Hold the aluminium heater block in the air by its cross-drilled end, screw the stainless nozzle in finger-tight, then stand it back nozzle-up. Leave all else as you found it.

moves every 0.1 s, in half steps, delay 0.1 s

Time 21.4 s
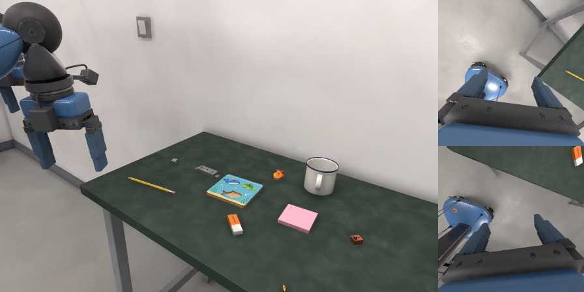C524 R436565370506600505599495486094e365532333 L361570461510599506598492479094e291528414

hold
B501500499
B504498496
R500500500 L500500500 B507496492
B511494489
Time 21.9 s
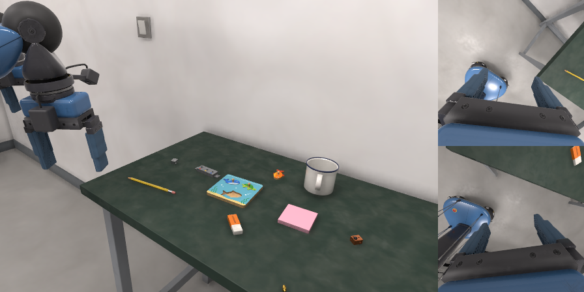C524 R437565369506600505599494485094e365532333 L363570461510599506597492479094e292528414

B515493485
B518491481
B520489478
B523488475
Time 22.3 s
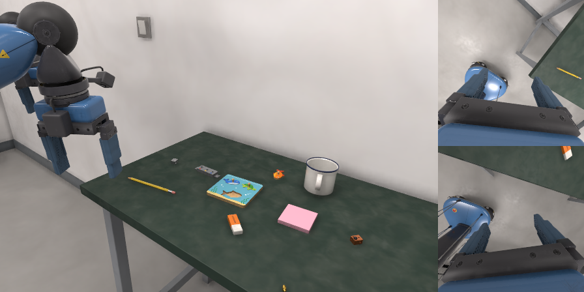C524 R446565364506600504598495480094e371533332 L377570459510599506596492474094e302528416

B526487472
B528485470
B530483467
B532483466
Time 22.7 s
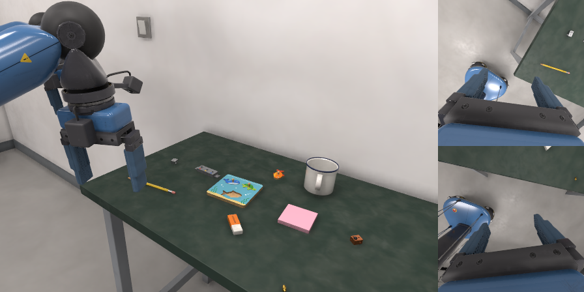C524 R460565354507600504596494471094e382532329 L399570455511599505593492465094e320528419

B533483465
B534482463
B534481462
B534481463
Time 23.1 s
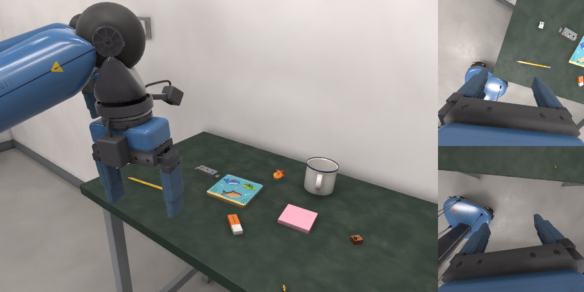C524 R476566340507600503592495461094e396533324 L428570447511599504589492455094e344528420

B534482463
B534482463
B533482465
B532483467
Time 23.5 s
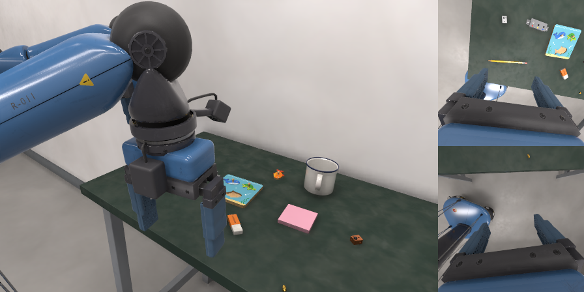C524 R491566323507600502587495450094e410532317 L456570436511599502583492445094e370528418

B530485468
B528486470
B525486472
B523488475
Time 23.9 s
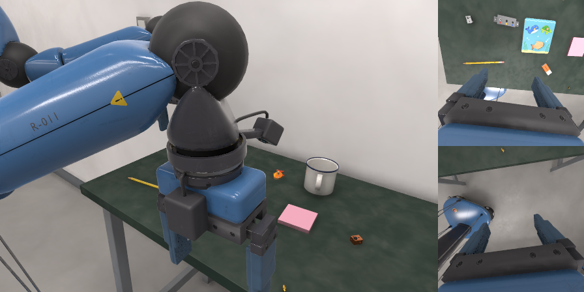C524 R503566308507600501581495442094e421532309 L478570424511599501577492437094e391528414

B520490478
B517491482
B514493485
B510495489
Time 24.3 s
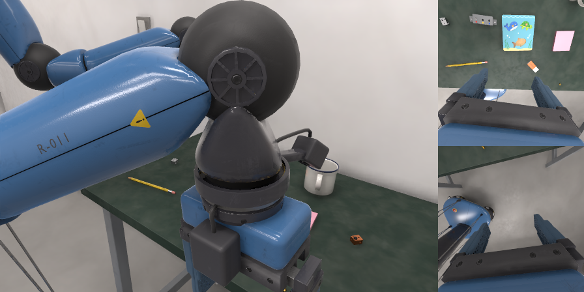C524 R509566297507600501578495437094e428532303 L492570414511599501573492432094e406528410

B507497493
B503498497
hold
hold
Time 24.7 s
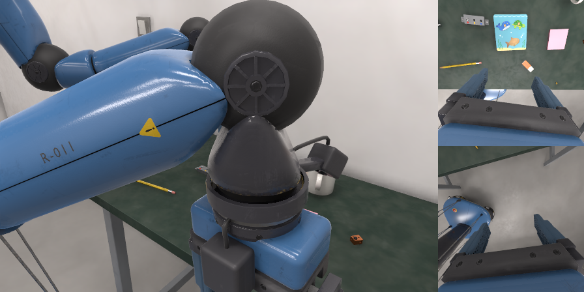C524 R511566294507600501576495436094e431532301 L496570411511599500572492431094e411528409

hold
hold
hold
R492504519507496500460 L496504509503498500460
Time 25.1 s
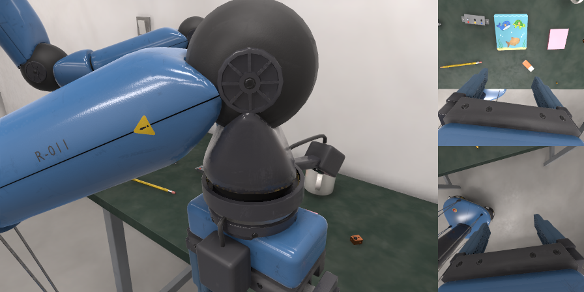C524 R511565294508600501576495436094e431532301 L496570411512599500572492431094e411528409

R480510540516494499460 L489510519503496500460
R469514554521492498460 L483512527504496498460
R462516569524488497500 L480514532507494497460
R458518581529486496500 L476518537508492499460
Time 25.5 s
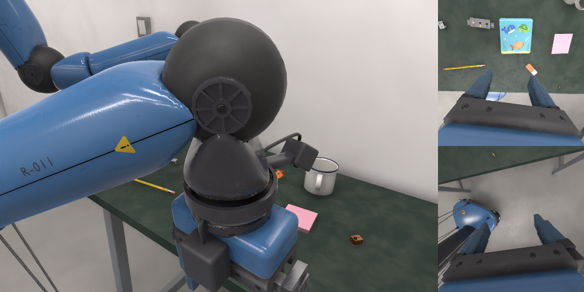C524 R506568304508599513580502440094e426534302 L493572416512599504574493433068e408529409

R455520588535486495460 L476522542508492499473
R454520590536486494473 L472526547508492499500
R454520590535486492500 L471526553511490498500
R454520590535486492500 L468526556512490496500
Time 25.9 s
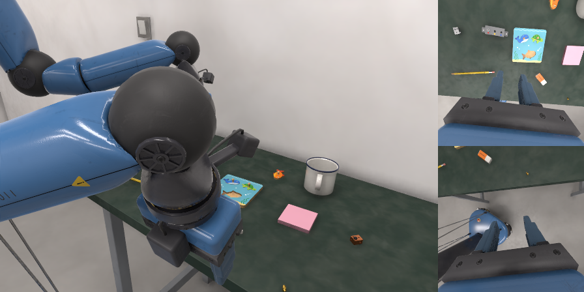C524 R496573324510592538586512451050e414536304 L487578426513599511578497437034e402532411

R453520589535486492500 L468526556511490495500
R453518589536486491500 L468528556511490495500
R453518589536486491500 L468528556512490496500
R454518587534488490500 L468528553512490496500
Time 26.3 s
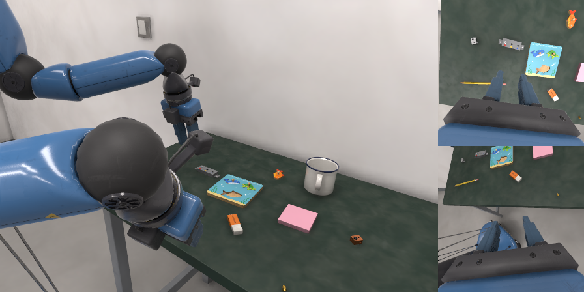C524 R485577344509578562592517464050e402537304 L480584439515597520583499444034e394534412

R454518587535488488500 L468528556511490495500
R454518587535488488500 L468528556511490495500
R454516587535490488500 L469528554511490495500
R452516586536492486500 L469530554512490496500
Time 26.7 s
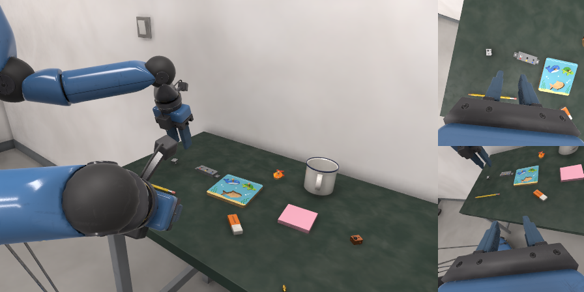C524 R475581363509559581596517478050e393537303 L473590451516594529587500450034e388536412

R453516584536492486500 L469528554511490495500
R453516584536492486500 L472528551511490495500
R453516584535492485500 L478528546511492495500
R454514583534494487500 L483528542509492494500
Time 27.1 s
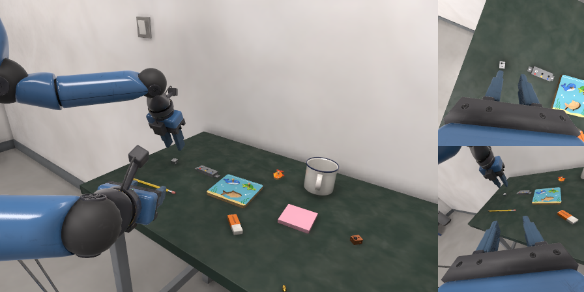C524 R464585383508534594599511488050e390536300 L467597463517591538590501457034e383536412

R458514578534494487500 L486528537508492496500
R462514569529496486500 L494528530507494497500
R466512559525498488500 L500528524507496497500
R473510549521498490500 L502524518505496496500
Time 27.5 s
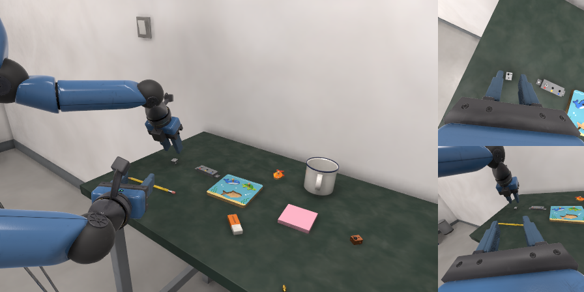C524 R455588399506510599600504493050e397537301 L465603471518588544592501462034e383536413

R478508538516498491500 L504520512504496498500
R488504521508500496500 L503510507
R497500505503500500500 L502502501501500498500
hold
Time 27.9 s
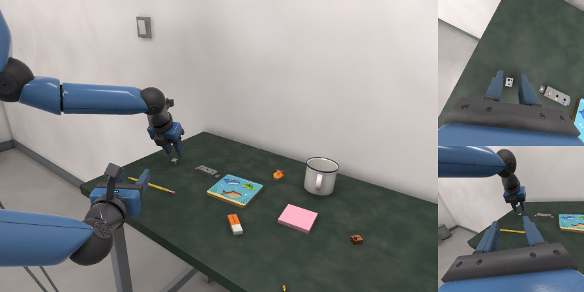C524 R451589406506500600600500494050e403537305 L466607473518587546593500464034e385536414

hold
L501510506500500500495
L502522511
R500500503 L503524509
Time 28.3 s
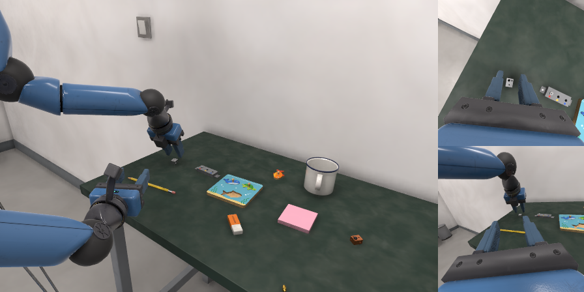C524 R451589406506500600600500494050e403537305 L466609474518587546593500464034e385536414

L501522506
L500518503
L502512501
L500506500
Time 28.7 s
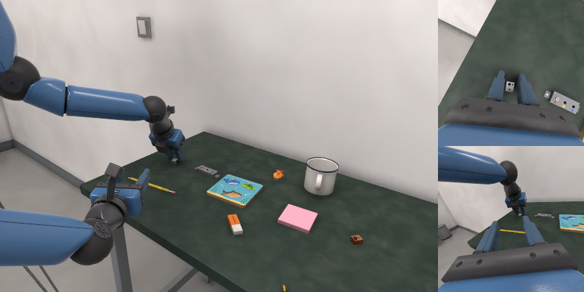C524 R451589406506500600600500494050e404537306 L466614475518587546593500464029e387535415

hold
hold
L500500500500500500471
hold
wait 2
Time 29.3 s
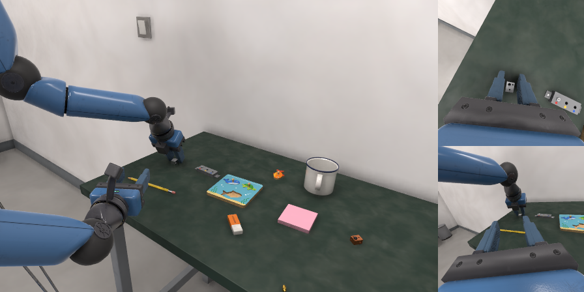C524 R451589406506500600600500494050e404537306 L466614475518587546593500464024e388535415

hold
hold
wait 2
L500480500
R499500502500500500480 L500462497500498500500
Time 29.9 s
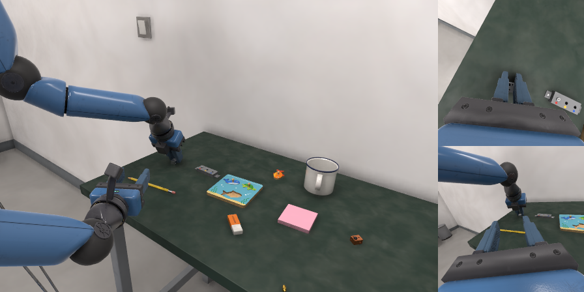C524 R451589406506500600600500494050e404537306 L466614475518587546593500464015e388535415

R497500515 L491450484500492500500
R497498532 L483444469500486500500
R496498548 L475444448499484502500
R496500558500502500500 L470444435499482502500
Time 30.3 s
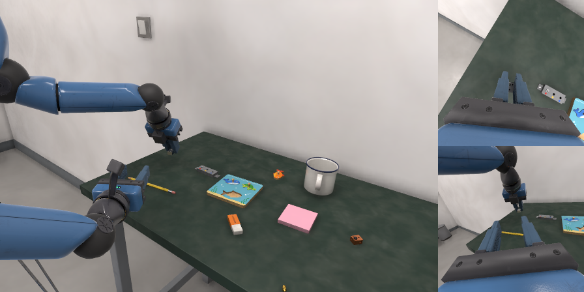C524 R451589411506500600600500494037e405537307 L464602470515587547596500470015e383536413

R496498565 L468450431500482500500
R497498567500502500500 L468456431500482500500
R501500562 L470462438500484500500
R502500553497502500500 L475468446499486502500
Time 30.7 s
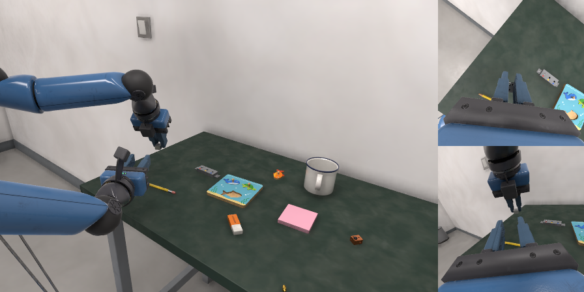C524 R450589426508499600600500492030e411536317 L456591455509587549599499483015e374537408

R504500544 L479474456500490503500
R502500533500502500500 L484478464502492501500
R502498518 L492488480500494500500
L496496495
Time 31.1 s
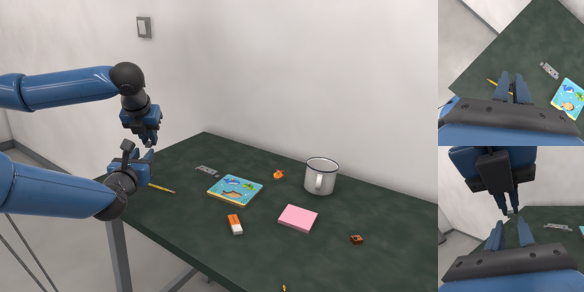C524 R451589434509500600600500491030e416534326 L452586446505586550600500490015e370537407

hold
L500500500
R499500502
R501500516
R502498528
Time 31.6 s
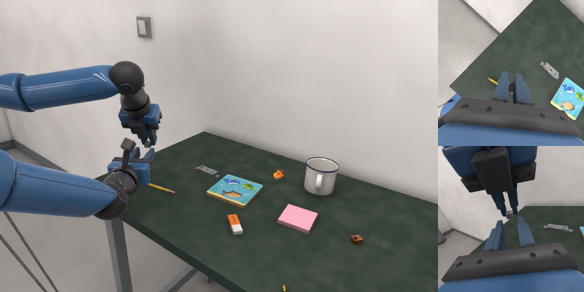C524 R451589435509500600600500491030e416533327 L452585446504587550600500491015e370537407

R504498529
R501500523
hold
hold
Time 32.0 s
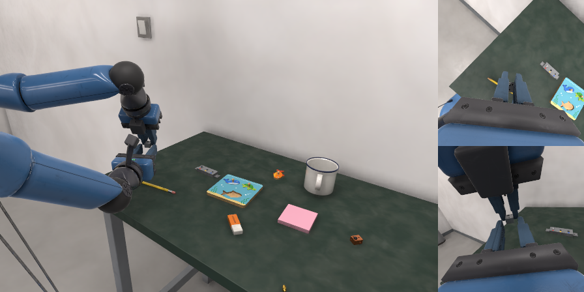C524 R452588441509500600600500491030e419530334 L452586446504587550600500491015e370537407

R501500498500500500470
R500500500
hold
hold
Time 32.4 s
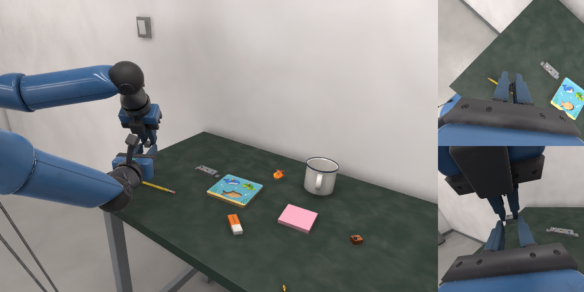C524 R452589441509500600600500491027e419530335 L452585446504587550600500491015e370537407

hold
hold
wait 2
L500500500500500500511
hold
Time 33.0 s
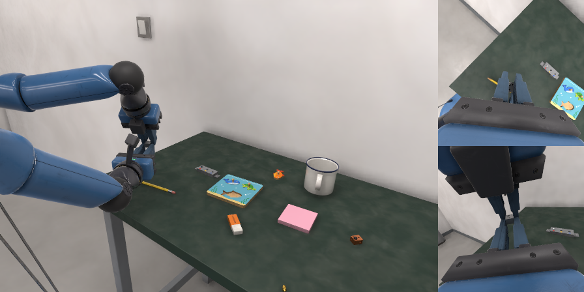C524 R452589441509500600600500491016e419530335 L452585446504587550600500491015e370537407

L500500500
hold
hold
hold
L500490497
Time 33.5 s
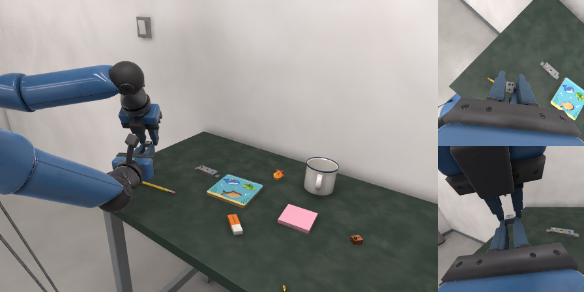C524 R452589441509500600600500491016e419530335 L452586446504587550600500491026e370537407

L499474494498498499500
L503460492496490495500
L507454493490480490500
L518460498486474488500
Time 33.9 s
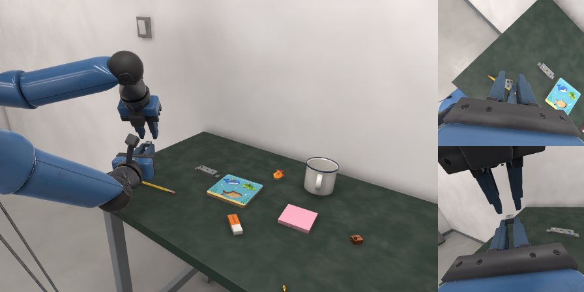C524 R452589441509500600600500491016e419530335 L453579444504588548600497496026e371537407

L535474510488470486500
L545490519486470488500
L548502522486470488500
L547512520486470488500
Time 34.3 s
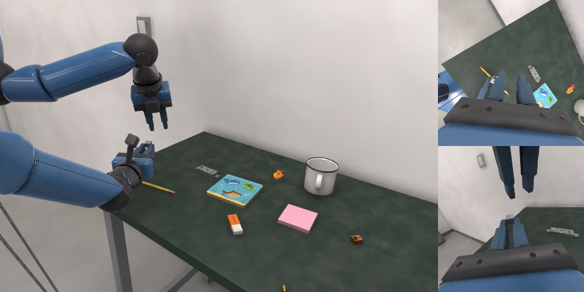C524 R452588441509500600600500491016e419530335 L461574447503592539597488520026e380537409

L545520519486470488500
L541524519487468491500
L539528517487468491500
L539530517487470491500
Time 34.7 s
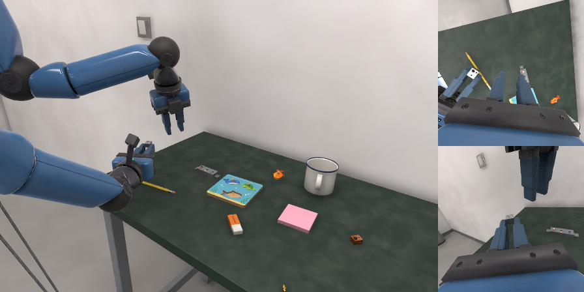C524 R452589441509500600600500491016e419530335 L470579451502595530588484544026e391535413

L537532516487470491500
L537534516487468494500
L536536515487468494500
L534538514487468494500
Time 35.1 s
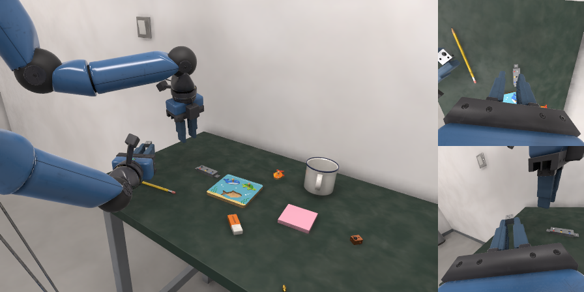C524 R452589441509500600600500491016e419530335 L479587455501598520574485566026e401532417

L532540513487468494500
L529540511488468496500
L526542511488468496500
L521544508488470496500
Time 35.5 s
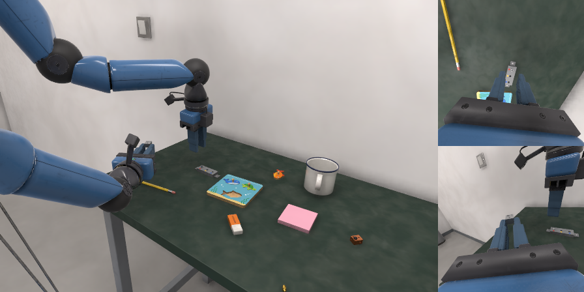C524 R452589441509500600600500491016e419530335 L486597458500599511554491584026e411527422

L512548504487470498500
L506546499488470499500
L501538498491476499500
L500524497494484498500
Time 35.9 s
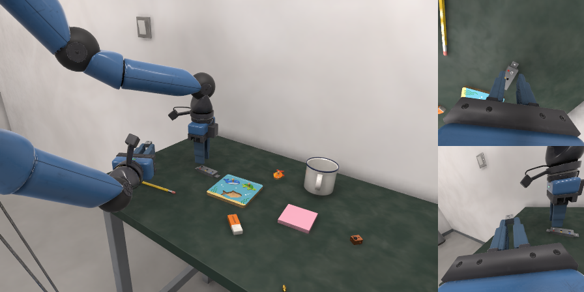C524 R452589441509500600600500491016e419530335 L489607459500600502533499594026e419521428

L498510499
hold
hold
L499504502500484500492
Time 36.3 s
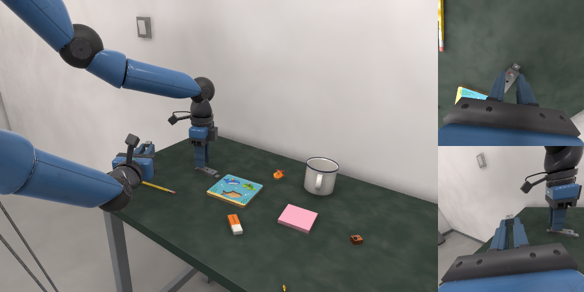C524 R452589441509500600600500491016e419530335 L488610458500600500529500596026e421519429

L500510503500468500500
L500512503500464500500
L500512503500466500500
L499510502500472500500
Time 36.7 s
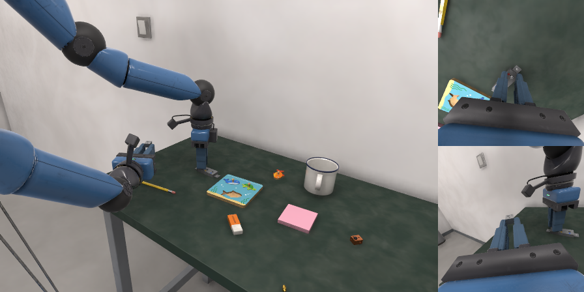C524 R452589441509500600600500491016e419530335 L488612459500600500506500600018e422518430

L500508500500482500500
L498506499500490500500
hold
hold
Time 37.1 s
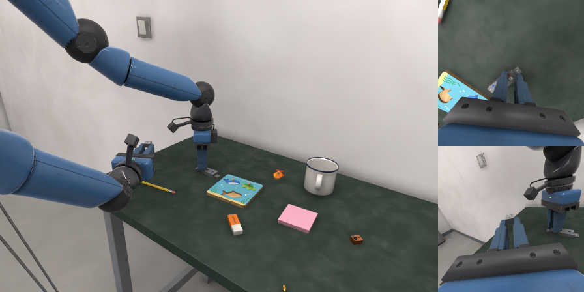C524 R451588441509500600600500491016e419530335 L489613459500600500494500600018e424517431

L498504499500502500482
hold
hold
hold
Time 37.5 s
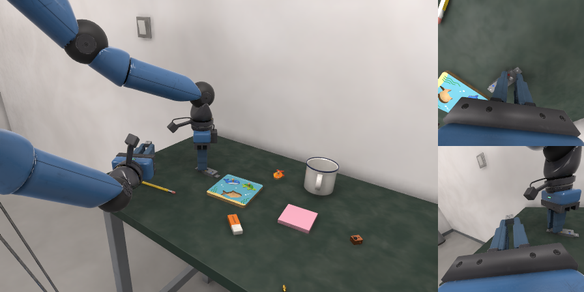C524 R452588441509500600600500491016e419530335 L489613459500600500494500600016e424517431

hold
hold
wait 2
L498492499
L498476499500498500500
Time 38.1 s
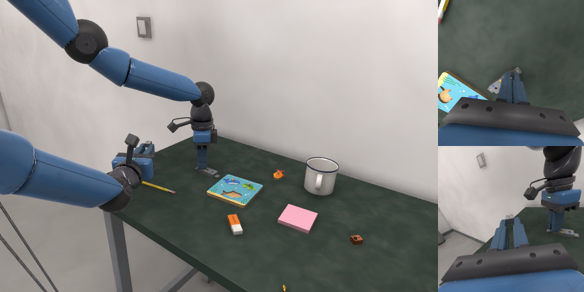C524 R452588441509500600600500491016e419530335 L488613459500600500494500600006e424517431

L497458498499486502500
L491446496500474500500
L480444491500468500500
L469446485500466500500
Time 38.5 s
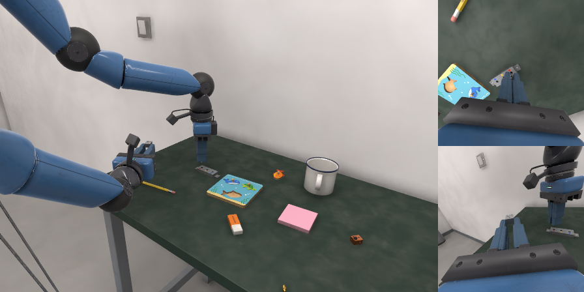C524 R452589441509500600600500491016e420530335 L488605459500600500484500599006e418522428

L463448484500466500500
L458452483499466502500
L455456481499466502500
L453456480499466502500
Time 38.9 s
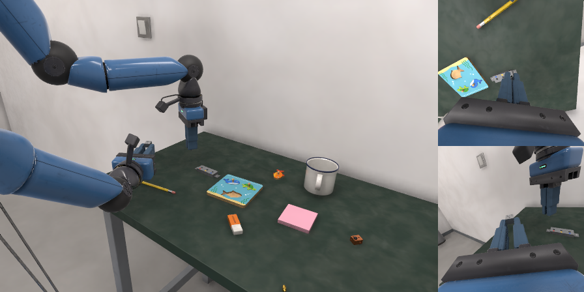C524 R452589441509500600600500491016e419530335 L480593455501600500458500591006e406529423

L452458478499464502500
L452460478500464500500
L450462477500466500500
L448464476499466502500
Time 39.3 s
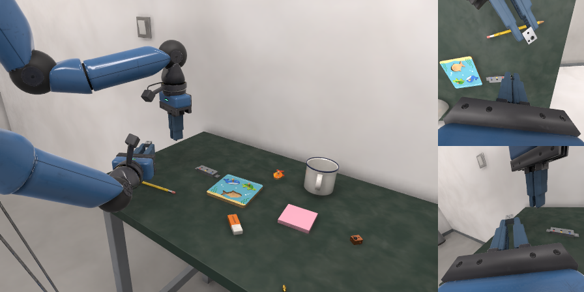C524 R452589441509500600600500491016e419530335 L469584451501600500435500576006e396533418

L447472475499466502500
L446482477499466502500
L450494477499470502500
L459506481500476500500
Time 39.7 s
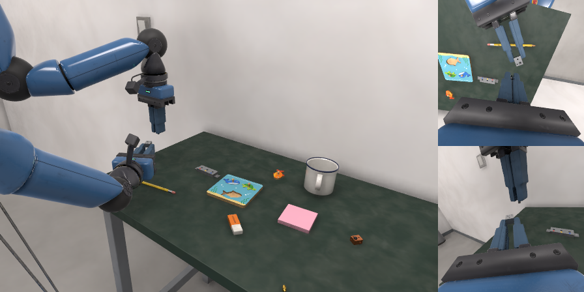C524 R452589441509500600600500491016e419530335 L457578445500600500418500557006e385536414

L476516488502482501500
L492522497502490501500
L500516500500496500500
hold
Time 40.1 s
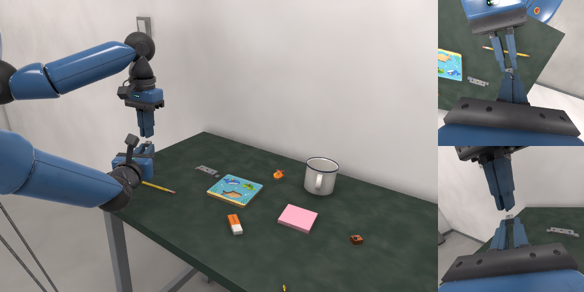C524 R452588441509500600600500491016e419530335 L451581443500600500411500545006e380537411

hold
hold
L500500500
L500504500
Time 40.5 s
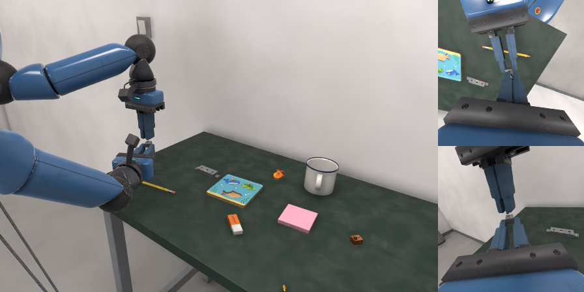C524 R452589441509500600600500491016e419530335 L451581443500600500410500544006e379537411

L500506500
L500506500
L500504500
L500504500
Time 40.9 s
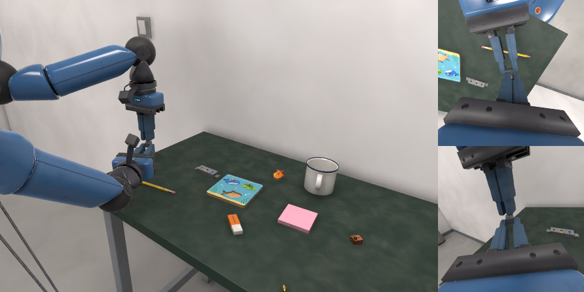C524 R452589441509500600600500491016e419530335 L452583443500600500410500544006e379537411

hold
hold
L500502500500542500500
L500502500500586500500
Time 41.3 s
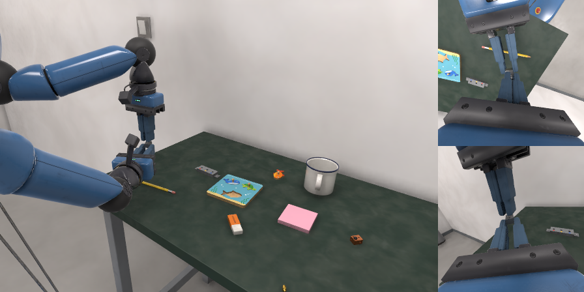C524 R452589441509500600600500491016e419530335 L451583443500600500413500548006e379537411

L499502502500600500500
L499502502500600500500
L500502500502600501500
L500502500502602501500
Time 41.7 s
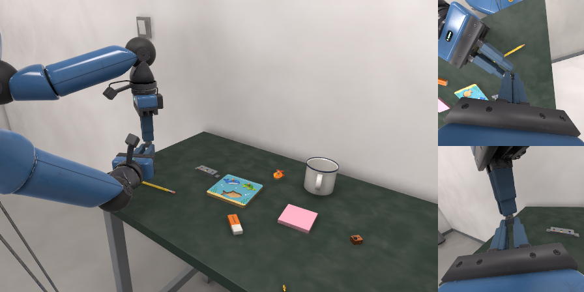C524 R452589441509500600600500491016e420530335 L452583443500600499469501595006e379537411

L499502502500602500500
L499502502500600500500
L499502502501600498500
L499502502501602498500
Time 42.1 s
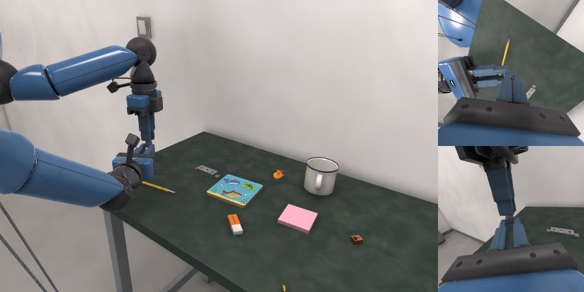C524 R452589441509500600600500491016e420530335 L452583443500600499545501589006e380537411

L499502502502602501500
L499502502502602501500
L499502502501600498500
L499502502501600498500
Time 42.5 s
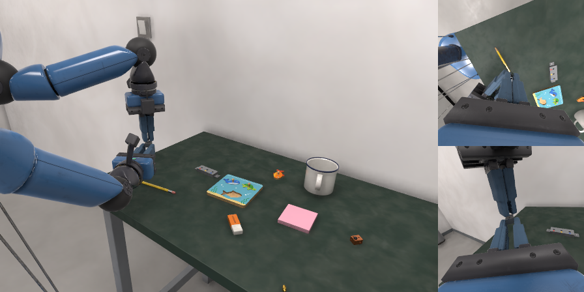C524 R452589441509501600600500491016e419530335 L451583443499600500595501532006e380537411

L499502502500602500500
L500500503500602500500
L502500501501600498500
L502500501501594498500
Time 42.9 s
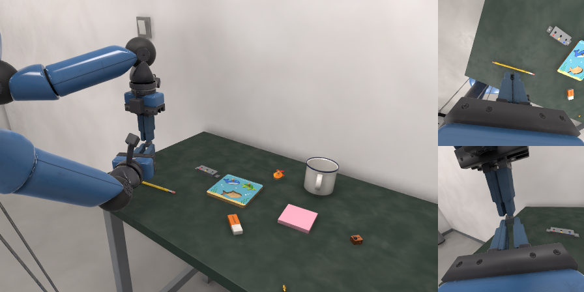C524 R452589441509500600600500491016e420530335 L451583443500600500590500457006e379537411

L500498500500558500500
L502496501500520500500
L502496501
hold
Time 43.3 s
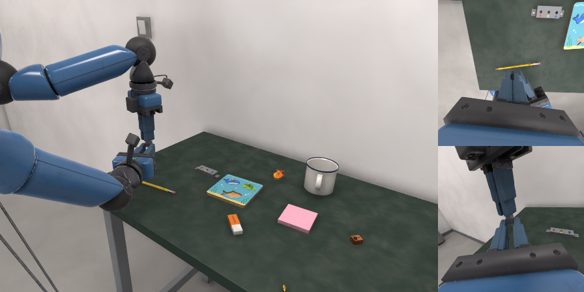C524 R452588441509500600600500491016e419530335 L451583443500600500569500428006e379537411

hold
L502498501501500498510
hold
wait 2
L500498500
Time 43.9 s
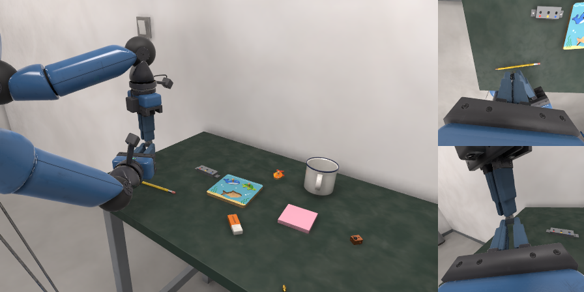C524 R452588441509500600600500491016e419530335 L452582443500600500569500428014e379537411

hold
L498500499500494500500
L500500500500456500500
L500500500500416500500
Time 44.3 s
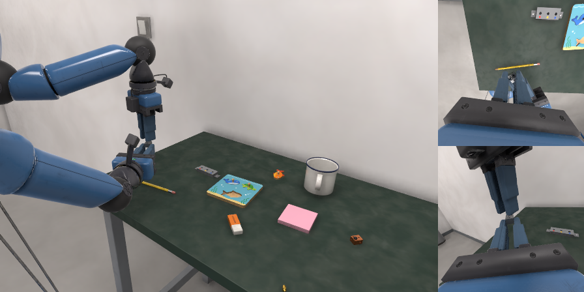C524 R452589441509500600600500491016e419530335 L452582443500600500571500429016e379537411

L500500500500398500500
L498500499500396500500
L500500500500396500500
L500500500500396500500
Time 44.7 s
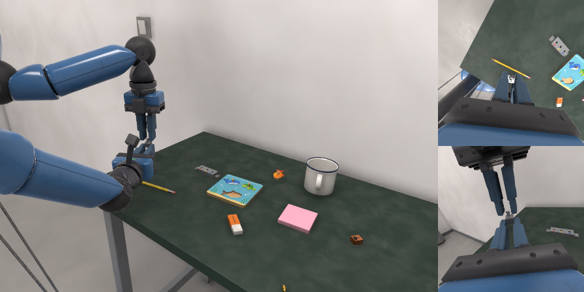C524 R452589441509500600600500491016e419530335 L451582443500600500600500494016e379537411

L500498500500396500500
L498498499500396500500
L500500500500396500500
L500500500500396500500
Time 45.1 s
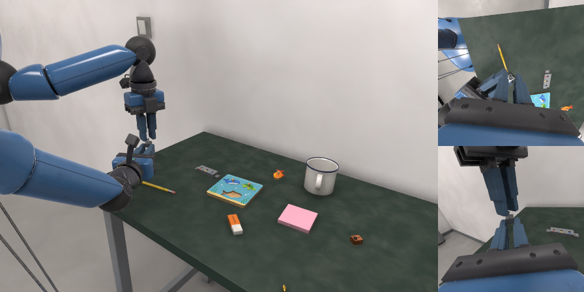C524 R452589441509500600600500491016e419530335 L451582443500600500574500568016e379537411

L500500500500396500500
L500500500500396500500
L500500500500396500500
L498500499500396500500
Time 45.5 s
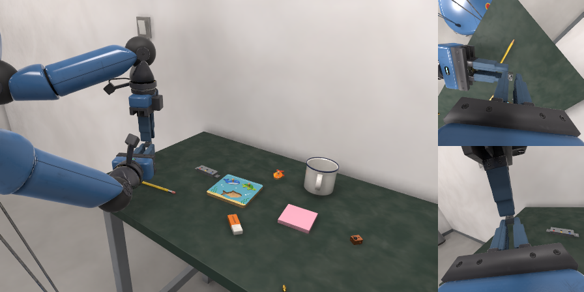C524 R452589441509500600600500491016e419530335 L451583443500600500502500600016e379537411

L498500499500396500500
L500500500500396500500
L500500500500396500500
L500500500500396500500
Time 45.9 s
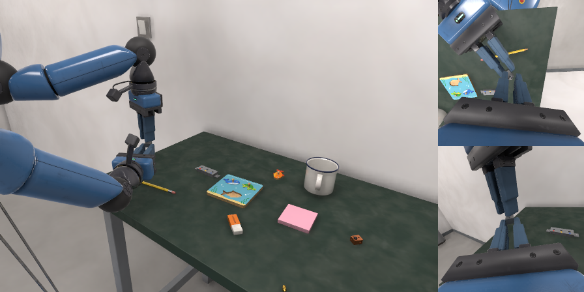C524 R452589441509500600600500491016e419530335 L451583443500600500429500571016e379537411

L500500500500398500500
L501500498501396498500
L500500497501396498500
L498500499500396500500
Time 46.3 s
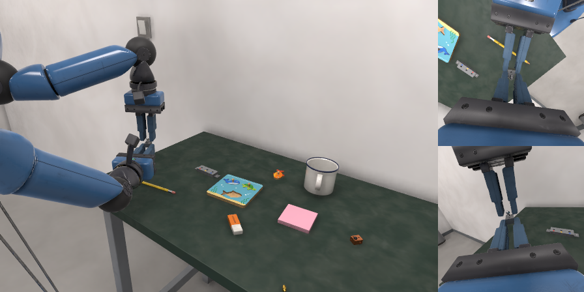C524 R452589441509500600600500491016e419530335 L452583443500600500400500498016e379537411

L500498500500396500500
L500498500500396500500
L500500500500396500500
L500500500500404500500
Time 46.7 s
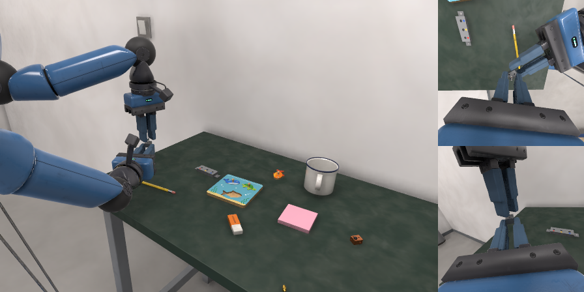C524 R452589441509500600600500491016e419530335 L451583443500600500432500427016e379537411

L500500500500442500500
L500500500501480498500
hold
L498500499500500500484
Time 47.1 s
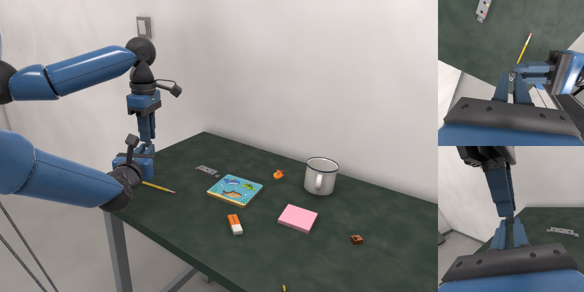C524 R452589441509500600600500491016e419530335 L452583443500600500472500404016e379537411

hold
hold
L500498500
hold
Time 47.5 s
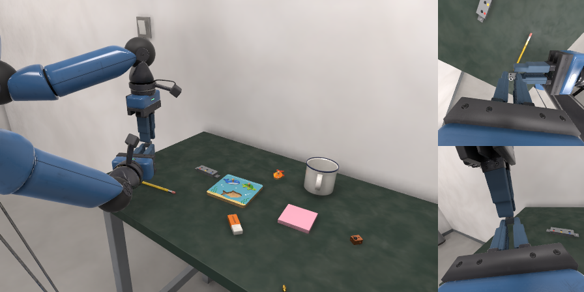C524 R452589441509500600600500491016e419530335 L451583443500600500472500404009e379537411

hold
L500500500500508500500
L500500500500546500500
L500500500500584500500
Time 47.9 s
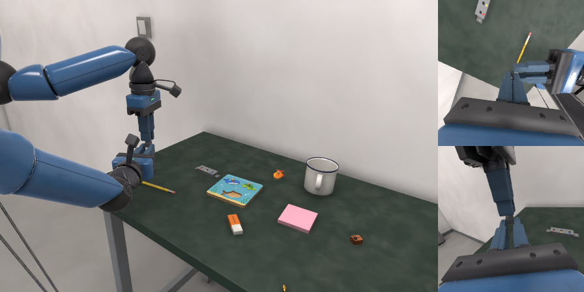C524 R452589441509500600600500491016e419530335 L451583443500600500465500406006e379537411

L500500500500600500500
L500500500500604500500
L500498500500604500500
L500498500500604500500
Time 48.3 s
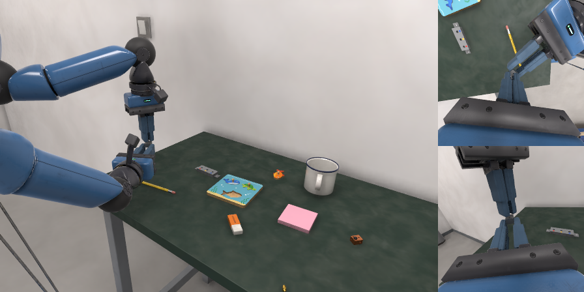C524 R452589441509500600600500491016e419530335 L451583443500600500410500457006e379537411

L500500500500604500500
L500500500500604500500
L500500500500604500500
L500500500500604500500
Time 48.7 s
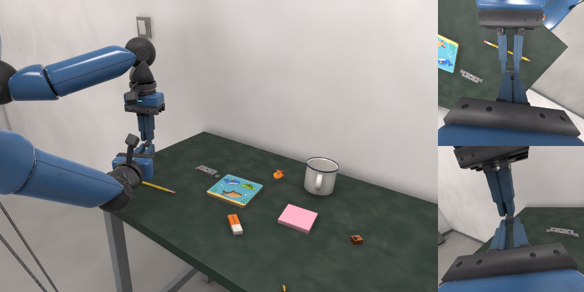C524 R452589441509500600600500491016e419530335 L451583443500600500407500535006e379537411

L500498500500604500500
L500498500500604500500
L500500500500602500500
L500500500500602500500
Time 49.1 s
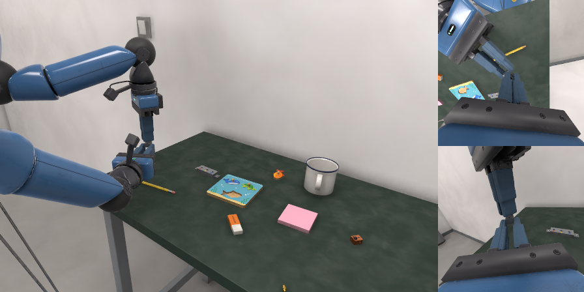C524 R452588441509500600600500491016e419530335 L451583443500600500461500592006e379537411

L500500500500604500500
L500498500500604500500
L500498500500604500500
L500500500500604500500
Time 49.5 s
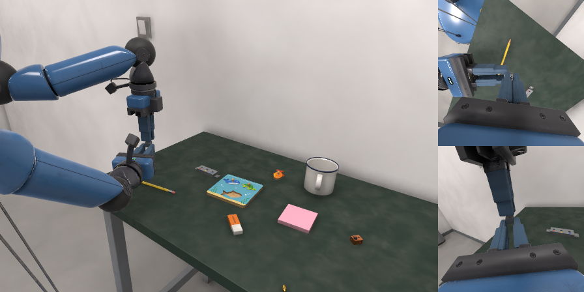C524 R452588441509500600600500491016e419530335 L451583443500600500539500592006e379537411

L500500500500604500500
L500498500500604500500
L500498500500604500500
L500500500500604500500
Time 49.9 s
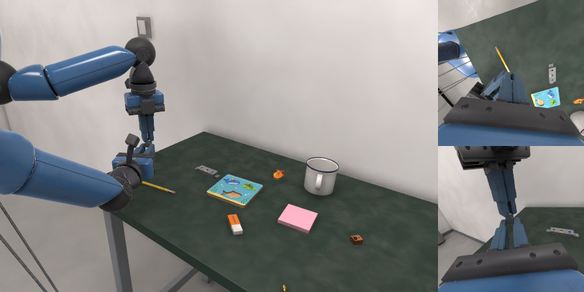C524 R452588441509500600600500491016e419530335 L451583443500600500593500536006e379537411

L500500500500604500500
L500498500500604500500
L500498500500604500500
L500500500500596500500
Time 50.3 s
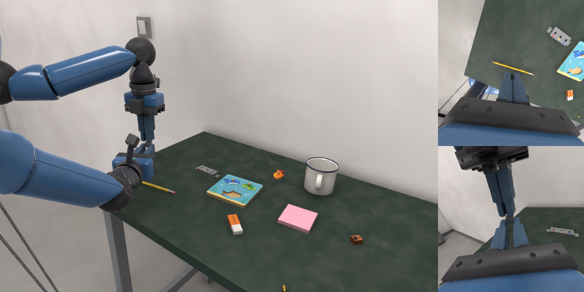C524 R452588441509500600600500491016e419530335 L451583443500600500590500457006e379537411

L500500500500558500500
L500498500500520500500
hold
hold
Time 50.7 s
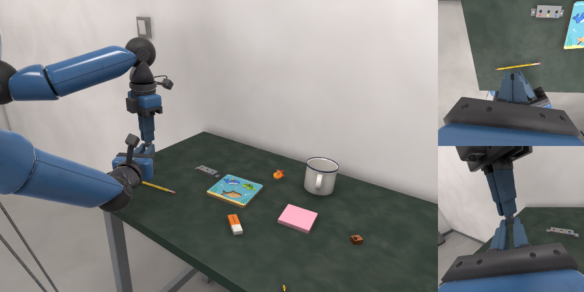C524 R452588441509500600600500491016e419530335 L451583443500600500569500427006e379537411

L500500500500498500510
hold
hold
hold
hold
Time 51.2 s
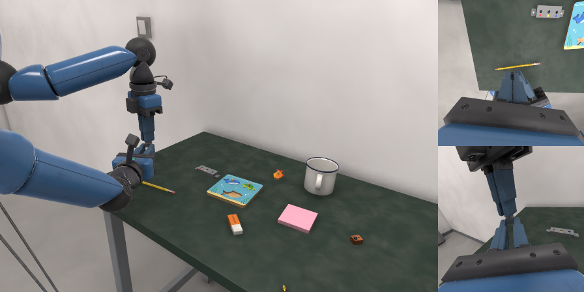C524 R452589441509500600600500491016e419530335 L451583443500600500569500428010e379537411

hold
L500500500500494500500
L500500500500456500500
L500498500500416500500
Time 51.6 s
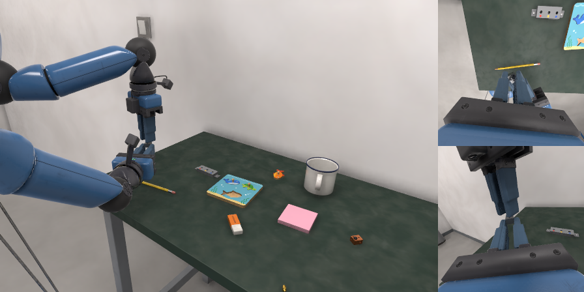C524 R452589441509500600600500491016e419530335 L452583443500600500571500429016e379537411

L498498499500400500500
L498500499500396500500
L500500500502396501500
L500500500502396501500
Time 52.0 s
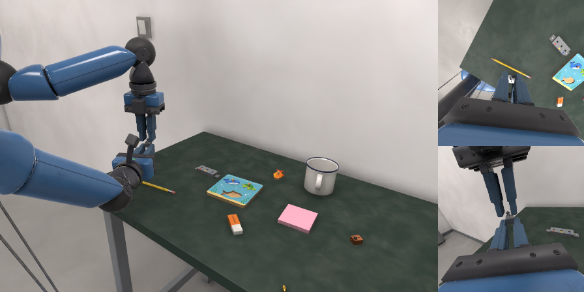C524 R452589441509500600600500491016e419530335 L451583443500600500600500494016e379537411

L500500500500396500500
L500500500500396500500
L500498500500396500500
L500498500500396500500
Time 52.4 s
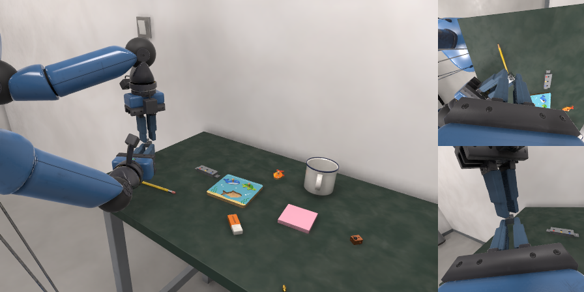C524 R452589441509500600600500491016e419530335 L451583443500600500574500568016e379537411

L498500499500396500500
L498500499500396500500
L500500500500396500500
L500500500500396500500
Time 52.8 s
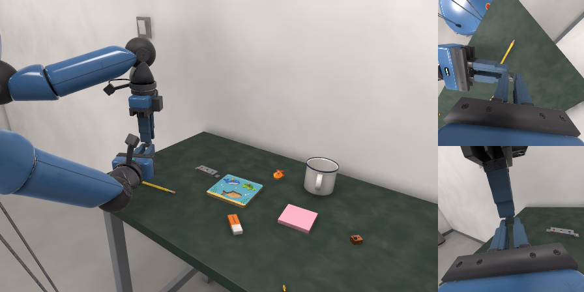C524 R452589441509500600600500491016e419530335 L451583443500600500503500600016e379537411

L500500500500396500500
L500498500500396500500
L500498500500396500500
L500500500500396500500
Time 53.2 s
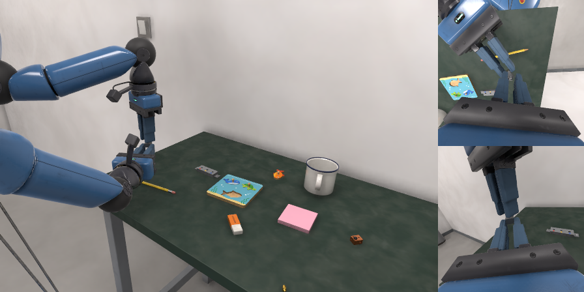C524 R452589441509500600600500491016e419530335 L451583443500600500429500571016e379537411

L500500500500396500500
L500500500500396500500
L500500500500396500500
L500500500500396500500
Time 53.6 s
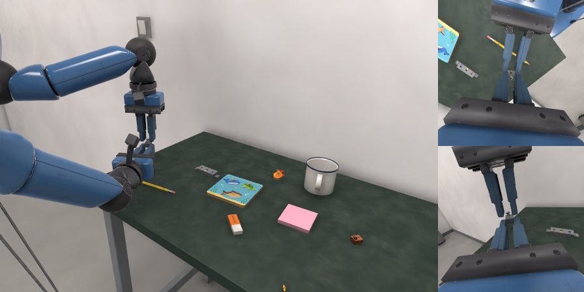C524 R452589441509500600600500491016e419530335 L451583443500600500400500498016e379537411

L500498500500398500500
L498498499500398500500
L498500499500396500500
L500500500502402501500
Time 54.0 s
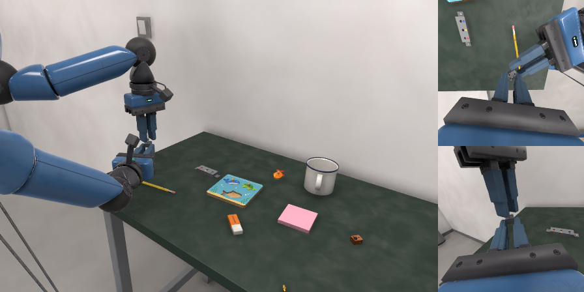C524 R452589441509500600600500491016e419530335 L451583443500600499432500427016e379537411

L500500500502440501500
hold
hold
L500498500500500500484
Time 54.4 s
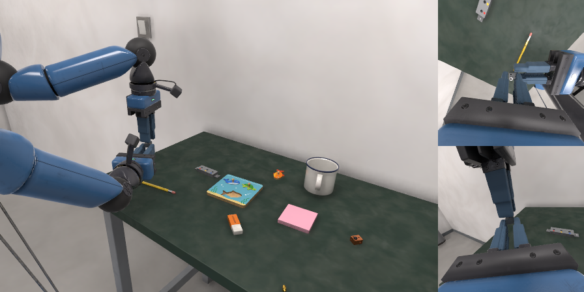C524 R452589441509500600600500491016e419530335 L451583443500600500472500404016e379537411

hold
hold
hold
hold
L500500500
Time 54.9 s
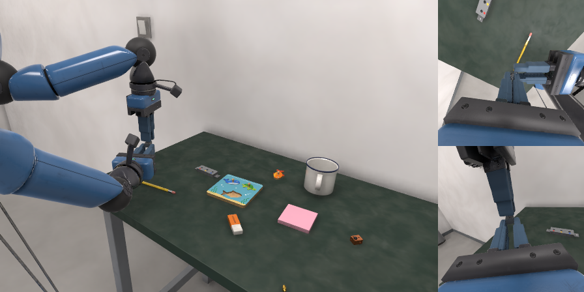C524 R452589441509500600600500491016e419530335 L451583443499600500472500404006e379537411

L500500500501508498500
L500500500500546500500
L500500500500584500500
L500500500498600499500
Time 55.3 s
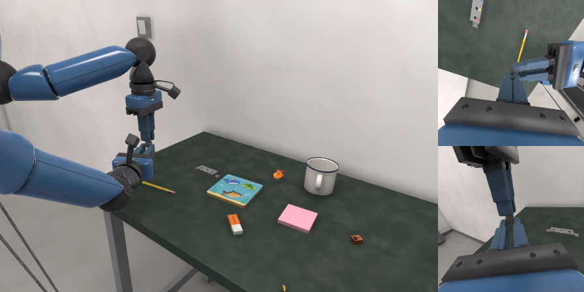C524 R452589441509500600600500491016e419530335 L451583443500600500450500414006e379537411

L500500500500604500500
L500500500500604500500
L500500500500604500500
L500500500500602500500
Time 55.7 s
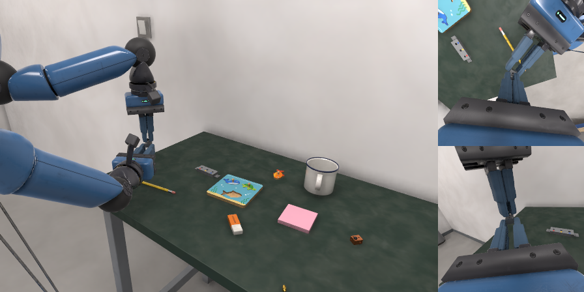C524 R452589441509500600600500491016e419530335 L451583443500600500403500476006e379537411

L500500500500602500500
L500500500500604500500
L500500500500604500500
L500500500500604500500
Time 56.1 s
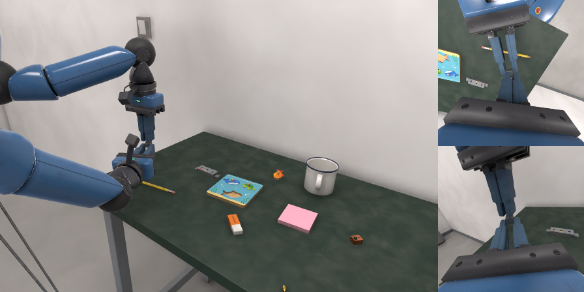C524 R452589441509500600600500491016e419530335 L451583443500600500415500553006e379537411

L500500500500604500500
L500500500500604500500
L500500500500604500500
L500500500500604500500
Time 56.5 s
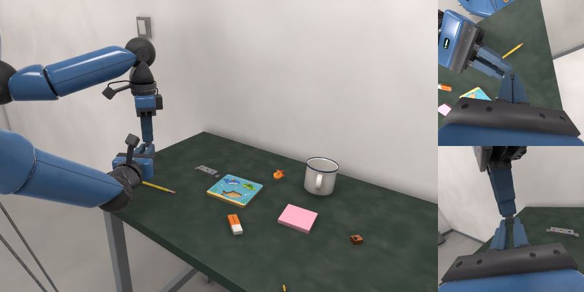C524 R452589441509500600600500491016e419530335 L451583443500600500480500598006e379537411

L500500500500604500500
L500500500500604500500
L500500500500604500500
L500500500500604500500
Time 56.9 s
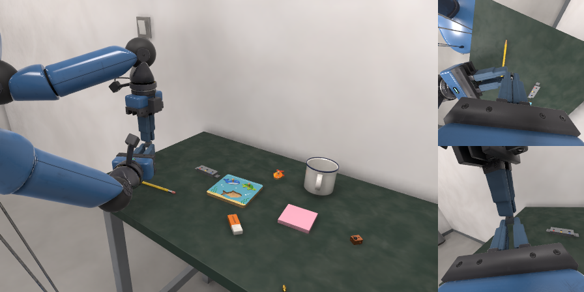C524 R452589441509500600600500491016e419530335 L451583443500600499557501582006e379537411

L500500500501604498500
L500500500501604498500
L500500500500604500500
L500500500500604500500
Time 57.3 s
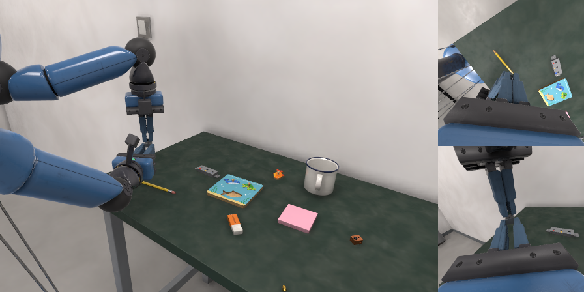C524 R452589441509500600600500491016e419530335 L451583443500600500599500516006e379537411

L500500500500604500500
L500500500500604500500
L500500500500596500500
L500500500501558498500
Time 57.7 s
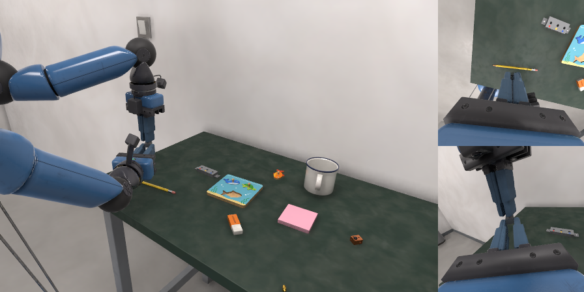C524 R452589441509500600600500491016e419530335 L451583443499600500580500441006e379537411

L500500500501520498500
hold
hold
L500500500500498500510
hold
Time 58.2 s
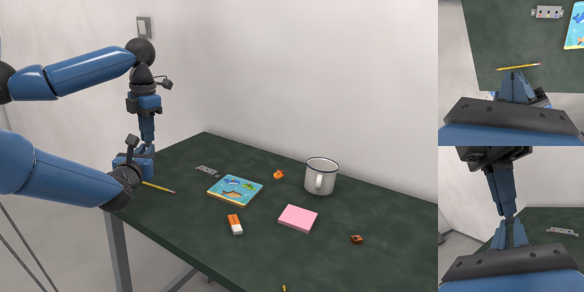C524 R452589441509500600600500491016e419530335 L451583443500600501569500428006e379537411

hold
hold
L500500500500494500500
L500498500500456500500
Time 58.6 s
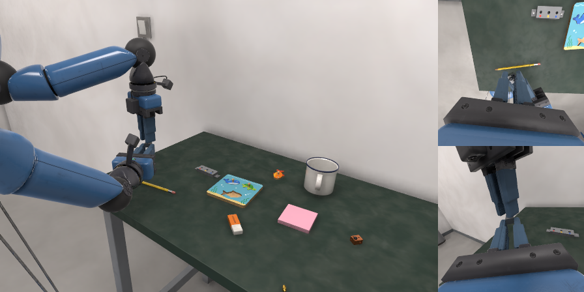C524 R452589441509500600600500491016e419530335 L451583443500600500570500428016e379537411

L500498500500416500500
L500500500500400500500
L500500500500396500500
L498500499500396500500
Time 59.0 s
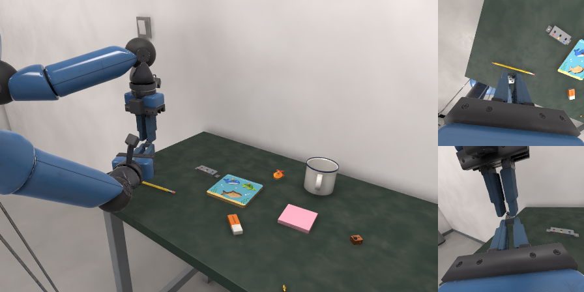C524 R452589441509500600600500491016e419530335 L452583443500600500593500464016e379537411

L498500499500396500500
L500500500500396500500
L500498500500396500500
L500498500500396500500
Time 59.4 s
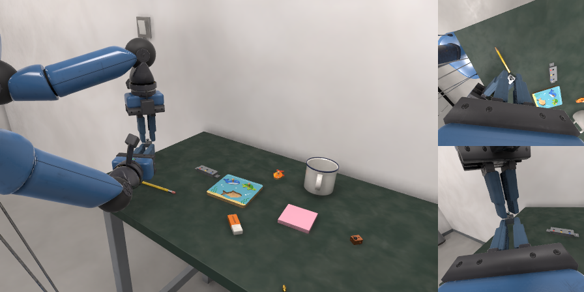C524 R452589441509500600600500491016e419530335 L451583443500600500586500551016e379537411

L500500500500396500500
L500500500500396500500
L500500500500396500500
L500500500500396500500
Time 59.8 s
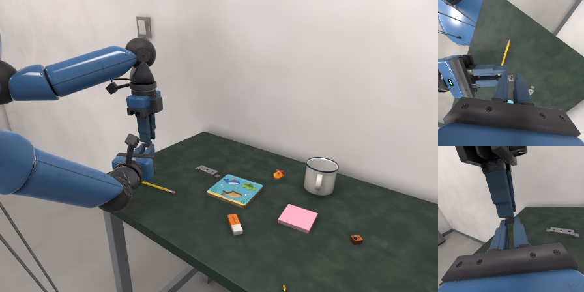C524 R452589441509500600600500491016e419530335 L451583443500600500522500597016e379537411

L500498500500396500500
L498498499500396500500
L498500499500396500500
L500500500500396500500
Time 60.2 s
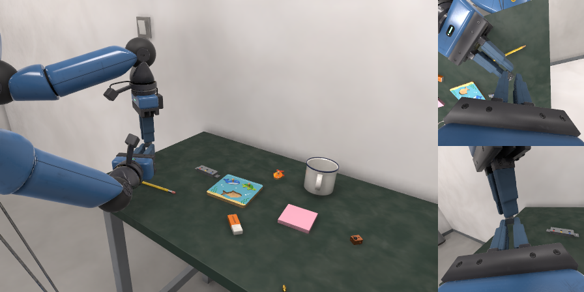C524 R452589441509500600600500491016e419530335 L451583443500600500445500584016e379537411

L500500500500396500500
L500500500500396500500
L500500500500396500500
L500498500500396500500
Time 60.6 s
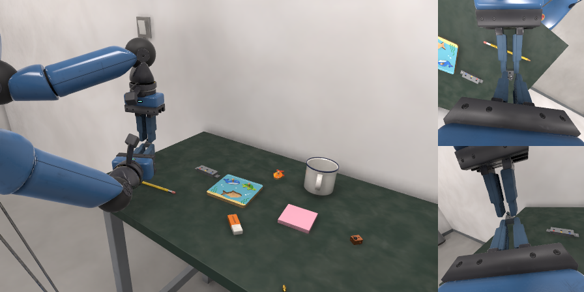C524 R452589441509500600600500491016e419530335 L451583443500600500402500518016e379537411

L500498500500396500500
L500500500500398500500
L500500500500398500500
L500500500500396500500
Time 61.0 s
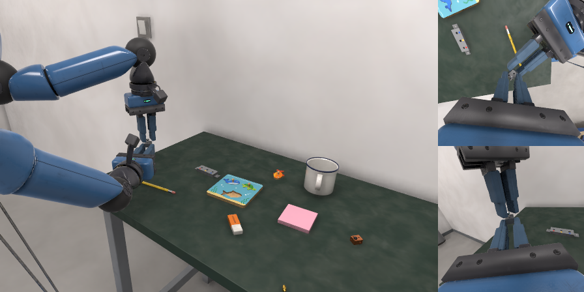C524 R452589441509500600600500491016e419530335 L451583443500600500419500442016e379537411

L500500500500402500500
L498500499500440500500
hold
hold
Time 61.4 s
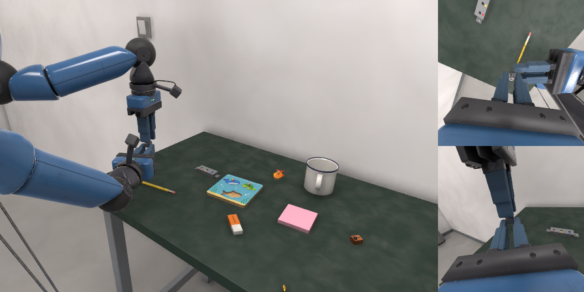C524 R452589441509500600600500491016e419530335 L451583443500600499471499404016e379537411

L501498498502500501484
hold
hold
hold
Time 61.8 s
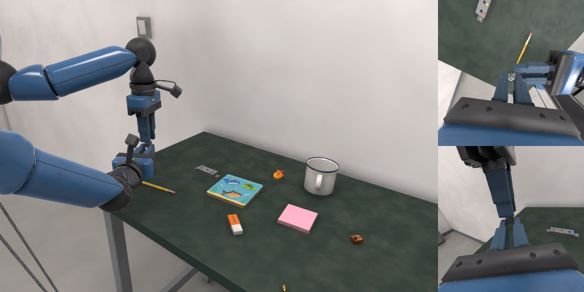C524 R452589441509500600600500491016e419530335 L451583442500600500472500404016e379537411

hold
hold
L499500502500508500500
L500500500500544500500
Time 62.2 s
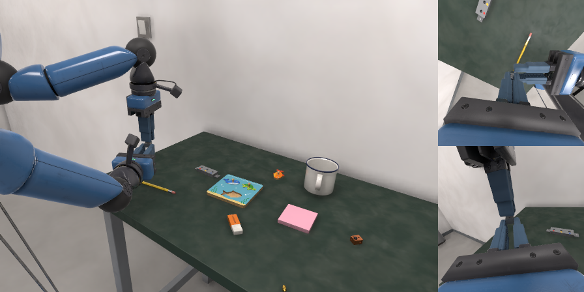C524 R452589441509500600600500491016e419530335 L451583442499600500472500404006e379537411

L500500500500584500500
L500500500498602499500
L500500500498604499500
L500500500501602498500
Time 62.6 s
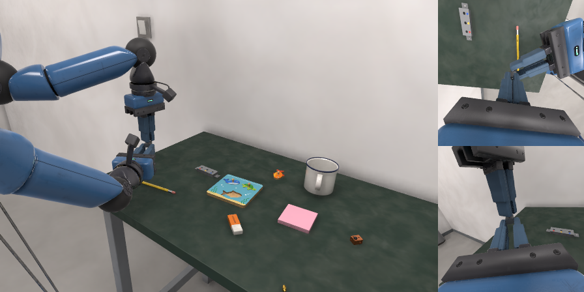C524 R452589441509500600600500491016e419530335 L451583443500600500426500432006e379537411

L500500500501604498500
L500500500500604500500
L500500500500604500500
L500500500500604500500
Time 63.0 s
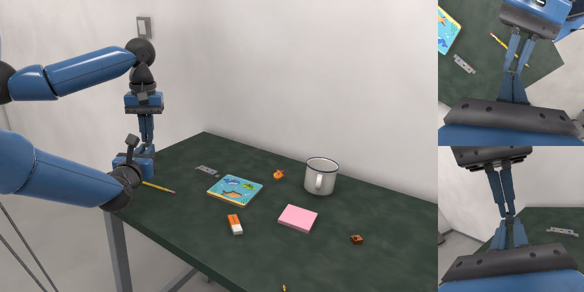C524 R452589441509500600600500491016e419530335 L451583443500600500400500506006e379537411

L500500500500604500500
L500500500500604500500
L500500500500604500500
L500500500500604500500
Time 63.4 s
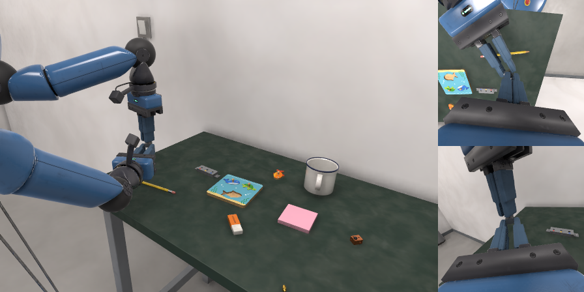C524 R452589441509500600600500491016e419530335 L451583443500600500435500576006e379537411

L500500500500604500500
L500500500500604500500
L500500500500604500500
L500500500500604500500
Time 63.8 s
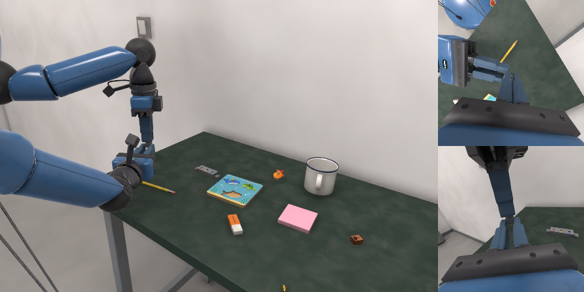C524 R452589441509500600600500491016e419530335 L451583443500600500510500600006e379537411

L500500500500602500500
L500500500500604500500
L500500500500604500500
L500500500500604500500
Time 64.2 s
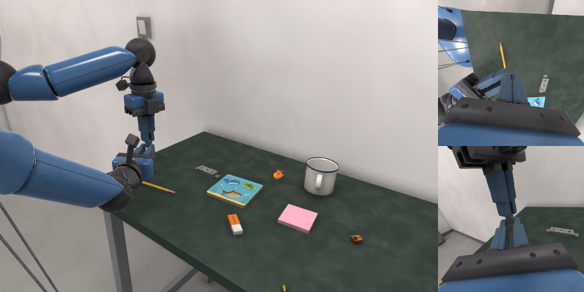C524 R452589441509500600600500491016e419530335 L451583443500600500579500562006e379537411

L500500500500604500500
L500500500500604500500
L500500500500604500500
L500500500500604500500
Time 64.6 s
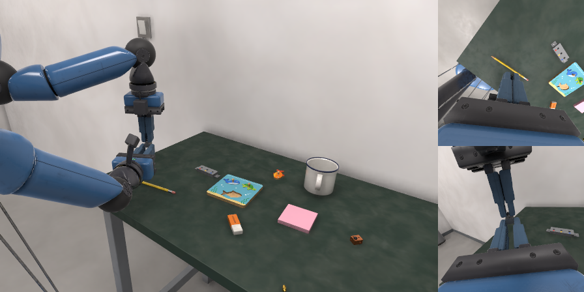C524 R452589441509500600600500491016e419530335 L451583443500600500599500486006e379537411

L500500500500596500500
L500500500500558500500
L500500500500520500500
hold
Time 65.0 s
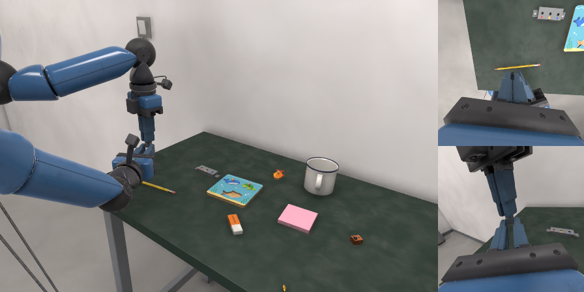C524 R452589441509500600600500491016e419530335 L451583443500600500570500429006e379537411

hold
L500500500500498500510
hold
hold
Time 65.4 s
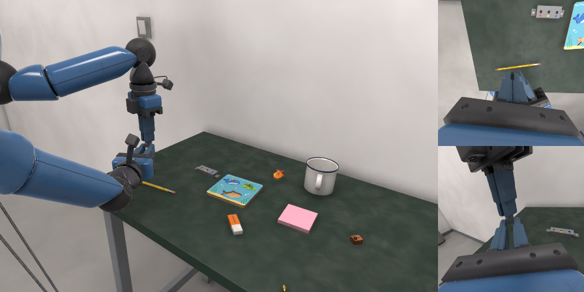C524 R452589441509500600600500491016e419530335 L452583443500600500569500428008e379537411

hold
L498498499500494500500
L498498499500456500500
L500500500500416500500
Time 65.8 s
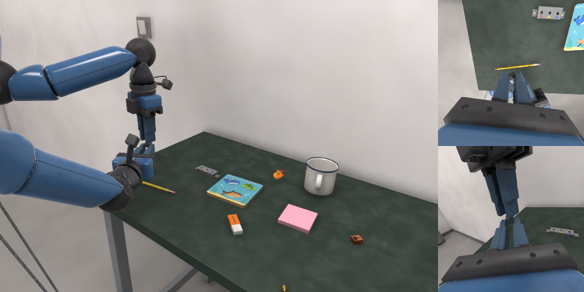C524 R452588441509500600600500491016e419530335 L451583443500600500574500433016e379537411

L500500500500400500500
L500500500500396500500
L500500500500396500500
L500500500500396500500
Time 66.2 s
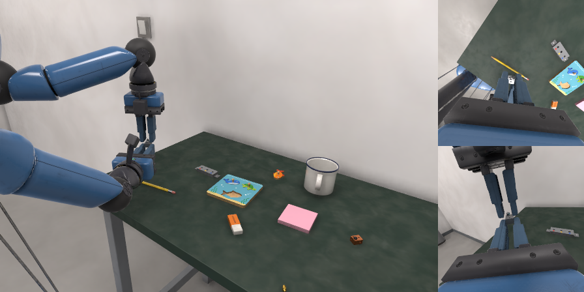C524 R452589441509500600600500491016e419530335 L451584443500600500600500503016e379537411

L498498499502396501500
L498498499500396500500
L500500500500396500500
L500500500500396500500
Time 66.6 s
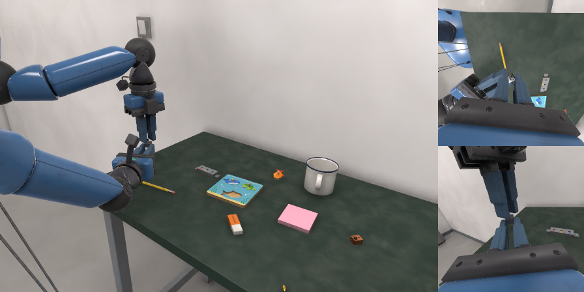C524 R452589441509500600600500491016e419530335 L451583443500600500567500575016e379537411

L500500500500396500500
L500500500500396500500
L500498500500396500500
L500498500500396500500
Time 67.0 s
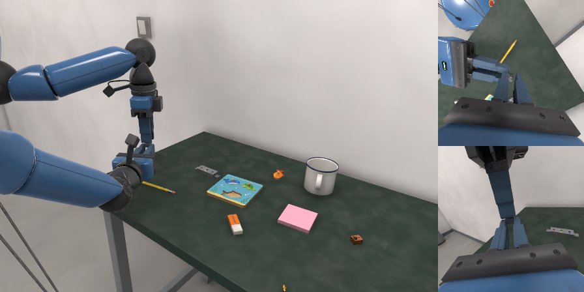C524 R452589441509500600600500491016e419530335 L451584443500600500492500600016e379537411

L500500500500396500500
L500500500500396500500
L500500500500396500500
L500500500500398500500
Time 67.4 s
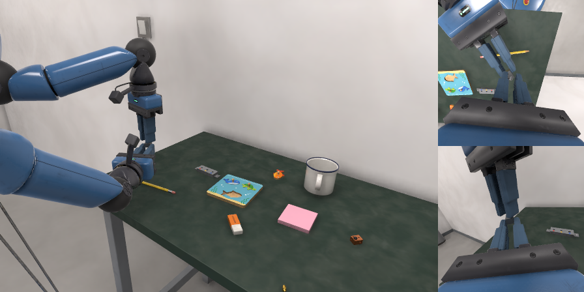C524 R452589441509500600600500491016e419530335 L451583443500600500423500563016e379537411

L500500500500396500500
L500498500500396500500
L498498499500396500500
L498500499501396498500
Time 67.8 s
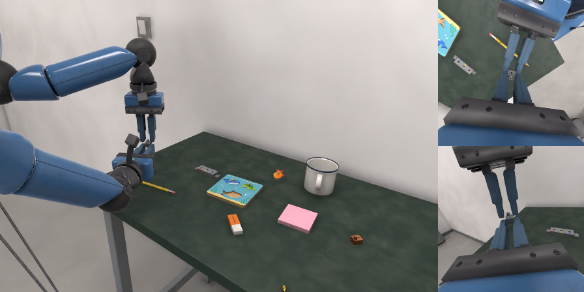C524 R452589441509500600600500491016e419530335 L451583443500600500401500488016e379537411

L500500500501396498500
L500498500500396500500
L500500500500396500500
L500500500500404500500
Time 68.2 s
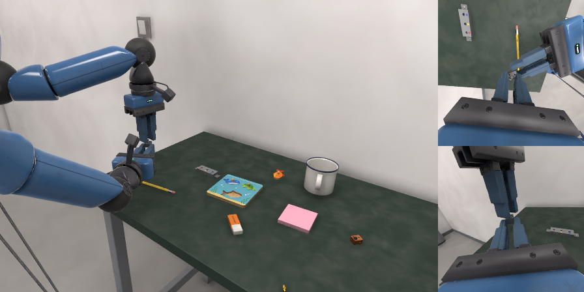C524 R452589441509500600600500491016e419530335 L451583443500600500440500420016e379537411

L500500500500442500500
L500498500500480500500
hold
L501500498500500500484
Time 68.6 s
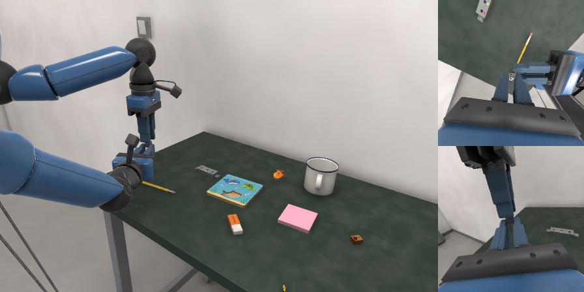C524 R452589441509500600600500491016e419530335 L451583443500600500473500404016e379537411

hold
hold
hold
hold
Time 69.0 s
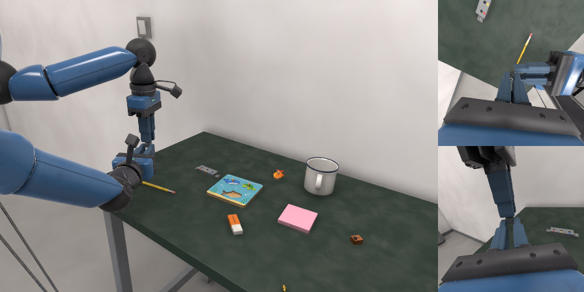C524 R452589441509500600600500491016e419530335 L452584443500600500473500404006e379537411

hold
L497500500500508500500
L498500499500546500500
L500500500500584500500
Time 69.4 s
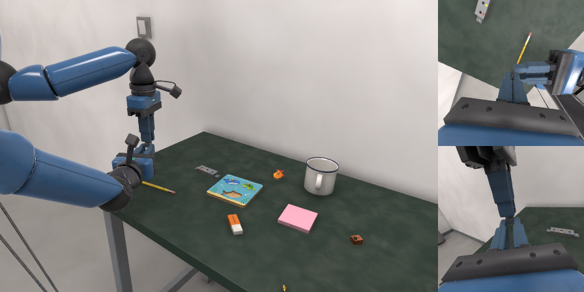C524 R452589441509500600600500491016e419530335 L451584443500600500465500406006e379537411

L500498500500600500500
L500498500500604500500
L500500500500604500500
L499500502500604500500
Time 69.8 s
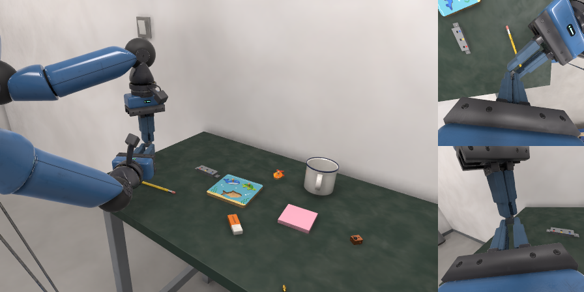C524 R452588441509500600600500491016e419530335 L452583442500600500410500457006e379537411

L499500502500604500500
L500500500500604500500
L500500500500604500500
L500498500500604500500
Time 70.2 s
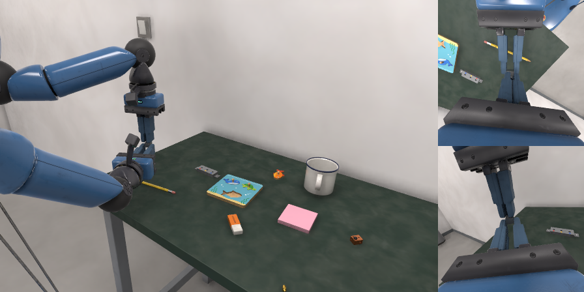C524 R452589441509500600600500491016e420530335 L451584443500600500406500535006e379537411

L500498500500604500500
L500500500500604500500
L500500500500604500500
L500500500500602500500
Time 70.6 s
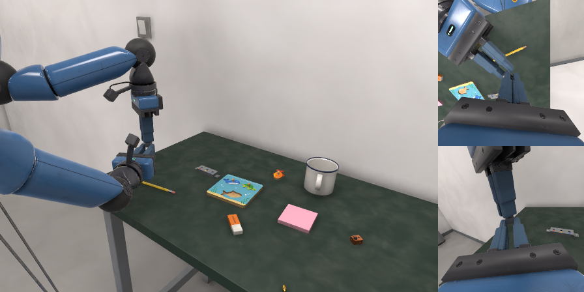C524 R452589441509500600600500491016e419530335 L451584443500600499461500592006e379537411

L500500500500604500500
L500500500500604500500
L500498500501604498500
L500498500501604498500
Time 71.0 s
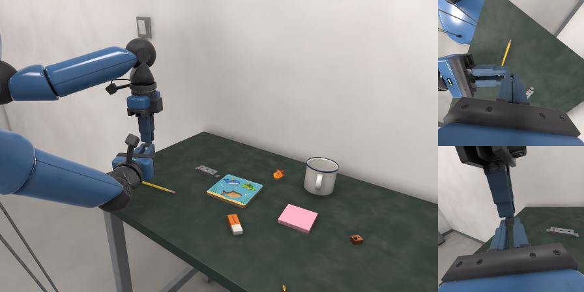C524 R452589441509500600600500491016e419530335 L451584443500600500539500592006e379537411

L500500500500604500500
L500500500500604500500
L500500500500604500500
L500500500500604500500
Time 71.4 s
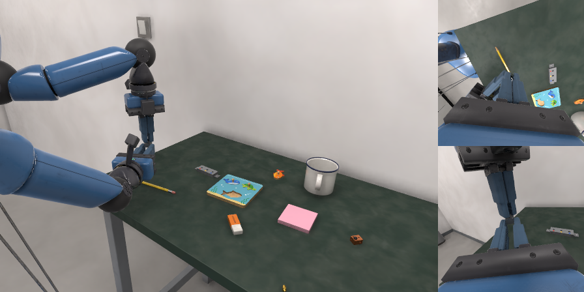C524 R452589441509500600600500491016e419530335 L451584443500600500594500535006e379537411

L501500498500604500500
L501498498500602500500
L500498500500602500500
L500500500498596499500
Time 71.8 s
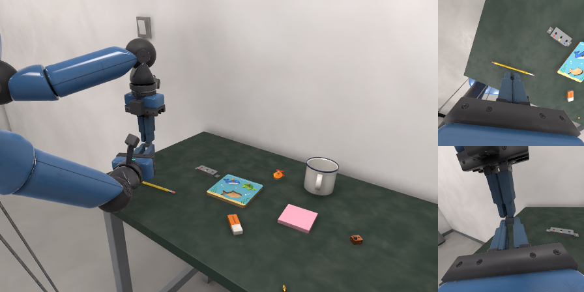C524 R452588441509500600600500491016e419530335 L452584443500600500591501458006e379537411

R500500500 L500500500498560499500
L498500499500520500500
hold
hold
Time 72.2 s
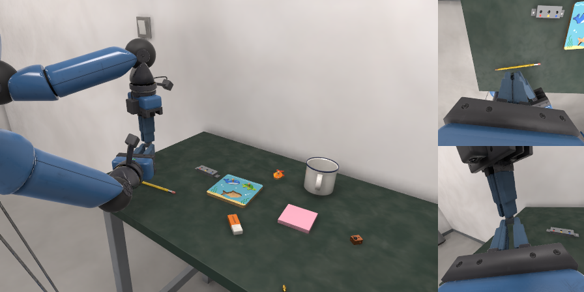C524 R452589441509500600600500491016e419530335 L451584443500600500569500428006e379537411

L500498500
hold
L500500500500500500510
hold
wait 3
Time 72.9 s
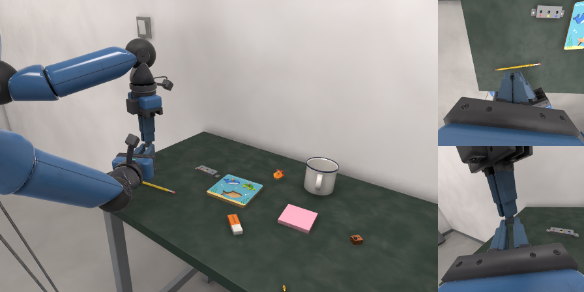C524 R452589441509500600600500491016e419530335 L452584443500600500569500428014e379537411

hold
L500498500500476500500
L500498500500434500500
L500500500500406500500
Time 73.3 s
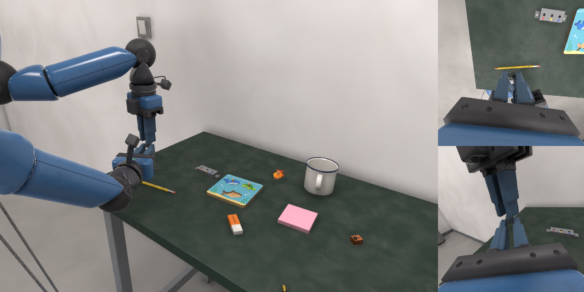C524 R452589441509500600600500491016e419530335 L451584443500600500579500439016e379537411

L500500500500396500500
L500500500500396500500
L500498500500396500500
L498498499500396500500
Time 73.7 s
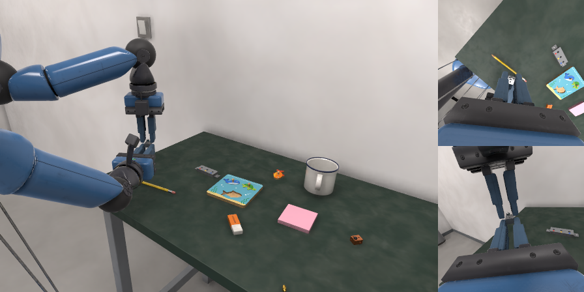C524 R452589441509500600600500491016e419530335 L452584443500600500599500514016e379537411

L498500499500396500500
L500500500500396500500
L500500500500396500500
L500500500500396500500
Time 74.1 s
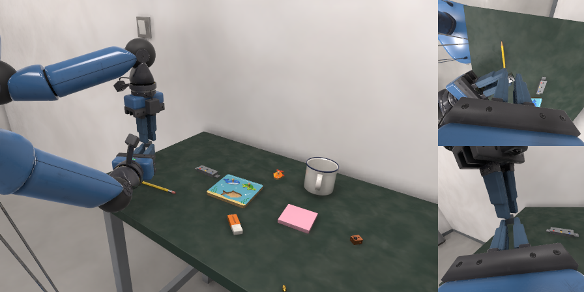C524 R452589441509500600600500491016e419530335 L451584443500600500559500581016e379537411

L500500500500398500500
L500498500500396500500
L500498500500396500500
L500500500500396500500
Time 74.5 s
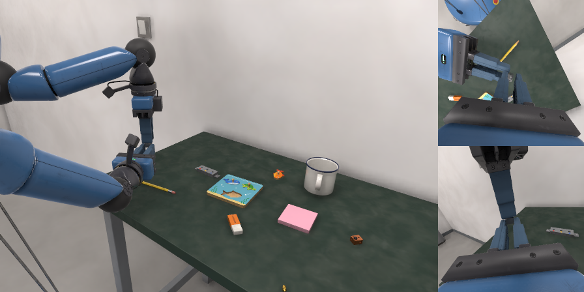C524 R452589441509500600600500491016e419530335 L451584443500600500482500598016e379537411

L500500500500396500500
L500500500500396500500
L500500500500396500500
L498500499500396500500
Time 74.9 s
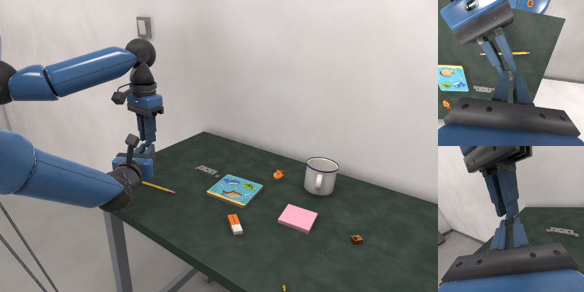C524 R452589441509500600600500491016e419530335 L451584443500600500417500555016e379537411

L498498499500396500500
L500498500500396500500
L500500500500396500500
L500500500500398500500
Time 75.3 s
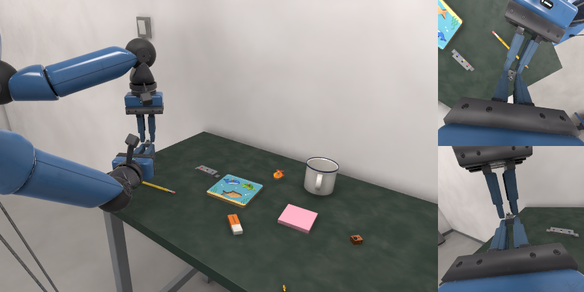C524 R452589441509500600600500491016e419530335 L451584443500600500402500478016e379537411

L500500500501396498500
L500500500501396498500
L498500499500396500500
L500498500500420500500
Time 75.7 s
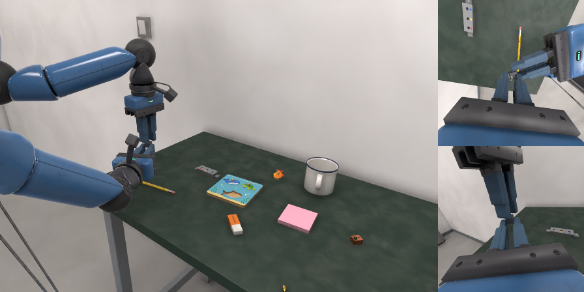C524 R452589441509500600600500491016e419530335 L451584443500600500448500415016e379537411

L500498500500464500500
hold
hold
L500500500500500500484
hold
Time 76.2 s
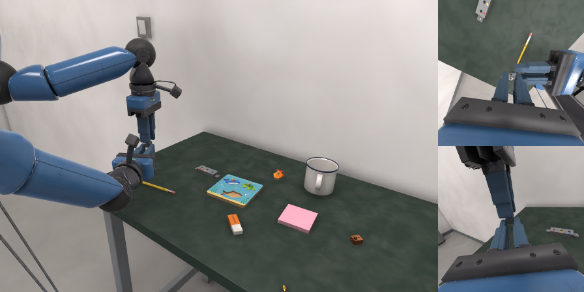C524 R452589441509500600600500491016e419530335 L451584443500600500472500404016e379537411

hold
hold
hold
hold
L500500500500524500500
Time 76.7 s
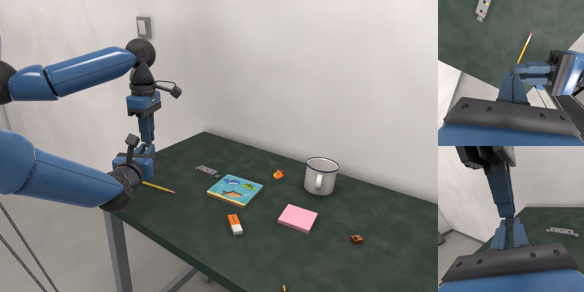C524 R452589441509500600600500491016e420530335 L451584443500600500472500404006e379537411

L500500500500566500500
L500500500500594500500
L500500500500604500500
L500500500500604500500
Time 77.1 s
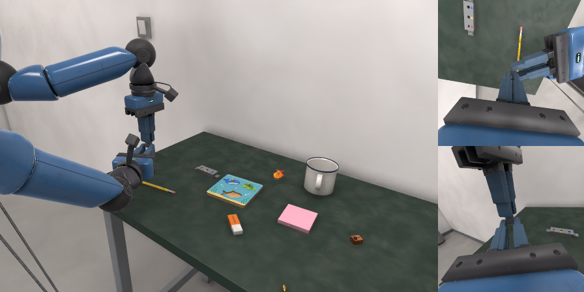C524 R452589441509500600600500491016e419530335 L451584443500600500434500425006e379537411

L500500500500604500500
L500500500500604500500
L500500500500604500500
L500500500500604500500
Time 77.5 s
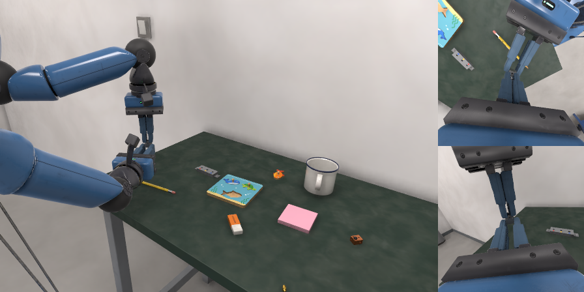C524 R452589441509500600600500491016e419530335 L451584443500600500400500496006e379537411

L500498500500604500500
L500498500500604500500
L500500500500604500500
L500500500500604500500
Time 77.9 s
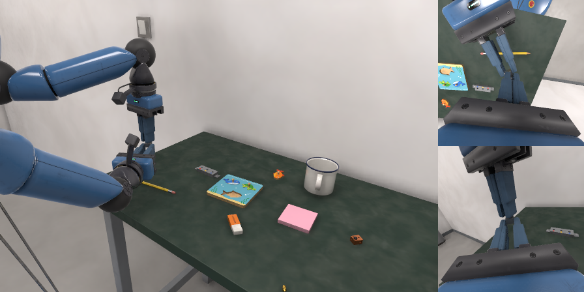C524 R452588441509500600600500491016e419530335 L451584443500600500428500569006e379537411

L500500500500604500500
L500500500500602500500
L500500500502602501500
L500500500502604501500
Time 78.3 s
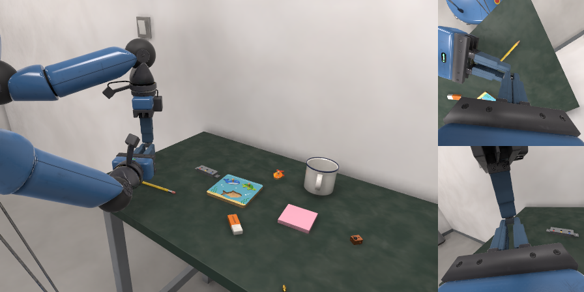C524 R452589441509500600600500491016e419530335 L452584443500600500499500600006e379537411

L500500500500604500500
L499500502500604500500
L499500502500604500500
L500500500500604500500
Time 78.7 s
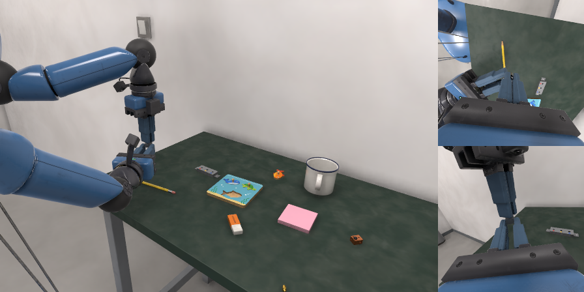C524 R452589441509500600600500491016e419530335 L452584443500600500572500570006e379537411

L500500500500604500500
L500500500500604500500
L500500500500604500500
L500500500501604498500
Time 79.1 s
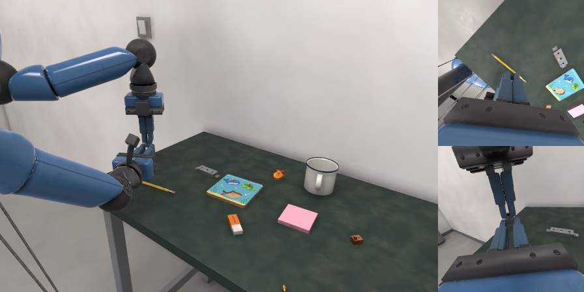C524 R452589441509500600600500491016e419530335 L451584443500600500600500496006e379537411

L500498500501604498500
L500498500500580500500
L500500500500536500500
L500500500500508500500
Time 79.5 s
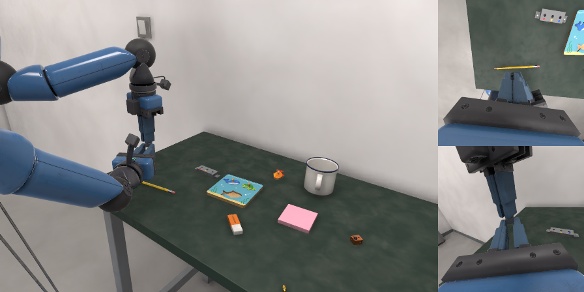C524 R452588441509500600600500491016e419530335 L451584443500600500572500431006e379537411

hold
hold
L500500500500500500510
hold
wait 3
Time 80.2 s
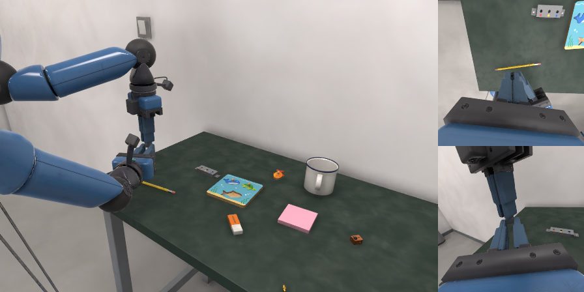C524 R452589441509500600600500491016e419530335 L451584442500600500569500428006e379537411

hold
L500498500500476500500
L500498500500434500500
L500500500500406500500
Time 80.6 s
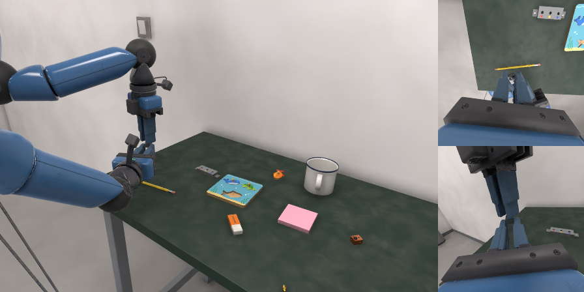C524 R452589441509500600600500491016e419530335 L452584443500600500575500433016e379537411

L498500499500396500500
L498500499500396500500
L500500500500396500500
L500500500500396500500
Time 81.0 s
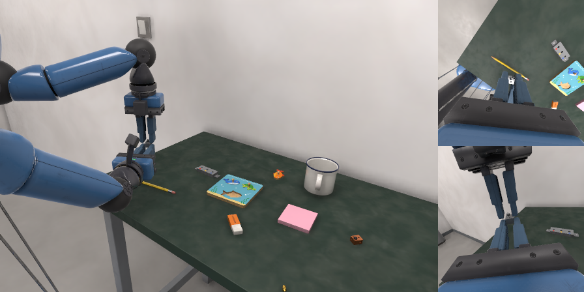C524 R452589441509500600600500491016e419530335 L451584443500600500600500494016e379537411

L500498500500396500500
L500498500500396500500
L500500500500396500500
L500500500500396500500
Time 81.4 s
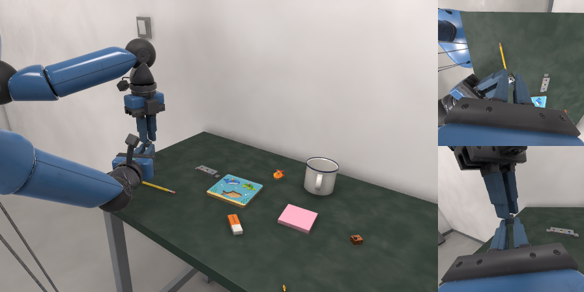C524 R452589441509500600600500491016e419530335 L451584443500600500566500575016e379537411

L498500499500396500500
L500500500500396500500
L500500500500398500500
L500498500500396500500
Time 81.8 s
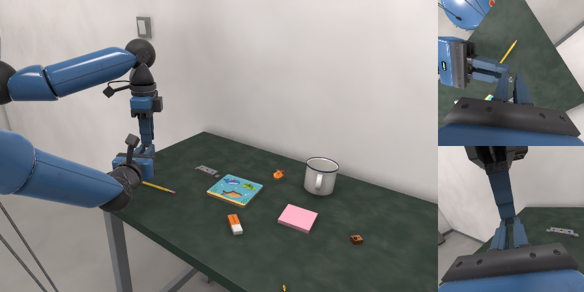C524 R452589441509500600600500491016e419530335 L451584443500600500492500600016e379537411

L500498500500396500500
L500500500500396500500
L500500500500396500500
L500500500500396500500
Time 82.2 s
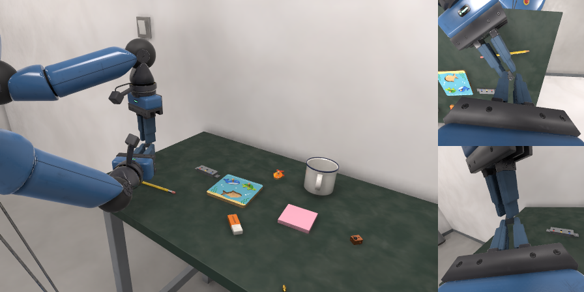C524 R452589441509500600600500491016e419530335 L451584443500600500429500571016e379537411

L498500499500396500500
L498500499500396500500
L500498500500396500500
L500498500500396500500
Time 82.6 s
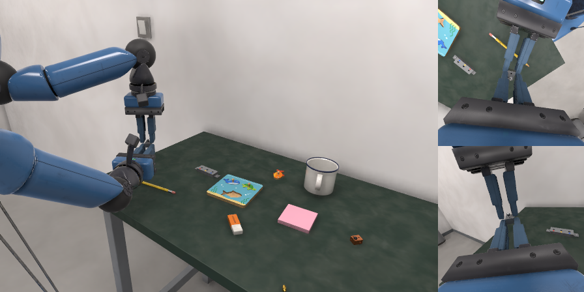C524 R452589441509500600600500491016e419530335 L451584443500600500401500488016e379537411

L500500500500398500500
L500500500500398500500
L500500500501396498500
L500500500501420498500
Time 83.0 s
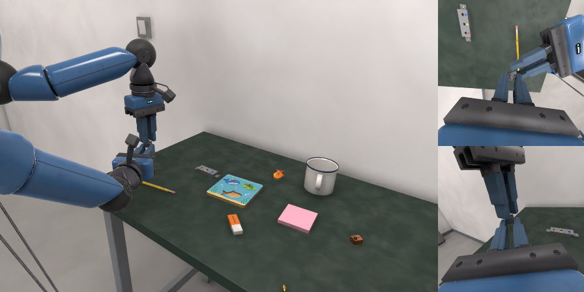C524 R452589441509500600600500491016e419530335 L451584443500600500439500420016e379537411

L500498500500462500500
L500498500
hold
L498500499500502500484
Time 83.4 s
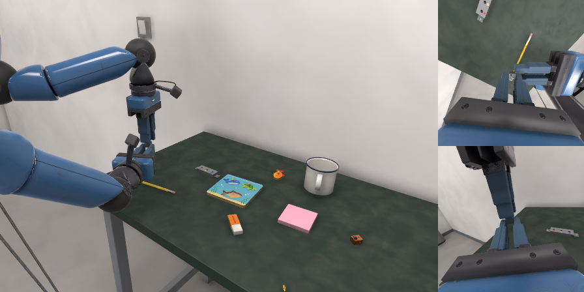C524 R452589441509500600600500491016e419530335 L451584443500600500473500404016e379537411

hold
L500500500500500500500
hold
hold
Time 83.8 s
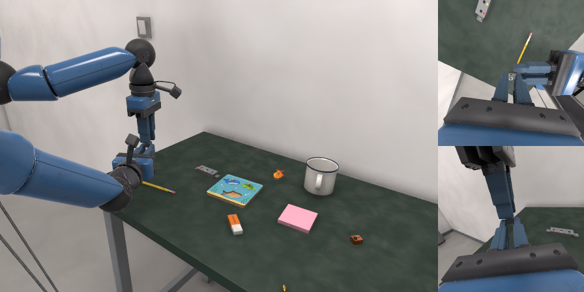C524 R452589441509500600600500491016e419530335 L451584443500600500472500404016e379537411

hold
hold
hold
L500498500500524500500
L500498500500566500500
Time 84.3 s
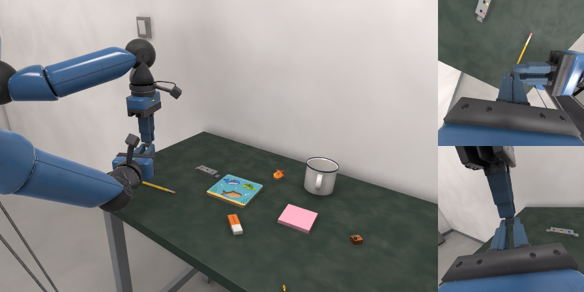C524 R452589441509500600600500491016e420530335 L451584443500600500472500404006e379537411

L500500500500594500500
L500500500500602500500
L500500500500604500500
L500500500500604500500
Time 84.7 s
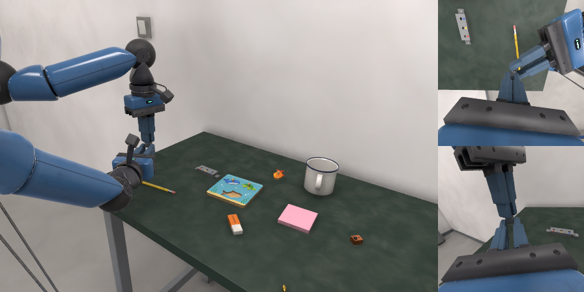C524 R452589441509500600600500491016e419530335 L451584443500600500421500439006e379537411

L500498500500604500500
L500498500500604500500
L500500500500604500500
L500500500500604500500
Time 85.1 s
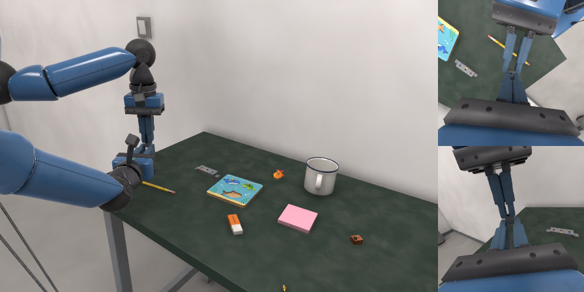C524 R452588441509500600600500491016e419530335 L451584443500600500401500515006e379537411

L500500500500604500500
L500498500500604500500
L500498500500604500500
L500500500500604500500
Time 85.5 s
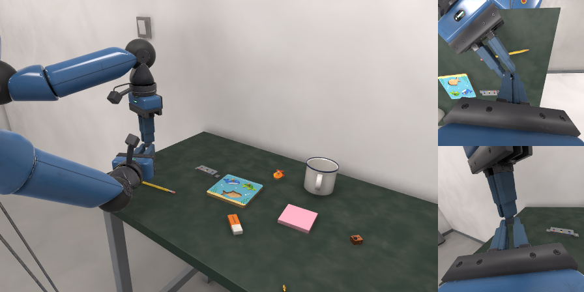C524 R452589441509500600600500491016e419530335 L451584443500600500443500582006e379537411

L500500500500604500500
L500498500500604500500
L500498500500604500500
L500500500500604500500
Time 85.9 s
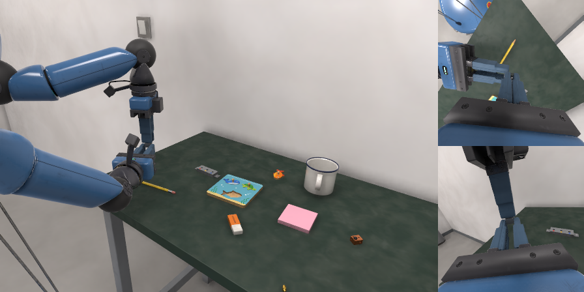C524 R452588441509500600600500491016e420530335 L452584443500600500520500598006e379537411

L500500500500604500500
L499498502501604498500
L499498502501604498500
L500500500500604500500
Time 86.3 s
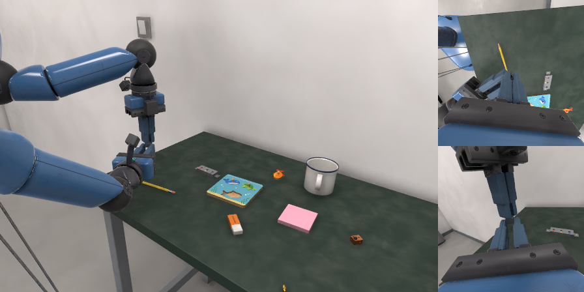C524 R452588441509500600600500491016e419530335 L452584443500600500584500554006e379537411

L500500500502604501500
L500498500500604500500
L500498500500604500500
L500500500500604500500
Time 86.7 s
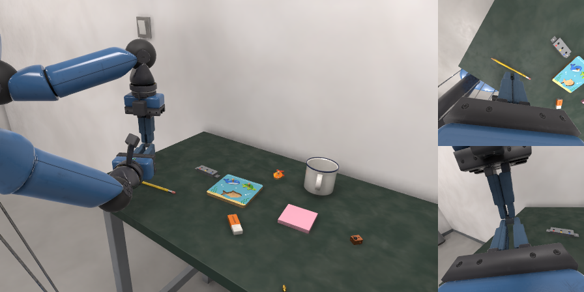C524 R452588441509500600600500491016e419530335 L451584443500600500597500476006e379537411

L500500500500580500500
L500498500500536500500
hold
hold
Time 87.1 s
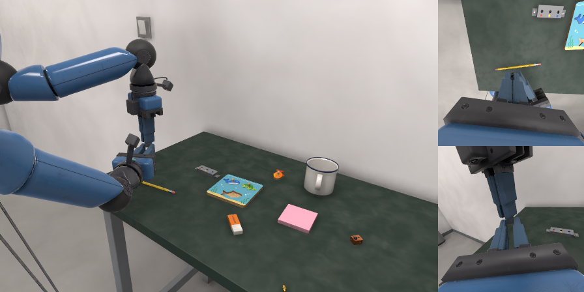C524 R452588441509500600600500491016e419530335 L451584443499600500570501428006e379537411

L500500500500500500510
hold
hold
hold
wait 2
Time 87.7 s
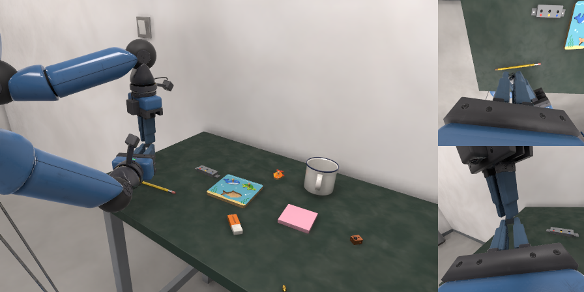C524 R452589441509500600600500491016e419530335 L452584443499600500569501428016e379537411

L500498500500492500500
L500498500501456498500
L500500500501416498500
L498500499500400500500
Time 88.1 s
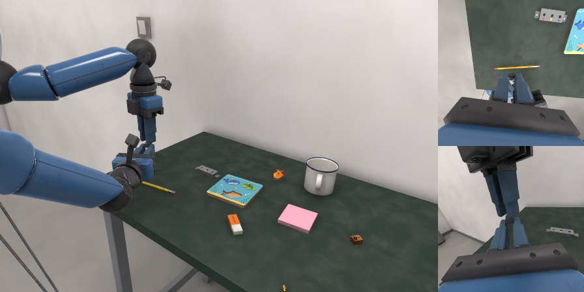C524 R452589441509500600600500491016e419530335 L452584443500600501579500439016e379537411

L498500499500396500500
L500500500500396500500
L500500500500396500500
L500500500500396500500
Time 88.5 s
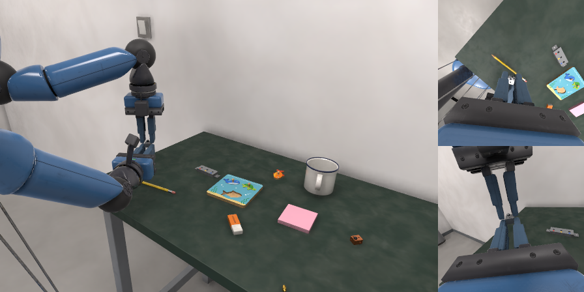C524 R452589441509500600600500491016e419530335 L451584443500600500599500514016e379537411

L500500500500396500500
L500498500500396500500
L500498500500396500500
L500500500500396500500
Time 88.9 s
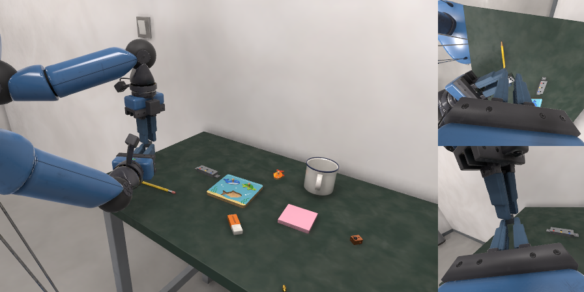C524 R452589441509500600600500491016e419530335 L452584443500600500559500581016e379537411

L500500500500398500500
L500500500500396500500
L498498499500396500500
L498498499500396500500
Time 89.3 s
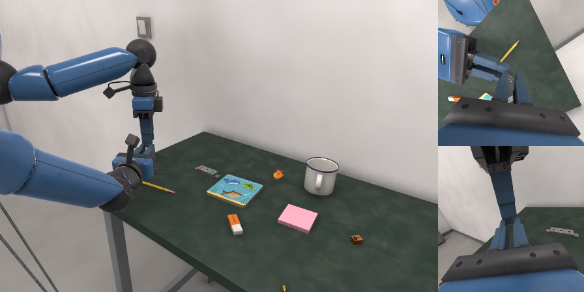C524 R452589441509500600600500491016e419530335 L452584443500600500482500598016e379537411

L500500500500396500500
L500500500500396500500
L500500500500396500500
L500500500500396500500
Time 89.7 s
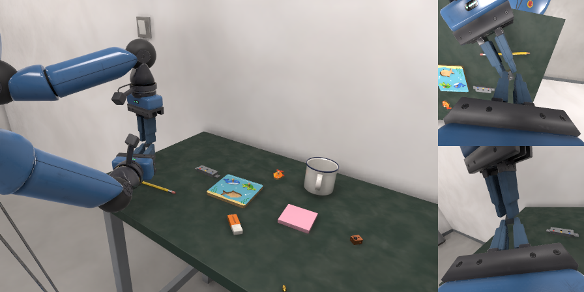C524 R452589441509500600600500491016e419530335 L451584443500600500417500555016e379537411

L500500500500396500500
L500498500501396498500
L500498500501396498500
L498500499500396500500
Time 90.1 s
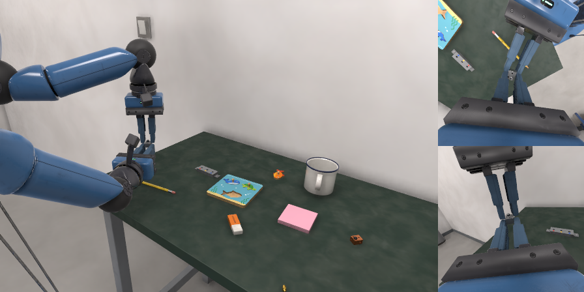C524 R452589441509500600600500491016e419530335 L452584443500600500402500478016e379537411

L498500499500396500500
L500500500500396500500
L500500500500404500500
L500500500500442500500
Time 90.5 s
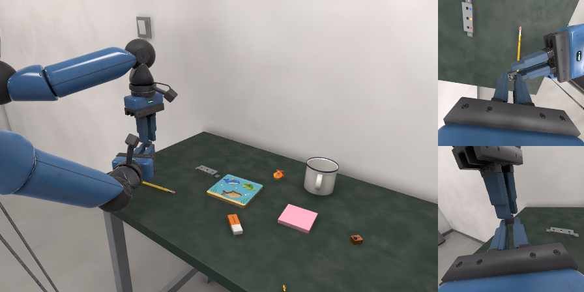C524 R452589441509500600600500491016e419530335 L451584443500600500448500414016e379537411

L500498500500482500500
hold
L500500500500500500497
hold
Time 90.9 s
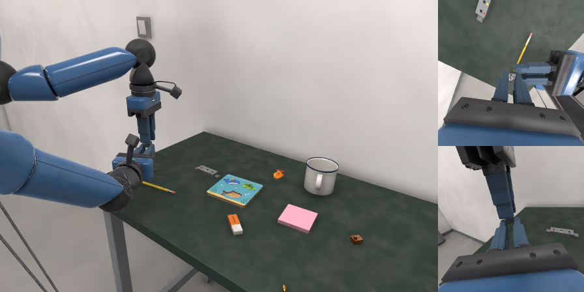C524 R452589441509500600600500491016e419530335 L451584443500600500472500404016e379537411

hold
L500498500500500500497
hold
L500500500500500500497
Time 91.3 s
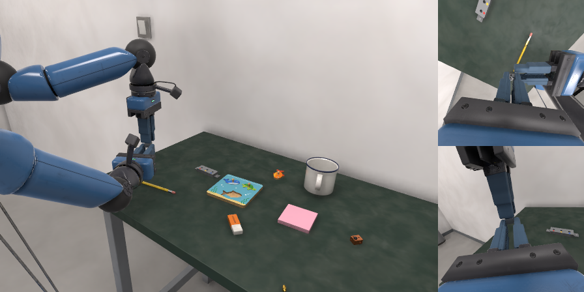C524 R452589441509500600600500491016e419530335 L451584443500600500472500404010e379537411

hold
L500500500500500500497
hold
hold
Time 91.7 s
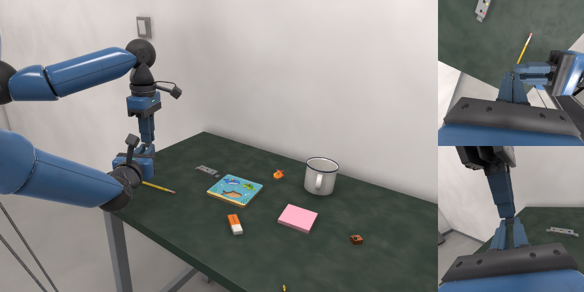C524 R452589441509500600600500491016e419530335 L451584443500600500472500404006e379537411

L500500500500500500507
hold
hold
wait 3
L500500500501542498500
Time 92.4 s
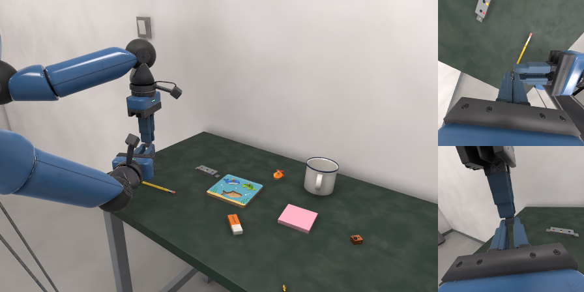C524 R452589441509500600600500491016e419530335 L451584443500600500472500404006e379537411

L500500500501584498500
L500500500500598500500
L500500500500598500500
L500500500500598500500
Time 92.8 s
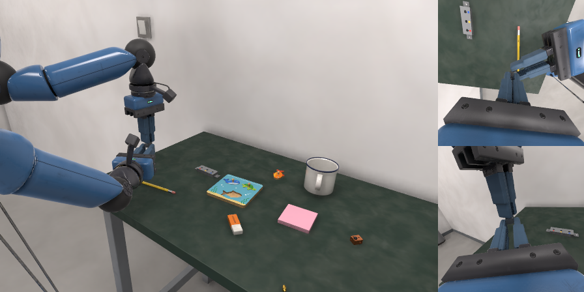C524 R452589441509500600600500491016e419530335 L451584443500600500429500430006e379537411

L500500500500598500500
L500500500500598500500
L500500500500598500500
L500500500500598500500
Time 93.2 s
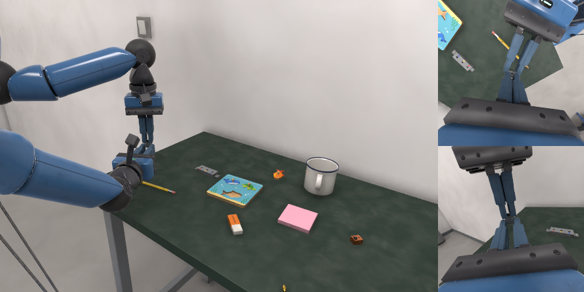C524 R452589441509500600600500491016e419530335 L451584443500600500400500498006e379537411

L500500500500598500500
L500500500500598500500
L500500500500598500500
L500498500500598500500
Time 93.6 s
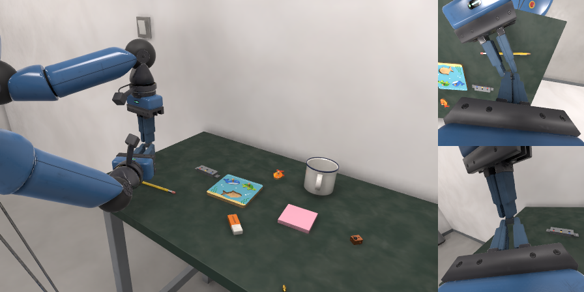C524 R452589441509500600600500491016e419530335 L451584443500600500427500568006e379537411

L500498500500598500500
L500500500500598500500
L500500500500598500500
L500500500500598500500
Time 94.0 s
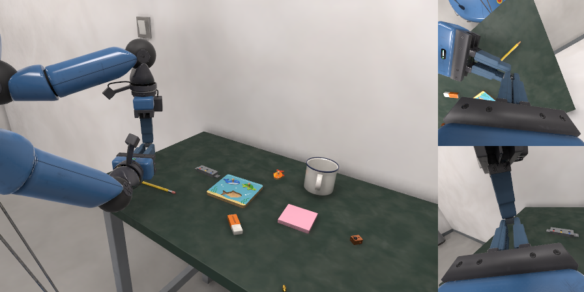C524 R452589441509500600600500491016e419530335 L452584443500600500494500600006e379537411

L500500500500598500500
L500498500500598500500
L500498500501598498500
L500500500501598498500
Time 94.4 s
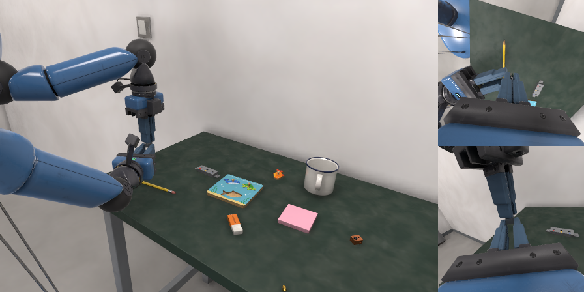C524 R452589441509500600600500491016e419530335 L452584443499600500564501577006e379537411

L498500499500596500500
L499500502500582500500
L500500500500568500500
L500498500500560500500
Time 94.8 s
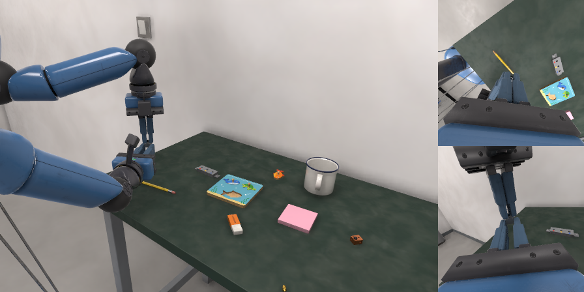C524 R452589441509500600600500491016e419530335 L451584443500600500599500516006e379537411

L500498500500560500500
L500500500500560500500
L500500500500556500500
L500498500500534500500
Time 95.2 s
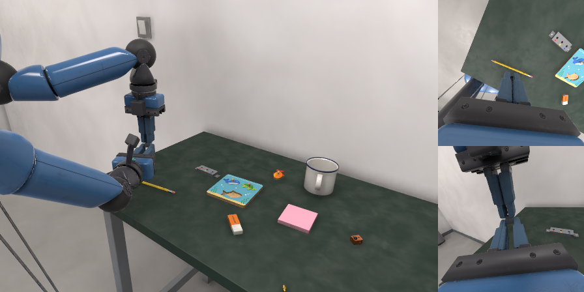C524 R452589441509500600600500491016e419530335 L451584443500600500595500470006e379537411

hold
hold
R500500500500500500514
hold
hold
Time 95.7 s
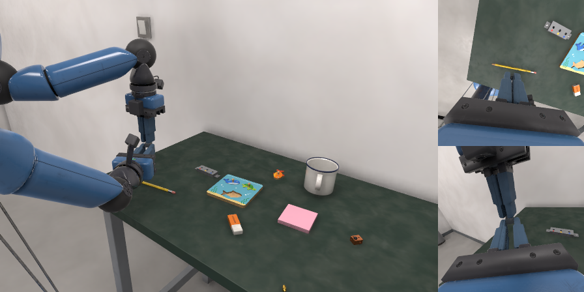C524 R452588441509500600600500491016e419530335 L452584443500600500590500456007e379537411

hold
hold
hold
R500498497
R497498483
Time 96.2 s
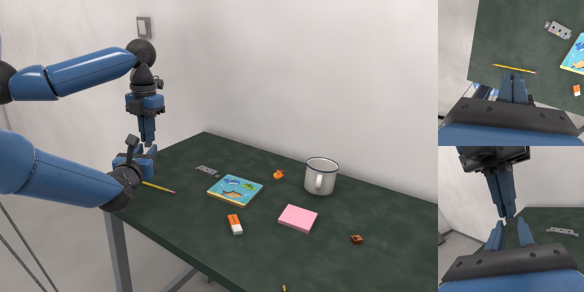C524 R452589441509500600600500491030e420530335 L452584443500600500590500456007e379537411

R495500465500500500540
R495498448500500500540 L498500499
R494494435500498500540 L500500500
R494492425500500500540 L505504513500502500500
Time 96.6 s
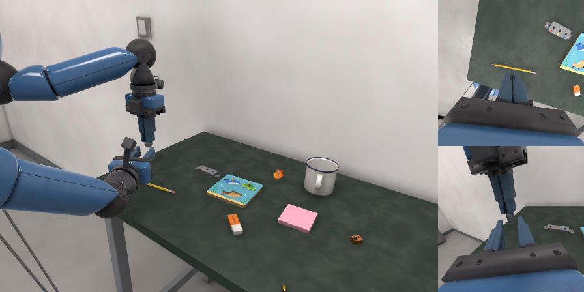C524 R451588434509500600600500491035e415534325 L452584443500600500590500456007e379537411

R493488422500500500540 L512510528
R493488429500500500530 L517516541
R494490439 L522520552
R495492451 L527526563
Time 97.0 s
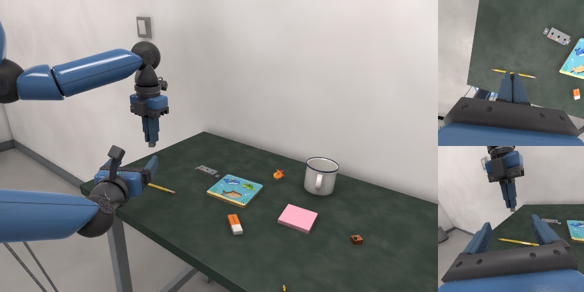C524 R450586417509501600600500491091e406537309 L454586448500600500590500456007e383536413

R496494461 L528530571501502498500
R499496477 L530534572
L528540568
R500500500 L523548555503502500500
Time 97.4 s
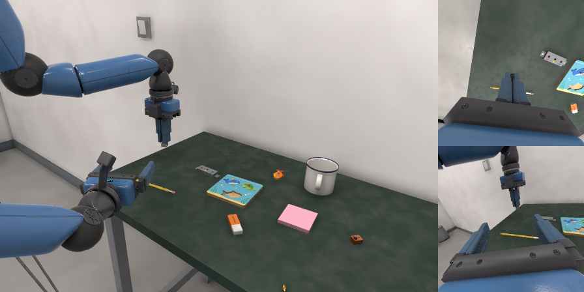C524 R449585408509501600600500491094e400537302 L460593463500600499589500455007e393534421

L515552537
L508552520
L501548506
L500540500
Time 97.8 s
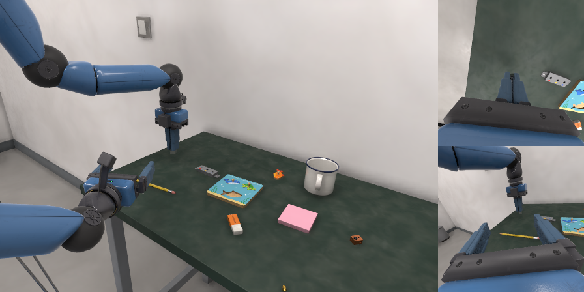C524 R449585409509501600600500491094e400537302 L464605472500600500589500454007e400530427

L501530498
L501520498
L500514500
hold
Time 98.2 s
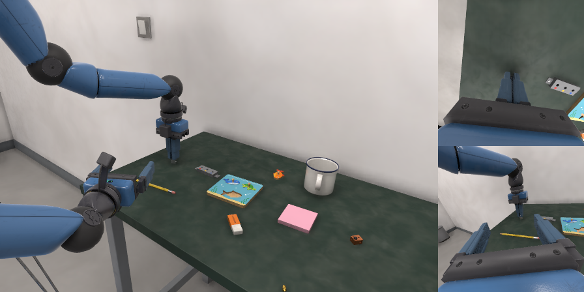C524 R449585408509500600600500491094e400537302 L464612472500600500589500454007e401530428

hold
hold
L498500499500502500519
hold
hold
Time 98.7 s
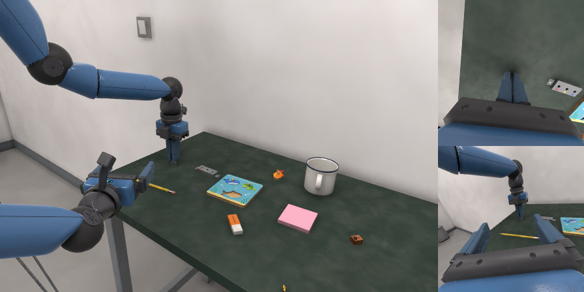C524 R449585408509500600600500491094e400537302 L464613472500600501588500453008e401530428

hold
hold
hold
L500492500
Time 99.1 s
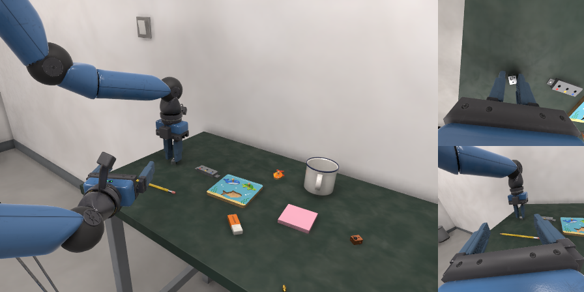C524 R449585408509500600600500491094e400537302 L464613472500600501588500453026e401530428

L500478500
L500464500503500495540
L500454500510500485540
L495450497516500477540
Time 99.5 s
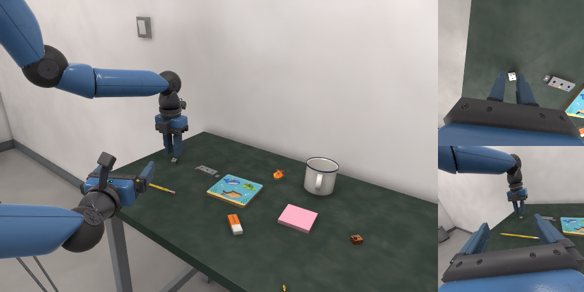C524 R449585409509500600600500491094e400537302 L464607473503600503588498453026e399531427

L489450492518500474540
L484452489518500474540
L480456486517500475540
L482460487516500477538
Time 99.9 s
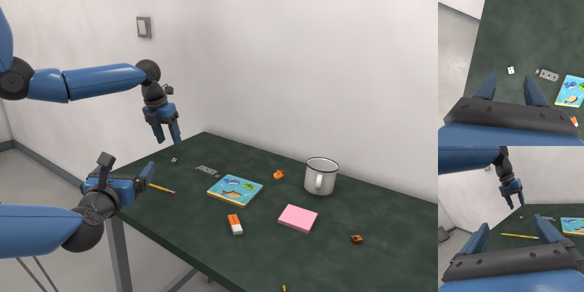C524 R449585408509500600600500491094e400537302 L461596471522596516587488452063e385536417

L485466490514500480500
L489476492510500485500
hold
L500498500
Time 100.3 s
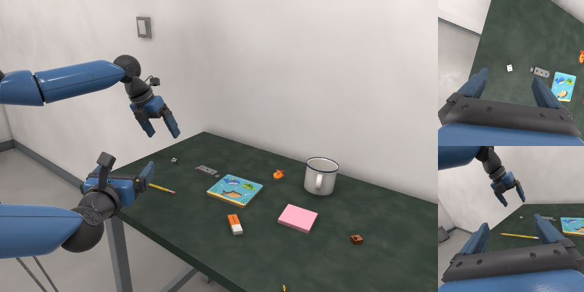C524 R449585408509500600600500491094e400537302 L458590468534591524585481451094e373537408

hold
hold
hold
hold
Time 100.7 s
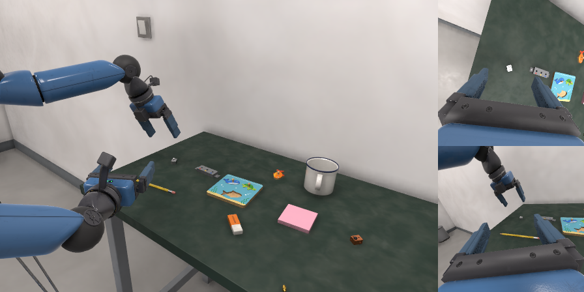C524 R449585408509500600600500491094e400537302 L458590469534591524585481451094e372537408

hold
hold
hold
hold
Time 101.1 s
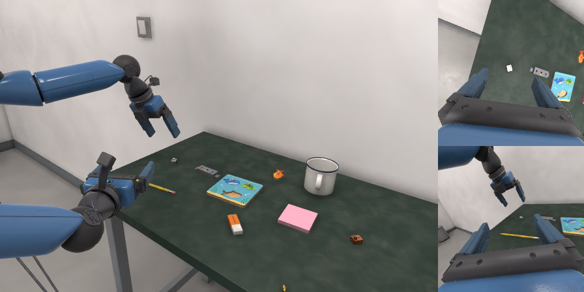C524 R449585408509500600600500491094e400537302 L458590468535591525585481451094e372537408

hold
hold
hold
hold
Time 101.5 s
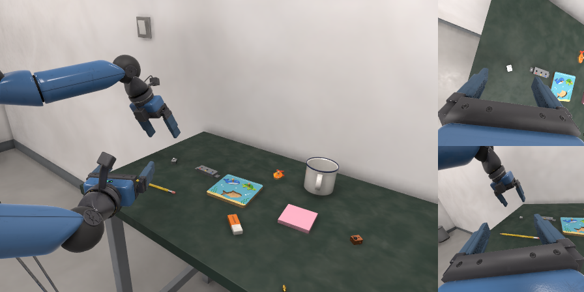C524 R449585408509500600600500491094e400537302 L458590468534591524585481451094e372537408

hold
hold
hold
hold
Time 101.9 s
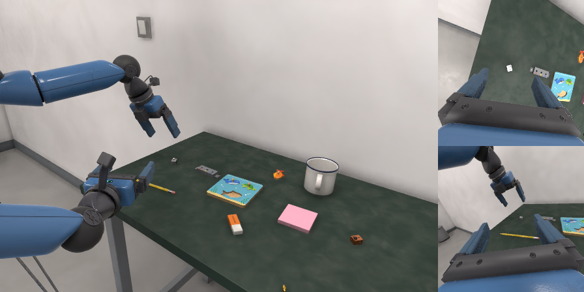C524 R449585408509500600600500491094e400537302 L458590468535591524585481451094e372537408

done
